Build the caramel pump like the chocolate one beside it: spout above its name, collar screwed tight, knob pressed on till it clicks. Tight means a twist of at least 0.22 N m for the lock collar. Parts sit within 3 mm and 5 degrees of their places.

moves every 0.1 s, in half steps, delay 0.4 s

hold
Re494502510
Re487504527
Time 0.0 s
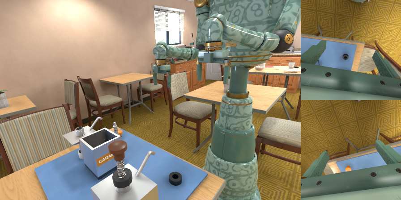C518 R514559500500600499565500424110e581513527 L563541425500600500565500424110e633504430

Re483504535
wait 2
R502498500 L502498500
hold
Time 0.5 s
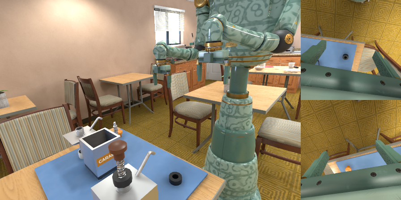C518 R514560500500600500565500424110e579514530 L563541425500600501565500424110e633504430

hold
hold
B501500501
B504499504
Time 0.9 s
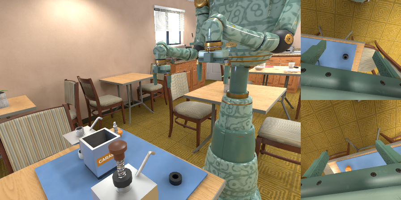C518 R514559500500600499565500424110e578514533 L563541425500600500565500424110e633504431

B507499509
B510498514
B514497518
B518497521
B520497524
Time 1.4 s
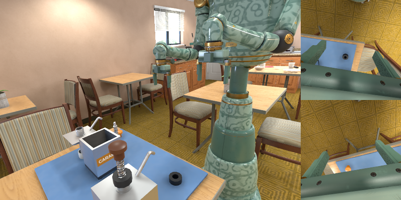C518 R514559499500600499565500424110e577514532 L563541424500600500565500424110e633504430

B523496528
B525496531
B527496534
B529495536
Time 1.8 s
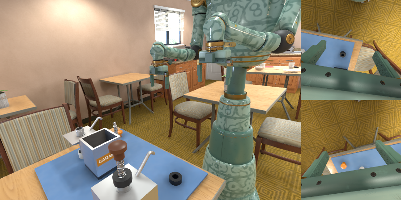C518 R509559492500600499569499427110e571514526 L563541419500600500568500427110e631504427

B530495537
B531495537
B531495538
B531495539
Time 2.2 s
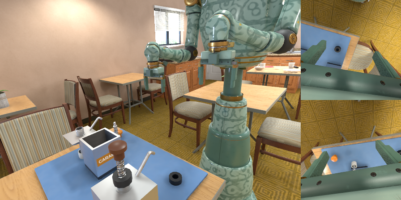C518 R502559475500600499575499434110e559514514 L561541407500600500575500433110e629504421

B530495538
B530495536
B529495535
B527496533
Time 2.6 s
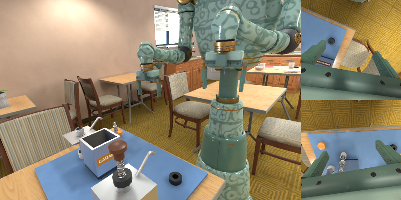C518 R494559453500600500582499443110e547514498 L561541392500600501582500442110e626504414

B524496530
B522496527
B519497524
B516497521
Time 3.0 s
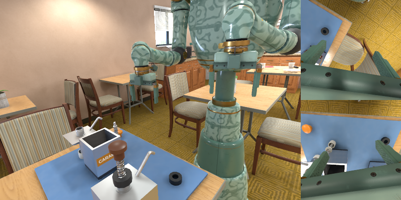C518 R489559427500600500589499454110e536514481 L562541375500600501588500453110e625504407

B513497517
B510498512
B507499508
hold
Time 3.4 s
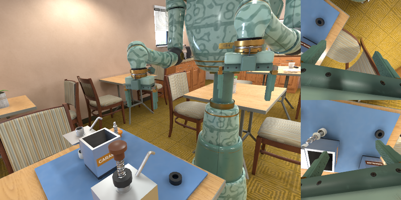C518 R487559411500600500592500461110e530514468 L565541365500600501592500460110e625504401

hold
hold
R490498506500490500500 L500486502
R474498509500480500460 L500472500
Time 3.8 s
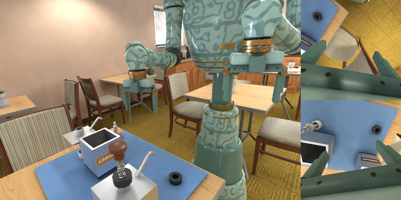C518 R486560401500600500594499465110e527514461 L566541359500600501594500465110e624504398

R453496516500464500460 L500450500e493490486
R437490522500448500464 L498428500e510476452
R427486527500438500500 L496414498498500502500e535448407
R423482527500434500500 L496408498e550418380
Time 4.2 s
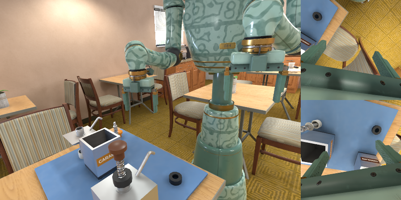C518 R486559402500600500595500468110e526514461 L567540360500600501594500465110e624504398

R421476527500434500500e444484510 L502412500502500500500e542404386
R421474527500434500500e462488495 L504422502e529406411
R425474527500434500500e464486493 L504442504e518428441
R423472529500434500500e460482496 L502462504e509454468
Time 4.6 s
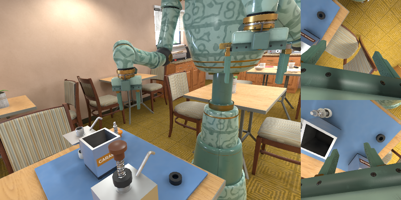C518 R473558406500600500600500504060e513512466 L566525359499600499594500465110e627498388

R423470529500434500500e460482494 L502482502
R425470527500434502500e460480492
R427468525500432502500e460476492
R427466527500432500500e458472488 L500500500
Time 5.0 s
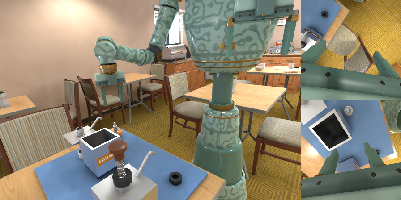C518 R456552412501600500585499552060e502509467 L567509359500600500594500465110e633480369

R427466527500434500500e459472486
R427466527500434502500e459470484
R425466527500432502500e456464488
R427468527500434502500e455460486
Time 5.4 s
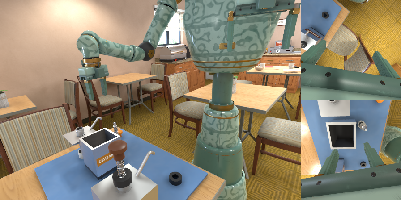C518 R439546418500600500549500587060e492504465 L567507359500600500594501465110e634477367

R431470525500436500500e459458482
R435474522500442500500e461456479
R451482518500456502500e473466483
R470490511500472502500e484478491
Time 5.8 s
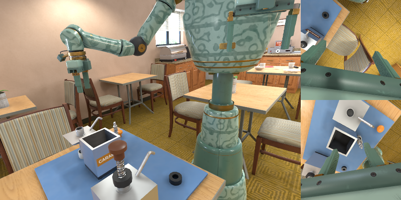C518 R422539424500600500500500600060e483497462 L566507359500600500594501465110e634477367

R486496507e492490496
R496498502500496502500
hold
hold
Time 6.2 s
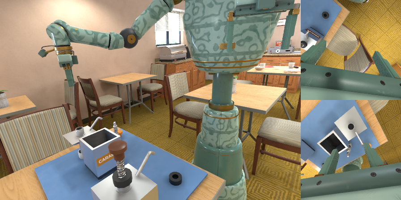C518 R409533429501600500459501591060e474487458 L566507359500600500594500465110e634477367

hold
hold
R502502502 L502502502e504490492
R502510502e504510488 L500510502500502498500e511474478
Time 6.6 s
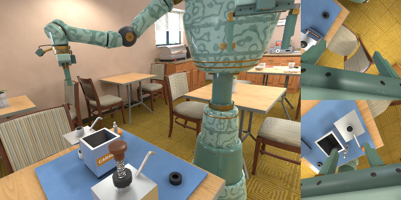C518 R407533429500600500453500588060e473486458 L567507359500600501594501465110e634477367

R500520500e505522480 L500520500e515470471
R500532498e505534482 L500532500e517480471
R502544498e505542482 L500542500e515492477
R500550500e507542480 L500550500e511502482
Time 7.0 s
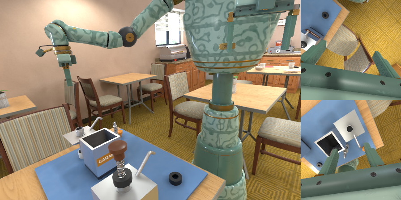C518 R407533429500600500454500589060e473487458 L567507360500600500594500465110e634476366

R500548502e505540482 L500548502e507510486
R500538502e504540490 L502538502e506514490
R500534500e502538492 L502534500e504516490
R502538500e502538490 L500538502e502518492
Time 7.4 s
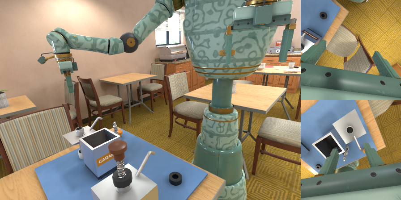C518 R407542429500600499454500589060e475493454 L566516359501600500594500465110e637472361

R502538500e502538490 L500538502e502520492
R500534500e502538492 L500536500e502520492
R500536502e502538492 L500536500e502520492
R500536502e502538490 L500536502e502520492
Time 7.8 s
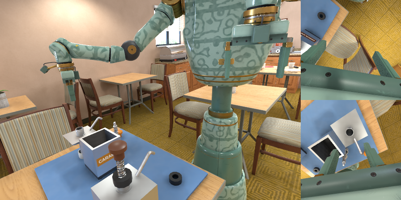C518 R407551429500600500454500589060e476502451 L567525359500600500594500465110e638475358

R500538500e502538490 L502536502e502522492
R502538500e502538490 L502538500e500522492
R502536500502500500500e502538490 L500536500e500520492
R500536500e502540490 L500536500e500520492
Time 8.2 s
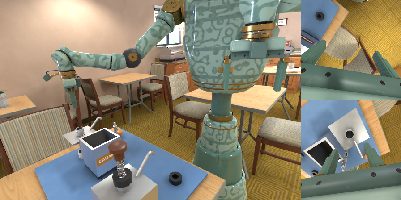C518 R407559429500600500454500589060e476511449 L566533359500600500594500465110e638479357

R500538502e502542490 L500538502e500522492
R500538500e502540488 L500538500e500520492
R500534500e501538486 L502536500e500514492
R502528500e501538484 L502526502e500508492
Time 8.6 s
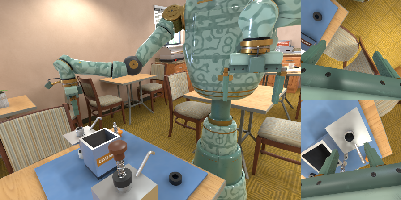C518 R407568429500600500454500589060e477519446 L566542359500600500594500465110e638484355

R502516500e503526484 L500514502e498498492
Re502508488 Le498490496
hold
L502502502
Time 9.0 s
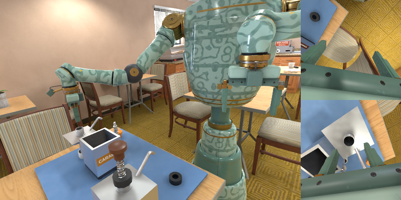C518 R407576429500600500454500589060e477528444 L566550359500600500594500465110e638488353

hold
hold
R502516494
R502532490498500498500
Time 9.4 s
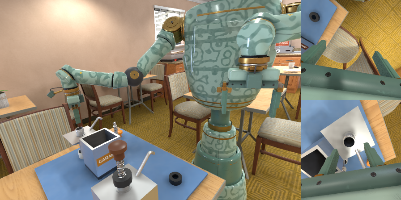C518 R407578429500600500454500589060e478531441 L566551359500600500594500465110e638487352

R502552492
R500564498
R500560500
R500542502500500502500
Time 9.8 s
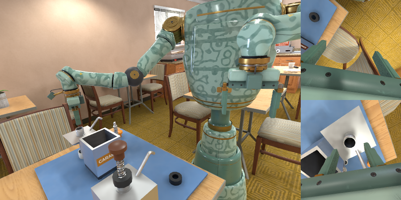C518 R407579429500600500454500589060e478531441 L567552359500600500594500465110e638487352

R502520502
R502506500
hold
hold
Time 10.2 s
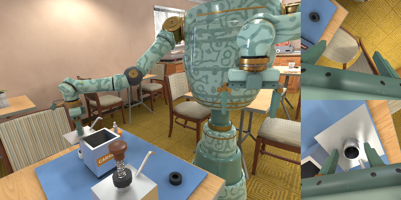C518 R407592428501600499454501589060e477531441 L566552359500600500594500465110e638487352

R498498502500500500486
R498496502500500500460
R500496502500500500460
R500498502500500500490
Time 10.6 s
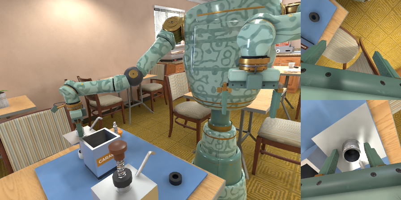C518 R407595428500600500454500589060e478531442 L567552359500600500594500465110e638487352

R500498502500500500490
R500496502500500500490
R500484500
R500468500
R502448500
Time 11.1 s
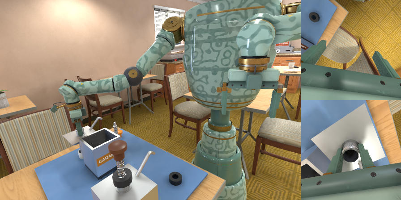C518 R407594428500600500454501589036e477531442 L566552359500600500594500465110e638487352

R502432502500504500500
R502418500500526500500
R502410498500550500500
R508406496500562502500
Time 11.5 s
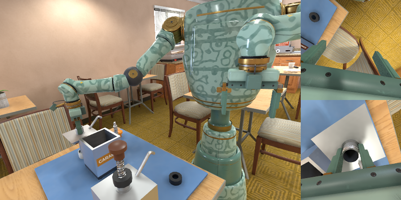C518 R407591428501600499454501589036e478531441 L566552359500600500594500465110e638487352

R514402491502566502500
R521404483500568500500e506472456
R531412475500568500500e521456423
R549430464500568500500e544450404
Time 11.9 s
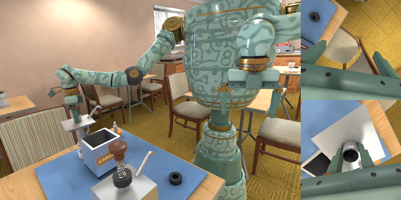C518 R407575428501600499472501596036e478530439 L566552359500600500594500465110e638487352

R564446456500566500500e560452406
R574470449500566500500e573464419
R576492447502566498500e578478435
R574508447502564498500e578488449
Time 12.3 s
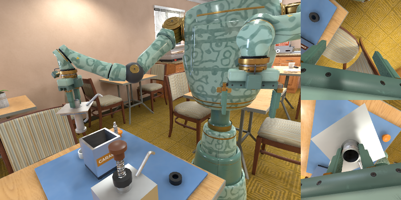C518 R410557425499600499516501599036e480524429 L566552360500600500594500465110e638488352

R566516451500560500500e573494461
R551514464500544500500e553502478
R533510481500526498500e530508493
R516504491500512498500e514504497 L500498502
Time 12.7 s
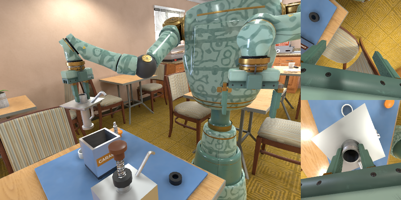C518 R426549414499600500567501574036e495517411 L567552359500600500594500465110e638487352

R504500498500504500500e504500498
hold
hold
hold
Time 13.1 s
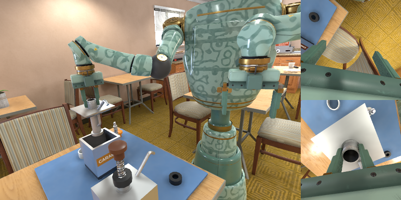C518 R438552406500600500588500548036e507518406 L567552359500600500594500465110e638487352

hold
R500506504496500498500
R502518506494500498500
R502540504
R502562502
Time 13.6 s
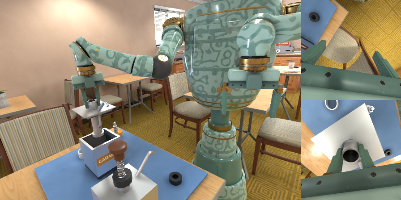C518 R438553405500600500589500546036e508518406 L566552359500600500594500465110e638487352

R502578502
R500586502
R500582502
R502572502
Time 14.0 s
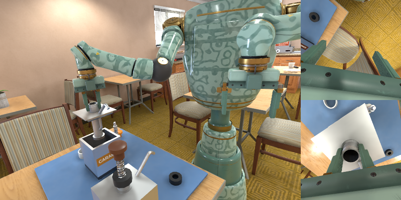C518 R438558406500600498589501546036e508522408 L566552359500600500594500465110e638487352

R502550500
R502532500
R502522500
R502516502
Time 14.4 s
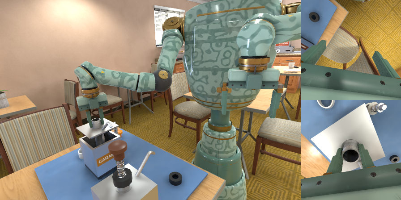C518 R438576406501600498589501546036e508534418 L566552359500600500594500465110e638488352

R500508502
hold
hold
hold
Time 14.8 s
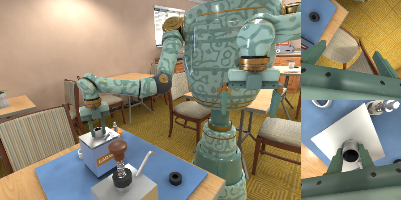C518 R438585406500600498589501546036e509538421 L566552359500600500594500465110e638488352

R500502500500500500524
hold
hold
hold
R502490502
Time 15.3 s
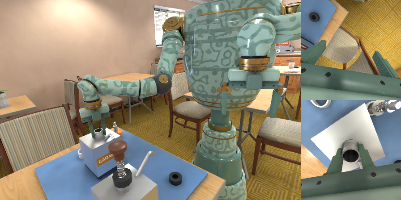C518 R438587406501600498589500546036e508538421 L567552359500600500594500465110e638488352

R500476502
R500458502500508500500
R502442504500522500500
R509436516500540500482
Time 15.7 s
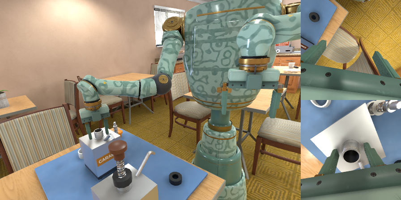C518 R438587406501600498589500546060e508538421 L566552359500600500594500465110e638488352

R515440531502556500500
R522456543502566500500
R528476555502568498500
R530496559502568498500
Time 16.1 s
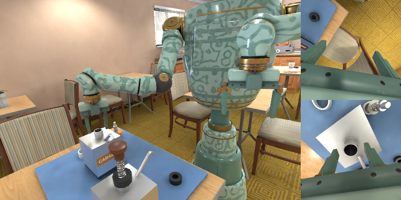C518 R438579406500600498592501539060e509535419 L566552359500600500594500465110e638488352

R530516559502570498500
R528532555502568498500
R524540549502564498500
R517538539502554498500
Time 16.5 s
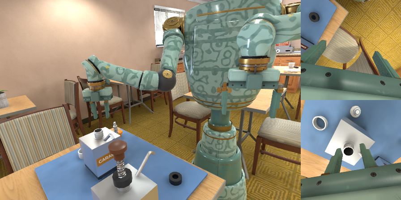C518 R443569415499600498600501494042e513533415 L567552359500600500594500465110e638488352

R513528524500538500500
R506514512500520500500
R502504504500508500500
R500502502
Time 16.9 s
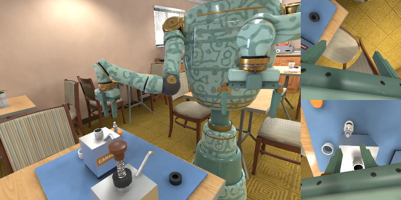C518 R449575427500600499583500445042e518540421 L567552359500600500594500465110e638488352

hold
hold
R500508502
R500520502
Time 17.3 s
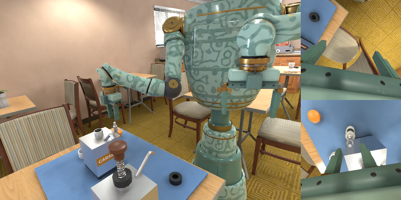C518 R450579430500600500571500430042e520544425 L567552359500600500594500465110e638488352

R498536502
R498550502
R500554500
R500552500500500500500
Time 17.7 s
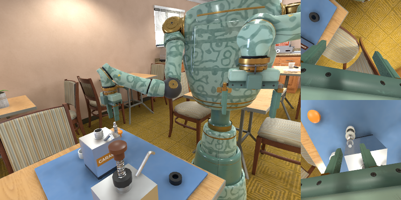C518 R450579430500600499571500430042e520545426 L567552359500600500594500465110e638488352

R500540500
R500526502
R502512500
R502504500
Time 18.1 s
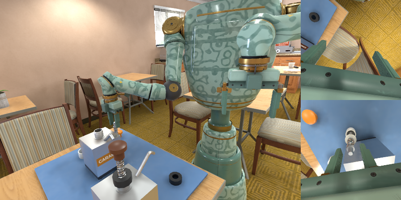C518 R450588430500600500572500430042e521549432 L566552359500600500594500465110e638488352

hold
hold
R500498500500500500460
R500498500500500500460
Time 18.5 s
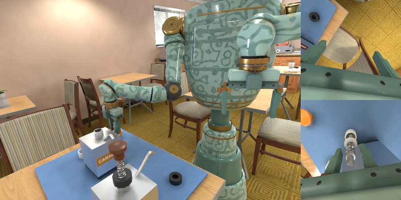C518 R450597430501600500571500430042e521550434 L566552359500600500594500465110e638488352

R500498500500500500467
hold
R500496502
R500486502
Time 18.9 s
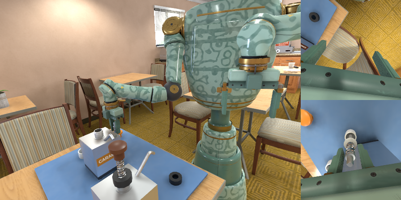C518 R450597430501600500571500430021e522550434 L567552359500600500594500465110e638488352

R500472502e496498500
R500454500
R500440500
R500426500
R500416500500498500500e489452432
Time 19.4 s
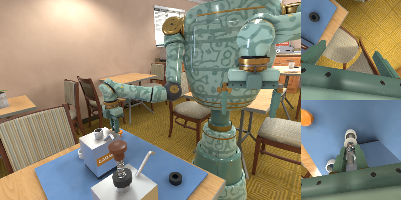C518 R450595430500600500572500430020e521550434 L566552359500600500594500465110e638488352

R502408502500486500500e489426408
R504404506502474498500e484410407
R504402504502464498500e481402417
R500402496502458500500e479400429
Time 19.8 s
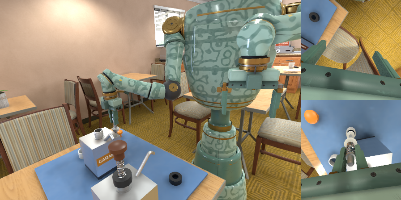C518 R450583430500600500572500430020e520547430 L566552359500600500594500465110e638487352

R491406480502458500500
R483414461500458500500
R472436439500458500500
R465462425500458500500
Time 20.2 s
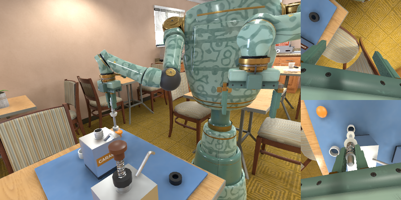C518 R450562431500600500583500443020e516529411 L567552359500600500594500465110e638487352

R463490423500460500500
R465510427498464500500
R474518447498472502500
R485516469498482502500
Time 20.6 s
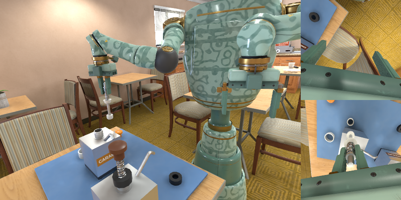C518 R447546425500600500595500468020e512511401 L567552359500600500594500465110e638487352

R493508486
hold
R502500500500500500500
hold
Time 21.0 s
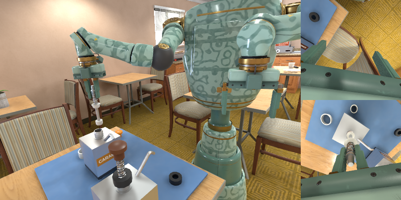C518 R440545409501600501600499497020e509510402 L566552359500600500594500465110e638487352

hold
hold
R500506500
R500514500500500498500
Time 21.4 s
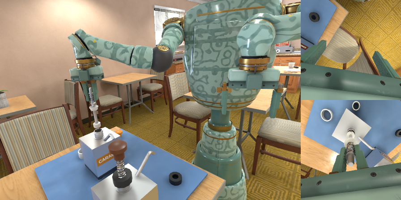C518 R438546406500600500600500502020e508511402 L567552359500600500594500465110e638487352

R500520500
R500524502
R500528502
R500536502
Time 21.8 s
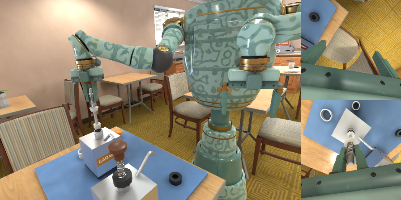C518 R438548406500600500600500502020e508511403 L567552359500600500594500465110e638487352

R500550502
R500568500
R500572500
R500568502
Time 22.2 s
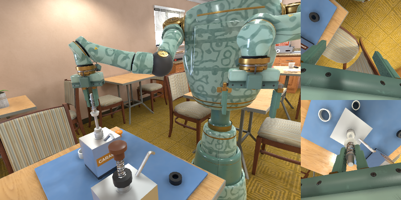C518 R438553406501600500600499502020e508515404 L567552359500600500594500465110e638487352

R500556502
R500542502
R500532500
R500526500
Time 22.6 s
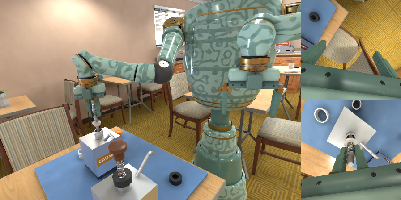C518 R438565405501600500600499502020e508524409 L567552359500600500594500465110e638488352

R500518502
hold
hold
R500514502500500500540
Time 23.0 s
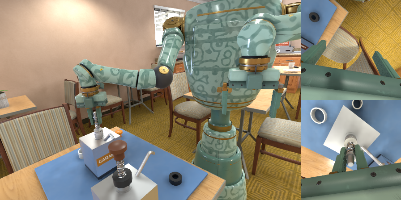C518 R438573405501600500600499502020e509529413 L567552359500600500594500465110e638488352

R500514502500500500540
R500506500500500500533
hold
R502496500
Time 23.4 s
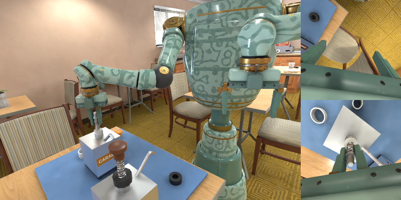C518 R438573406500600500600500502022e509530413 L567552359500600500594500465110e638488352

hold
hold
Re491522524
R500498502e480546551
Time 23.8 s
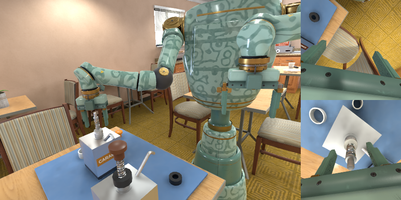C518 R438575406501600500600499502070e509530414 L567552359500600500594500465110e638487352

Re472552565
Re467546569
R500500500e463538573
Re457530576
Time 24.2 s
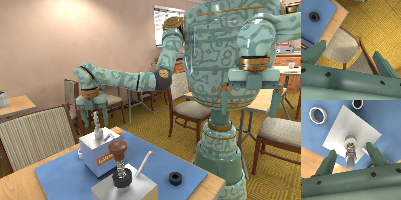C518 R438574405500600500600500502070e508532416 L567552359500600500594500465110e638487352

Re455522576
Re453512572
R500498502e456504564
R500486500e456494552
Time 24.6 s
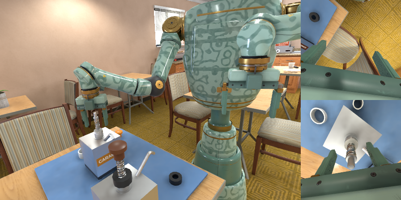C518 R438574405500600501600500502070e502542431 L566552359500600500594500465110e638487352

R498466498e433478569
R498438500498500500500e405452584
R502418504e403430576
R514414505498488498500e418424559
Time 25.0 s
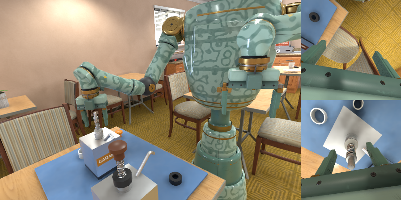C518 R438574406500600501600500503070e492545446 L566552359500600500594500465110e638487352

R530424505498474498500e440434546
R558458504500466498500e471468537
R582496503500464498500e499500528
R590526499498462498500e519526519
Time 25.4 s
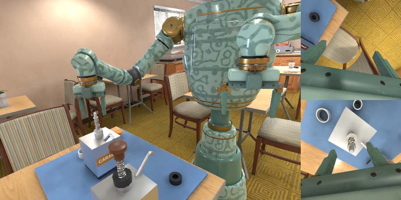C518 R438560406500600501600500504070e474536461 L566552360500600500594500465110e638487352

R590544495498460498500
R588554491500460498500
R583558485500460500500
R579562481500460500500
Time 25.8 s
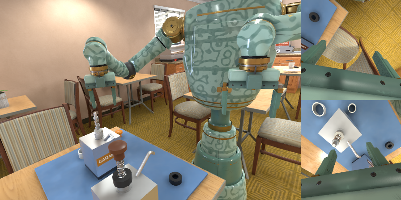C518 R452554406500600501596500529070e467528470 L567552359500600500594500465110e638487352

R579566479500460500500
R575568477500460500500
R573566473498460498500
R569568469498460498500
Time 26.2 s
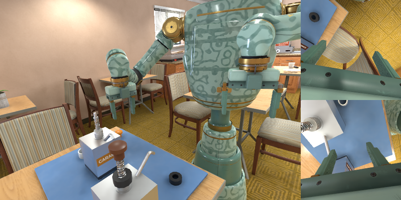C518 R469565404500600501585500553070e475537471 L566552359500600500594500465110e638487352

R569568467500460500500e575540475
R567568463500462500500e587540471
R565568462498462500500e585532471
R562570458498460500500e585526469
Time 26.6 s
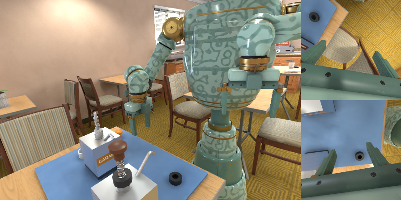C518 R485580399500600500564500577070e487547468 L567552359500600500594500465110e638487352

R560570456498460500500e591518463
R556564456498462502500e581510461
R550558458498466502500
R535544467498476500500
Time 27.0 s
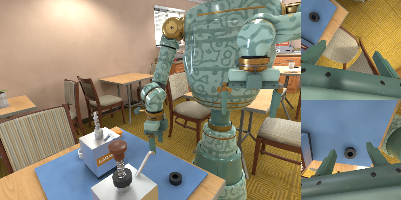C518 R502597390500600500535500594070e504555462 L567552359500600500594500465110e638487352

R521528477500484500500
R510512490500492500500
R502502498
hold
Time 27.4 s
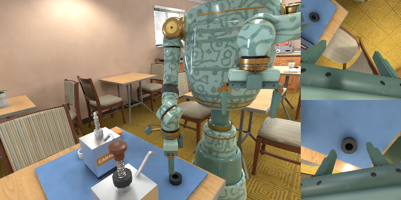C518 R513610381500600500510500599070e521557453 L567552359500600500594500465110e638487352

hold
hold
hold
R500508502
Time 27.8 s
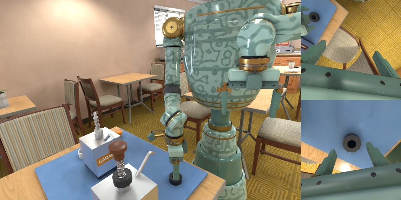C518 R516614378500600500502500600070e523557450 L567552359500600500594500465110e638487352

R502518504
R504530502
R502538500
R502534502e526500495
R500522502e526500497
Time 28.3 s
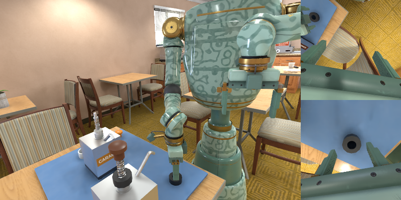C518 R516615378500600500503500600070e524557450 L567552359500600500594500465110e638487352

R502510502
R500502500
hold
R500500500
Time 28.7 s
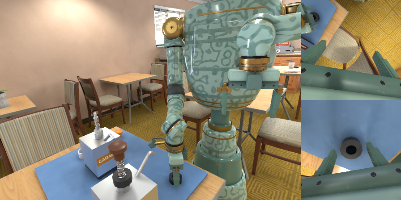C518 R516622378500600500503500600070e528557449 L567552359500600500594500465110e638487352

R500500500500500500460
R500500502500500500460
R500498502498500500460
R500498500498500500490
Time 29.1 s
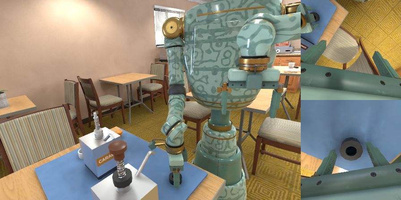C518 R516624378500600500503500600070e529557449 L567552359500600500594500465110e638487352

R500496500500500500490
R500484502502496500490
R494466502500490502500
R476440509500470500500
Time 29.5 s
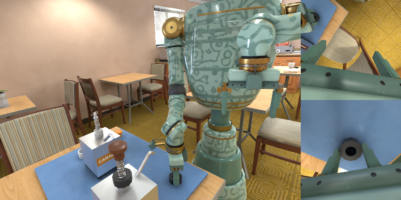C518 R516624378500600499503501600051e529557449 L567552359500600500594500465110e638487352

R459420516502450500500e443500518
R447412520502440500500e435496516
R441410520502438500500e421488515
R437410522502436500500e398478514
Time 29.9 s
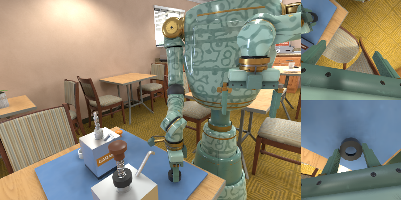C518 R515620379500600499499501600051e528557450 L567552359500600500594500465110e638488352

R435412522502436498500e392470514
R433414525502436498500e398462512
R431414525502436500500
R429418525502436500500e408448513
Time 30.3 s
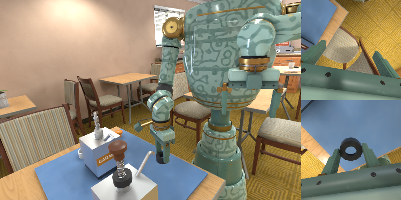C518 R505601383499600499459500591051e514556454 L567552359500600500594500465110e638487352

R427420525502436500500e419444517
R423422527500436500500e427444519
R421424529500436500500e437446520
R419428529502438500500e445448520
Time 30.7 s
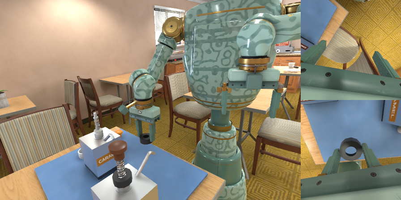C518 R488580389499600500417499556051e491548458 L566552359500600500594500465110e638487352

R417432529502438500500e453450518
R413442531502436500500e463458519
R409452533500436500500e471462519
R407472534500438500500e479474519
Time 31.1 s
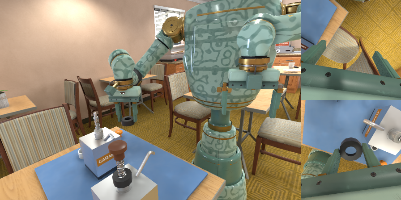C518 R471564395499600499401499510051e475537462 L566552359500600500594500465110e638488352

R409490533502442502500e488484512
R431504525502456502500e496496508
R459512516500472502500e502504504
R482512507500486502500
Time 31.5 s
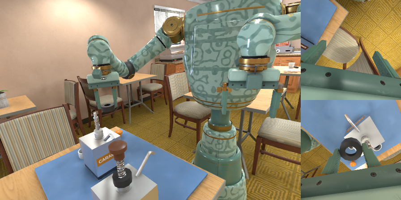C518 R452552401500600499407500463051e467527466 L566552359500600500594500465110e638487352

hold
hold
hold
hold
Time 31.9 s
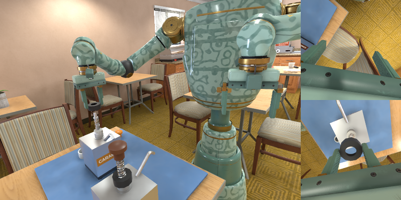C518 R439553406500600499421499439051e465525468 L566552359500600500594500465110e638488352

hold
R502498500
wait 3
R500508502498500500500
R500518502
R500528500498500500500e522530491
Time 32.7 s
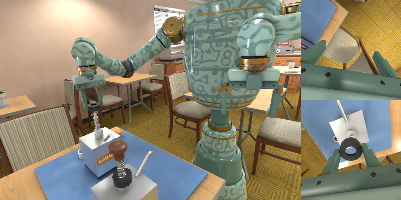C518 R439553406499600500422499438051e465525468 L566552359500600500594500465110e638487352

R500538500
R502544500
R500546502e530532489
R500552502e539538485
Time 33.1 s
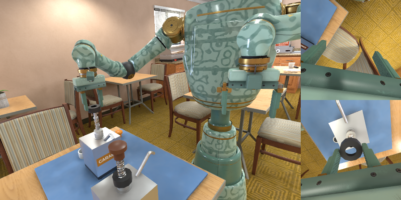C518 R438556406499600498422498438051e466527468 L566552359500600500594500465110e638487352

R502556500e539538483
R502548500e534530487
R502532502e524520489
R500514502
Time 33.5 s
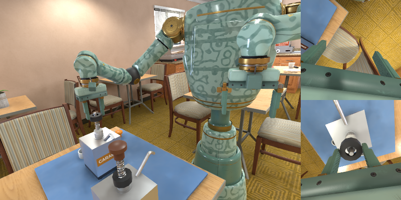C518 R438566406500600498422498438051e473535466 L566552359500600500594500465110e638487352

R500504502
hold
hold
R500502498500504500500
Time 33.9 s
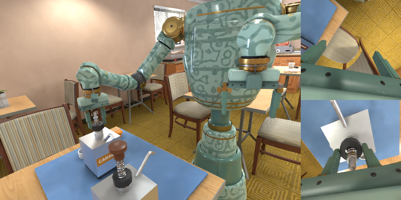C518 R439575406500600498422498438051e480541463 L566552359500600500594500465110e638487352

R500508496500514500500
R500512498500530500500
R500512500500544500500
R500508500500556500500
R500504500500564502500
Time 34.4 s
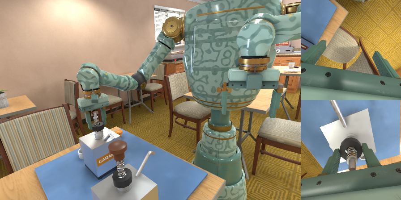C518 R439576406499600498422498438051e481542462 L566552359500600500594500465110e638487352

R500502500500574500500
R500502500500584500500
R500502500500594500500
R502502500500604500500
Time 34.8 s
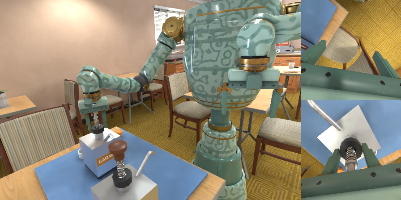C518 R438578406499600498406498466051e485544459 L566552359500600500594500465110e638487352

R502502500500608500500
R502502500500610500500
R502502500500610500500
R502502500500608500500e524496459
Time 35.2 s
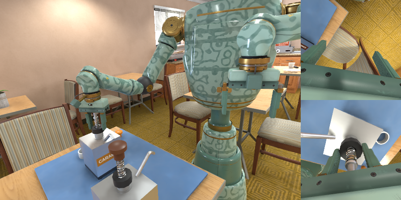C518 R438578406499600499404499529051e489546453 L567552359500600500594500465110e638487352

R502502500502608500500
R502502500502610500500
R502502500502610500500
R502502500502610500500e513490473
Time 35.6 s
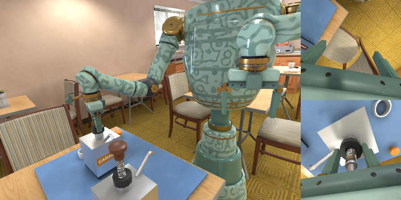C518 R438579406499600501457499590051e496546443 L567552359500600500594500465110e638487352

R502502500502608500500
R502502500500608500500
R502502500500610500500
R502502500500610498500e505492486
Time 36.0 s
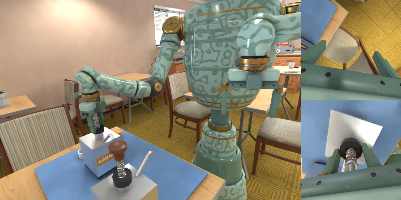C518 R438579406500600501537499593051e501544435 L567552359500600500594500465110e638487352

R502502500500610498500
R502502500500610500500
R504502500500608500500
R504502500500610500500e506496492
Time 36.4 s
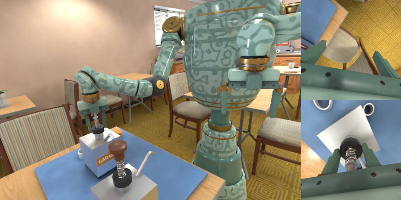C518 R438579406501600501590499544051e503542430 L567552359500600500594500465110e638487352

R502502500500610500500
R502502500500606500500
R502502500500590500500
R502502500500570500500
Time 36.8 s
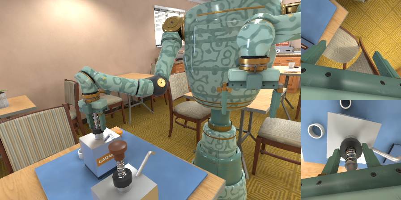C518 R438579406502600499589498454051e505540426 L566552359500600500594500465110e638487352

R502502500500538500500
R502502500500512500500
hold
hold
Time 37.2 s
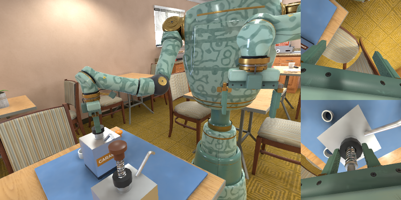C518 R438579406501600498531498405051e506539424 L567552359500600500594500465110e638487352

R502502500500500500512
hold
R502500500
hold
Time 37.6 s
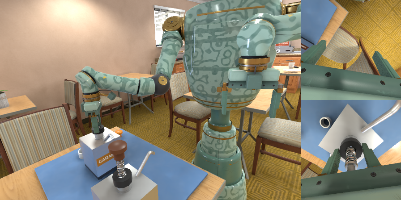C518 R438579406501600498515498401051e507539424 L566552359500600500594500465110e638487352

R500498500500486500500
R500498500500464500500e494506508
R500498502500436500500
R500498502500410500500
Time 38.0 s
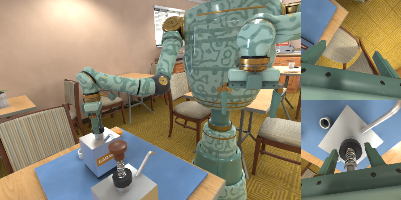C518 R439579405501600498514498401063e507539424 L567552359500600500594500465110e638487352

R498498502500396500500
R500498502500392500500e493508514
R500498500500390500500
R500498500500390500500
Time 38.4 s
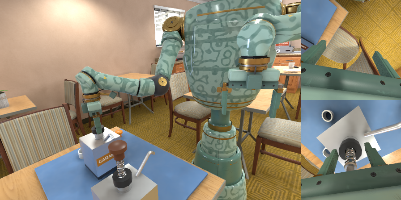C518 R439579405501600498541498409063e506540425 L567552359500600500594500465110e638487352

R500498502500392502500e495510516
R500498500498392502500
R500500500498390500500
R500498500498390500500e487510525
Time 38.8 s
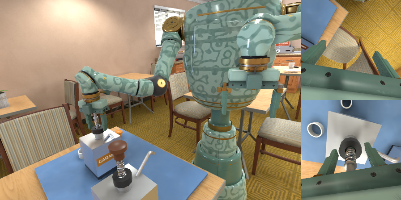C518 R438579405502600500597498477063e505541427 L566552359500600500594500465110e638487352

R500498502500392500500
R500500502500392500500
R500500502500390500500e481510533
R502498500498392500500
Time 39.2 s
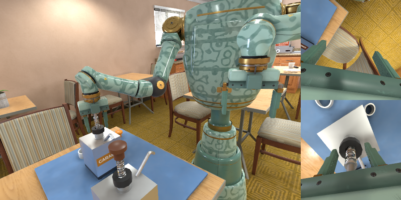C518 R438579405501600500582500557063e503543431 L567552359500600500594500465110e638487352

R500498502498392498500
R500498502500390500500e472504541
R500500500500390500500
R500500500498392500500
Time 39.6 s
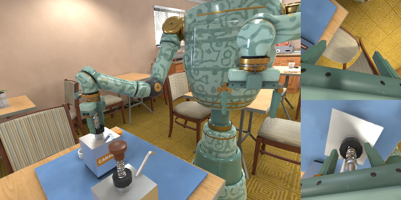C518 R438579406500600500514500599063e500545437 L567552359500600500594500465110e638487352

R500500502498404498500
R500498502500424498500
R500498502500452500500
R500498500498480500500
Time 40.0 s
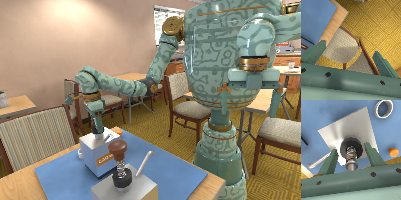C518 R438579405500600500444500583063e494546446 L566552359500600500594500465110e638487352

hold
hold
hold
R500500500500502500493
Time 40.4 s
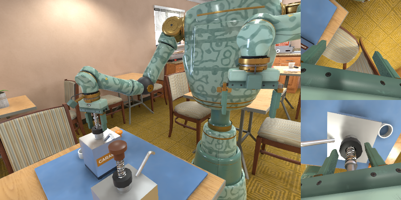C518 R438579406500600500408500538063e490546452 L566552359500600500594500465110e638487352

R500502502500502502482
hold
hold
hold
R502500502500504500500
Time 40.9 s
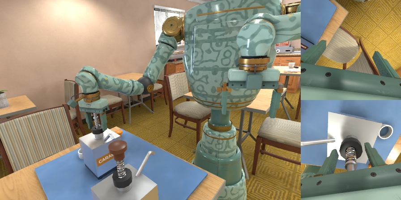C518 R438579406501600499407501537058e490546452 L566552359500600500594500465110e638487352

R502502502500524500500
R502502502500550500500
R502502502500578500500e519504475
R502502502500598500500
R502502502500608500500
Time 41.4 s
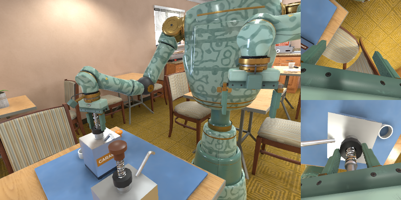C518 R438579406500600499407500538050e490546452 L566552359500600500594500465110e638487352

R502502500500610500500
R502502500500610500500e528494457
R502502500500610500500
R502502500500612500500
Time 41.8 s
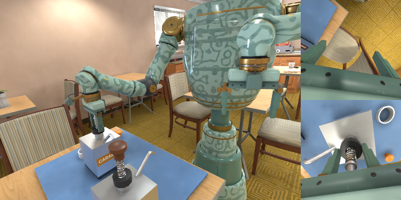C518 R438579406500600499440501580050e494547446 L566552359500600500594500465110e638487352

R502502500500612500500e519490469
R502504500500610500500
R502504500500610500500
R502504500500610500500
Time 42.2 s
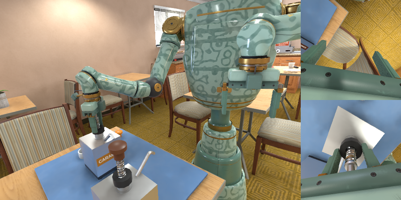C518 R438579406500600499519501598050e500545437 L566552359500600500594500465110e638487352

R500504500500610500500e509494484
R500504500500612500500
R500504500500612500500
R500504500500610500500
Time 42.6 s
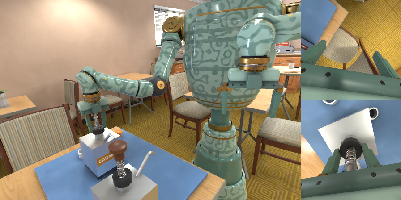C518 R438579406500600500580500560050e504543430 L567552360500600500594500465110e638487352

R500504500500610500500
R500504500500610500500e506496494
R500504500500610500500
R500506500500612500500
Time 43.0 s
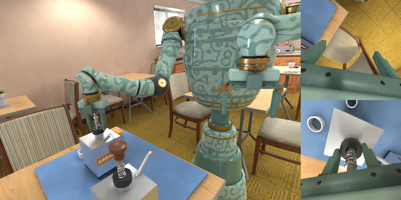C518 R438579406500600500596500471050e505541426 L567552360500600500594500465110e638488352

R500506500500608502500
R500506500500588500500
R498506500500564500500
R500506500500534500500
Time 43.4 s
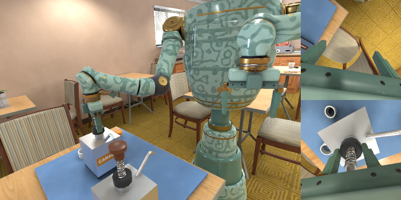C518 R438579406500600500543500410050e507539424 L567552359500600500594500465110e638487352

R498506500500512500513
hold
hold
hold
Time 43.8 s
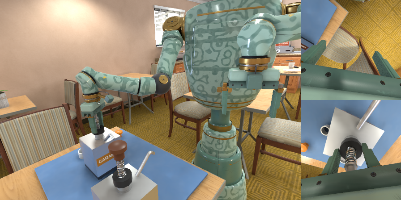C518 R438579406500600500479500402050e507538422 L567552360500600500594500465110e638487352

R502496502500494500500
R502498500500464500500e498506508
R500498500500430500500
R500498502500408500500
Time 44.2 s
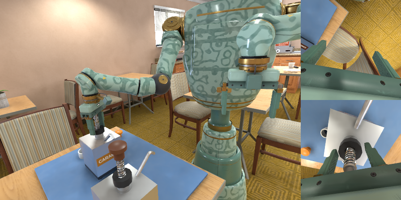C518 R438580405500600500474500403063e507538422 L566552359500600500594500465110e638487352

R500498502500396500500
R502498500500392500500e496508512
R502498500500392500500
R500500502500390500500
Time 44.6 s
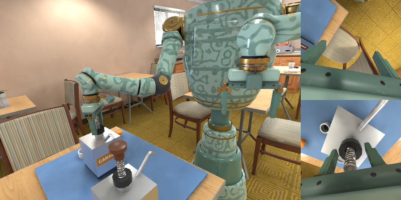C518 R438580406500600500501500400063e507539423 L566552359500600500594500465110e638487352

R500500500500390500500
R500498500500390500500e491510516
R500498502500392500500
R500498502500392498500
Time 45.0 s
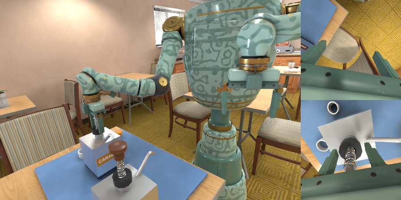C518 R438580406500600500566500424063e507540425 L567552359500600500594500465110e638487352

R500498500500390500500e489508518
R502500500500390500500
R502500502500392500500
R500500502500392500500e485512529
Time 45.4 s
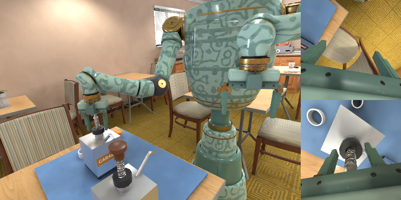C518 R438580406500600500600500508063e505542428 L567552359500600500594500465110e638488352

R500498500500390500500
R500500502500390500500
R500500502500392500500e477508539
R500498502500392500500
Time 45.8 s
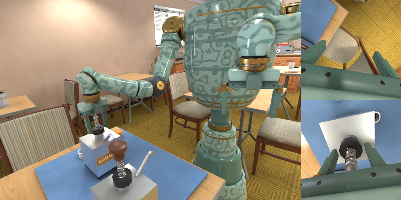C518 R438580405500600500569500573063e503544432 L567552359500600500594500465110e638487352

R500498502500392498500
R500500500498392498500
R500500500498390500500
R502498500500392500500e468498545
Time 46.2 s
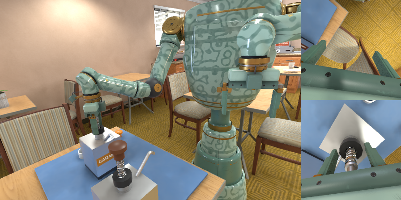C518 R438580406500600500482500598063e499546440 L567552359500600500594500465110e638487352

R502498500500394500500
R500498502500402498500
R498498502498416498500
R500500500498450500500
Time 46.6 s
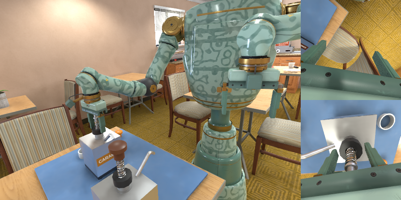C518 R438580406500600500415500552063e493547449 L566552359500600500594500465110e638487352

hold
hold
hold
R500496502500500498493
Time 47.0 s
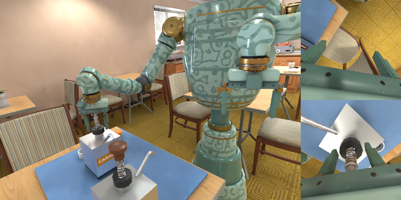C518 R438579406500600500401500488063e486545456 L566552359500600500594500465110e638487352

R500496502500500498482
hold
R500498500500506500500
R500498500500536500500
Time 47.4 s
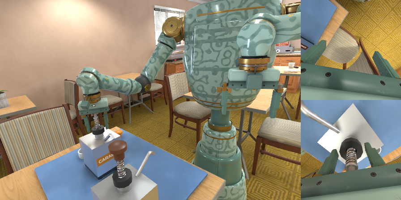C518 R439580406500600499403500474063e486545457 L567552359500600500594500465110e638487352

R500498500500570500500
R500498500500594500500
R502498500500604500500
R502500500500608500500
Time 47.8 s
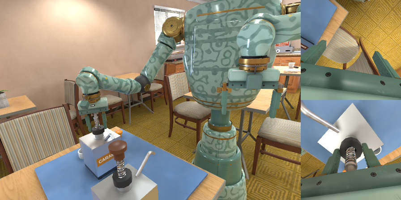C518 R438579406501600500403500475051e486545457 L567552359500600500594500465110e638488352

R500500500500610500500
R500500500500608500500
R500500500500608500500e529496461
R502500500500608500500
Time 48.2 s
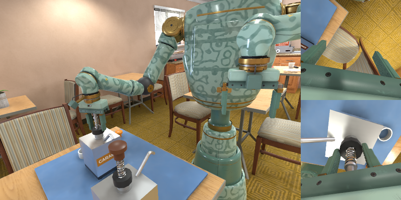C518 R438579406501600499408501540051e491546451 L566552359500600500594500465110e638487352

R502500500500608500500
R502500500500610500500e521492465
R500500500500610500500
R500500502500608500500
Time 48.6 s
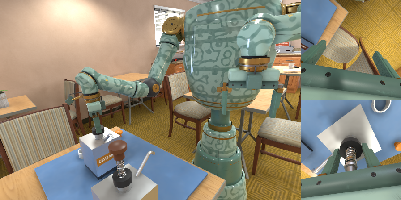C518 R438580406500600499468501595051e497546441 L567552359500600500594500465110e638487352

R500500502500608500500
R500502500500608498500e509492482
R502502500500610498500
R502502502500610500500
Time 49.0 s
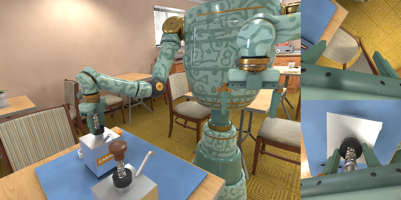C518 R438580406500600499549501587051e502544433 L567552359500600500594500465110e638488352

R500502502502608498500
R500502502500608498500e502492490
R502502502500610500500
R502502500500610498500
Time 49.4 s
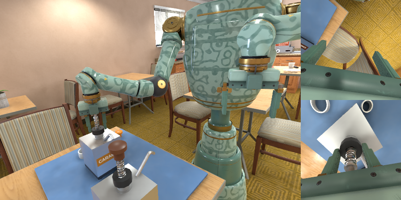C518 R438580406500600499594500533051e505542428 L567552359500600500594500465110e638488352

R502502500500608498500
R502502500500598498500
R502502500500584498500e500498498
R502502500500550500500
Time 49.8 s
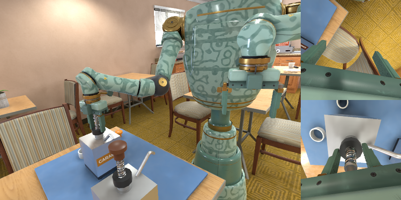C518 R438580406500600499582500443051e506540425 L567552359500600500594500465110e638487352

R502502500500516500512
hold
hold
hold
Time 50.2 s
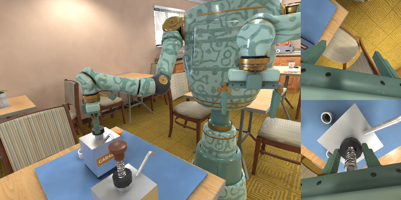C518 R438580406500600500522500403051e507538423 L566552359500600500594500465110e638487352

R498498502498496500500
R498498502498470500500
R500498502500440500500
R500498500500416500500
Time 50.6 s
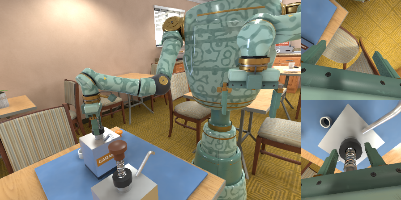C518 R438580406500600500515500401063e507539423 L567552359500600500594500465110e638487352

R500498500500400500500
R502500500500392500500e495510514
R502500500500390500500
R500498502500390500500
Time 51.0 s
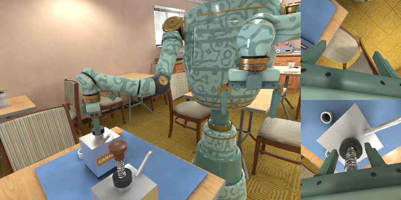C518 R438580406500600499538499407063e507539423 L567552359500600500594500465110e638487352

R500498502500390500500
R500498502500392500500e493510518
R502498500500392500500
R500498500498390500500
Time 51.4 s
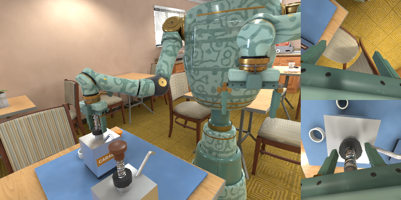C518 R438580406500600499593499462063e506541426 L567552359500600500594500465110e638488352

R500500502498390500500e489512524
R500498502500392500500
R500498502500392500500
R502500500498390500500e483510533
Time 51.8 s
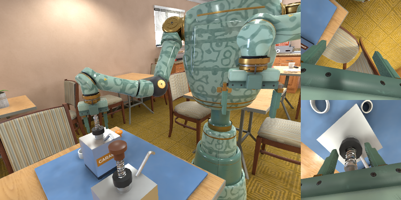C518 R438580406500600500590500543063e504542429 L566552359500600500594500465110e638487352

R500500502500390500500
R500498502500392500500
R500500500498392500500e474508541
R502500500498392500500
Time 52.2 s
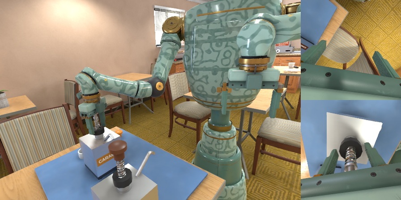C518 R438580406500600500529500596063e502544434 L566552359500600500594500465110e638488352

R502498500500392500500
R500498500500390500500
R500500502498394498500
R500500502498408498500
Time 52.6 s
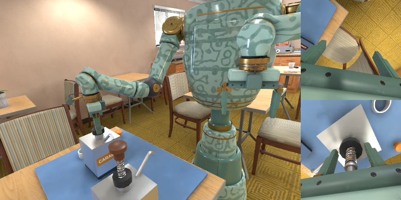C518 R438580406500600500448500585063e497546443 L567552359500600500594500465110e638488352

R500498500498428500500
R500498500500460500500
R500498500500486500500
hold
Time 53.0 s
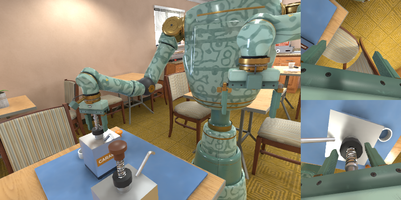C518 R438580406500600500404500529063e490546452 L567552359500600500594500465110e638487352

hold
R500500502500502500482
hold
hold
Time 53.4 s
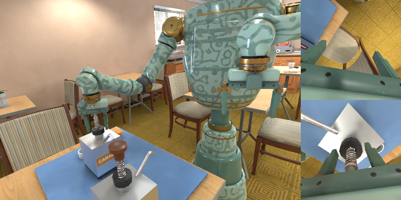C518 R438580406500600500401500484063e488545455 L567552359500600500594500465110e638487352

hold
R502500500500504500500
R500500500500524500500
R500500500500550500500
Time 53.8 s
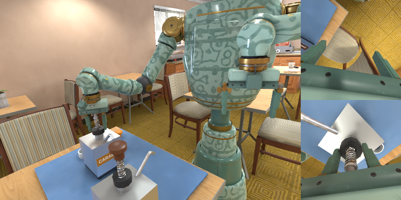C518 R438580406500600499401500485051e488545455 L567552359500600500594500465110e638487352

R500500500500578500500
R500500500500598500500
R500500500500608500500
R500500500500610500500e529500461
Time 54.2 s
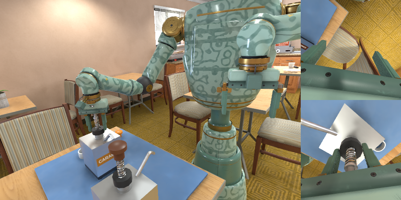C518 R438580406500600499400500493051e488546454 L566552359500600500594500465110e638487352

R500500500500610500500
R500500500500608500500
R500500500500608500500
R500500500500608500500e521492465
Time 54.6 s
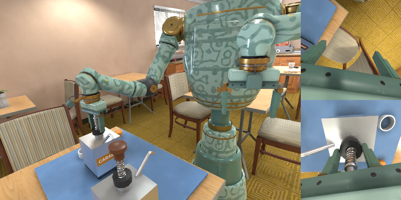C518 R438580406500600500419501558051e494547447 L567552359500600500594500465110e638487352

R500500500500610500500
R500500502500610500500
R500500502500608500500
R500500502500608500500e509490480
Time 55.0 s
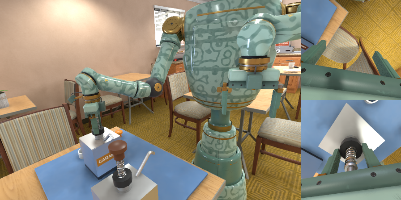C518 R438580406500600499499501600051e500545437 L567552359500600500594500465110e638487352

R500500502500610500500
R500502502500610500500
R500502502500610500500
R500502502500608500500e506494488
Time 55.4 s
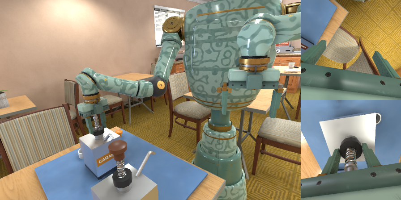C518 R438580406500600499566500575051e504543430 L567552359500600500594500465110e638487352

R500502502500608500500
R500502502500610500500
R500502502500610500500
R502502502500606498500e502496494
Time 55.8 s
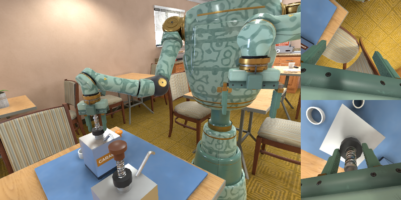C518 R438580406500600499600500502051e506541426 L567552359500600500594500465110e638487352

R502502502500594498500
R502502502500578498500
R502502502500560500500
R500502502500548500500
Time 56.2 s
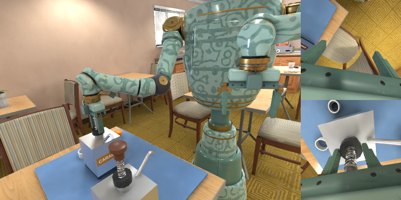C518 R438580406500600499561500421051e507539423 L567552359500600500594500465110e638487352

R498500502500530500500
R500500502
R500500502
hold
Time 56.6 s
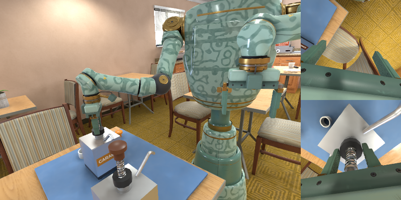C518 R438581406500600499512499401052e508538422 L567552359500600500594500465110e638487352

R500500502500504500519
hold
hold
hold
R500496500
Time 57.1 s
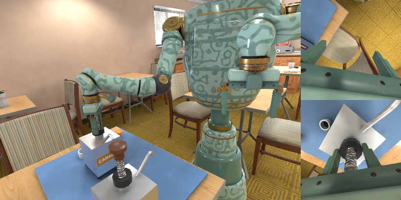C518 R438581406500600499505499400051e508538422 L567552359500600500594500465110e638487352

R500484500
R500466500
R502440500
R500416500
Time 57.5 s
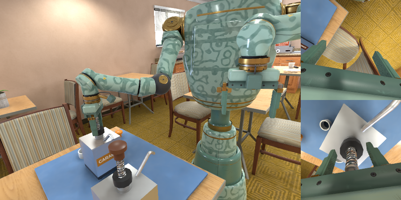C518 R438581406500600500504500400070e508538422 L566552359500600500594500465110e638487352

R500402502e500430440
R500402510e502416436
R505424532
R506452560
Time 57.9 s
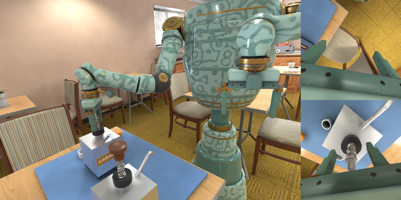C518 R438576406500600499503499400070e507535419 L566552359500600500594500465110e638487352

R509490582
R510520594
R509544592502502498500
R509558588
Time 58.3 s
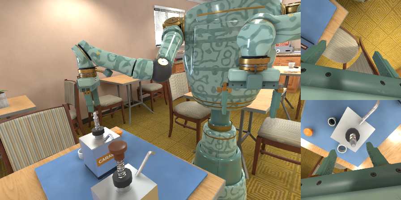C518 R438554409500600499503499400070e507520407 L567552359500600500594500465110e638487352

R507566582
R507570576
R509576570
R509578568500502502500
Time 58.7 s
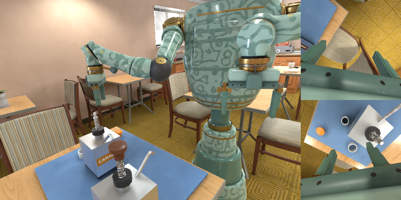C518 R440555425500600499503499400070e507522409 L567552359500600500594500465110e638487352

R506580566
R506582562e514550562
R506586558500502500500
R506586556
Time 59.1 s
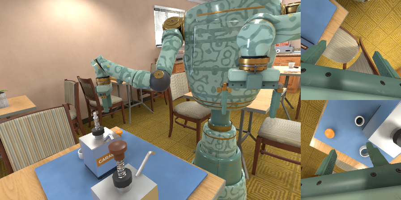C518 R442573444501600499502499400070e507536420 L566552359500600500594500465110e638487352

R506582552
R506576544
R503558532
R503536520
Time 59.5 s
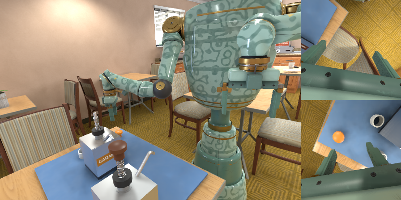C518 R443591458500600499501499400070e510547434 L567552359500600500594500465110e638487352

R502518510
hold
hold
R500498500
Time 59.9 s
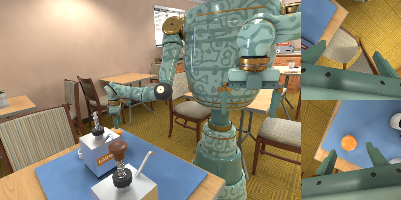C518 R444608468501600499501499400070e511552442 L566552360500600500594500465110e638487352

R500500500
R496510500
R494522498
R494540498502500502500
R496554500
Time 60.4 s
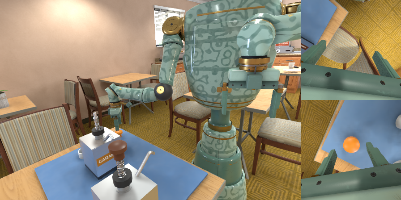C518 R444610469500600500501500400070e512552443 L567552359500600500594500465110e638487352

R500546500
R502530500
R502514500
R500504502
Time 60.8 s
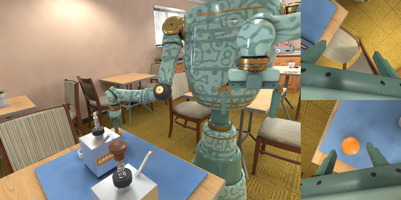C518 R443616469500600500501500400070e511552443 L566552359500600500594500465110e638487352

hold
hold
R500498500500500500460
R502500500500500500460
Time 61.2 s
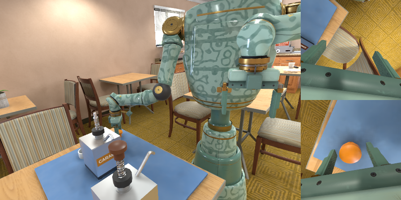C518 R443623468500600501501501400070e510553445 L566552359500600500594500465110e638487352

R502500500500500500460
R502500500498500500490
R500498500498500500490
R500484498500500498490e502502502
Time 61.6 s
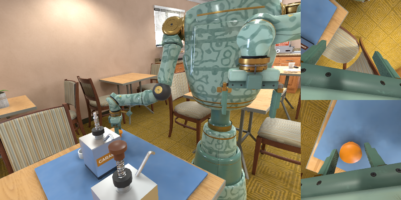C518 R443623469499600501501501400062e510553445 L567552359500600500594500465110e638487352

R500464496e504500498
R499440482e507494482
R497418466e505488470
R494406456e501484462
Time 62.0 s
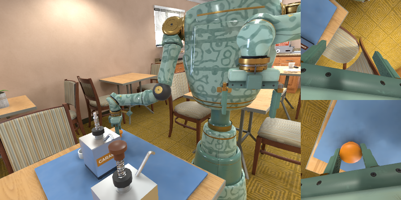C518 R443623468500600500501500400044e510553445 L566552359500600500594500465110e638487352

R494404450e494478458
R496406444
R496406442
R494408442
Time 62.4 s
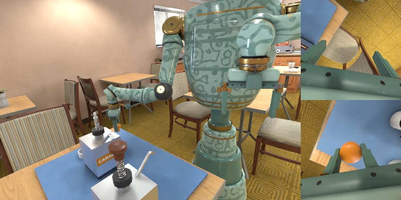C518 R443611465500600500501500400044e512552441 L567552360500600500594500465110e638487352

R494408438
R494410436
R494412434
R493416430
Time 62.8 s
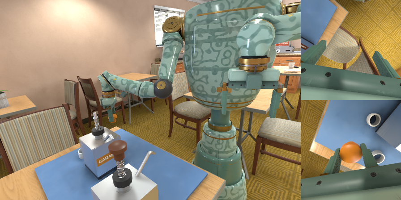C518 R442587451499600500501500400044e510546431 L567552359500600500594500465110e638487352

R495420426
R495426422
R493434416
R493454412
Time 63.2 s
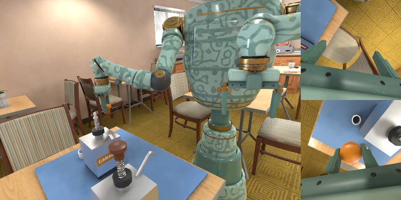C518 R440568437500600500501500400044e507533417 L566552359500600500594500465110e638487352

R493476412
R495498432498500500500
R496512458
R499512482
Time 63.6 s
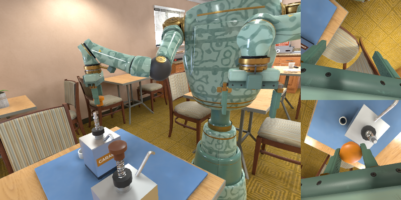C518 R439554421500600500501500400044e507520407 L567552359500600500594500465110e638487352

hold
hold
R500500502
hold
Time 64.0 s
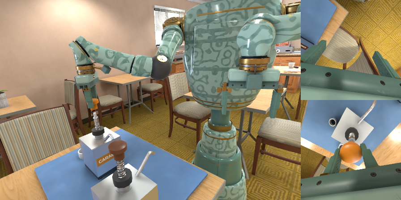C518 R438552406501600500501500400044e507519407 L566552359500600500594500465110e638487352

R500508502500500502500
R500516502502500504500
R500520502
R500524502
R500526500
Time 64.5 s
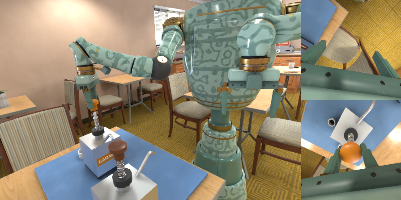C518 R438553406500600500501500400044e507519407 L567552359500600500594500465110e638487352

R500526502
R500522502
R500520502
R500522500
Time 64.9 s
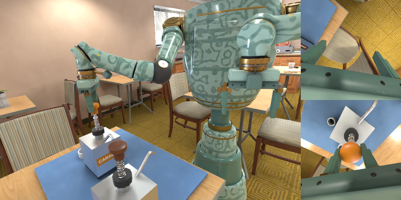C518 R438557406499600501501501400044e507524410 L567552359500600500594500465110e638487352

R500528500
R500528502
hold
hold
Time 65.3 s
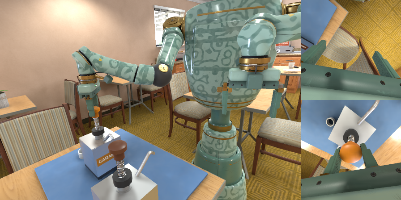C518 R438561406498600500500500400044e507527412 L567552359500600500594500465110e638487352

R500520502
R500510502
R500502502
R500494502
R500492502
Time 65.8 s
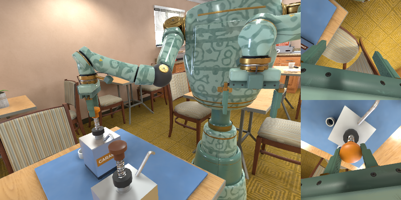C518 R438561406498600500500500400044e507528413 L567552360500600500594500465110e638488352

hold
hold
R502498500
R500502500
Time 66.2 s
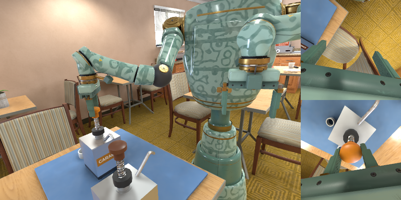C518 R438561406498600500501500400044e508527412 L566552359500600500594500465110e638488352

R500500502
R500500502500500500526
hold
hold
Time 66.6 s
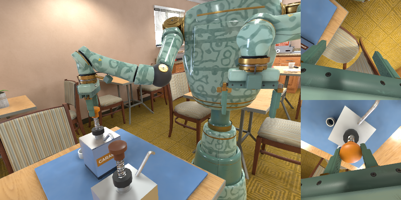C518 R438561406499600500501500400044e508527412 L566552359500600500594500465110e638487352

hold
R502498500
R502486500
R500468502500500498520
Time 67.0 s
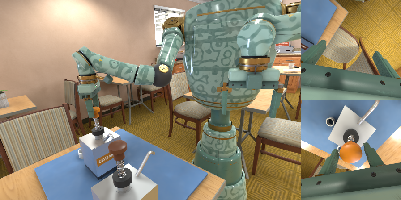C518 R438561406498600501501501400071e508527412 L567552359500600500594500465110e638487352

R502442502
R510424508500500500500
R531426521
R551440536
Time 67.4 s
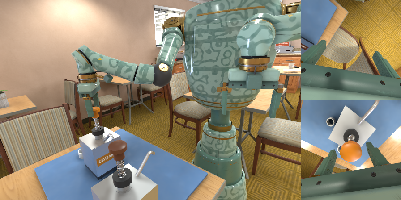C518 R438559406498600501501501400085e508526411 L566552359500600500594500465110e638487352

R566462548
R570480551
R554492540
R535498525
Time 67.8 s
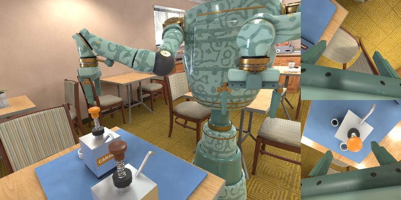C518 R442544409498600500500500400090e510515404 L566552359500600500594500465110e638487352

R517502513
hold
hold
hold
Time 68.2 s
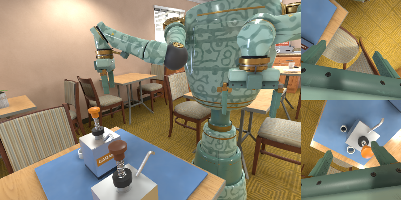C518 R455540418498600500501500400090e520509399 L567552359500600500594500465110e638487352

hold
hold
hold
hold
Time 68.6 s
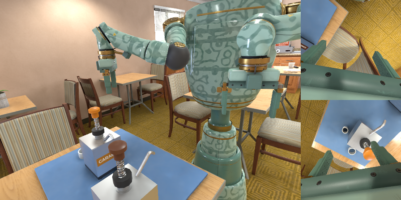C518 R456541419499600500500500400090e522509399 L566552359500600500594500465110e638487352

hold
hold
hold
hold
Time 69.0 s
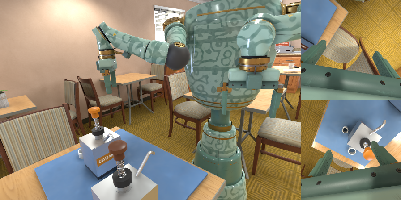C518 R456540419499600501500501400090e522509399 L567552359500600500594500465110e638487352

hold
hold
hold
hold
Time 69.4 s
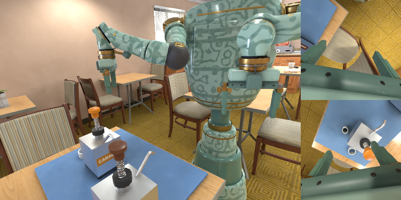C518 R456540419499600501500501400090e522509399 L567552359500600500594500465110e638487352

done
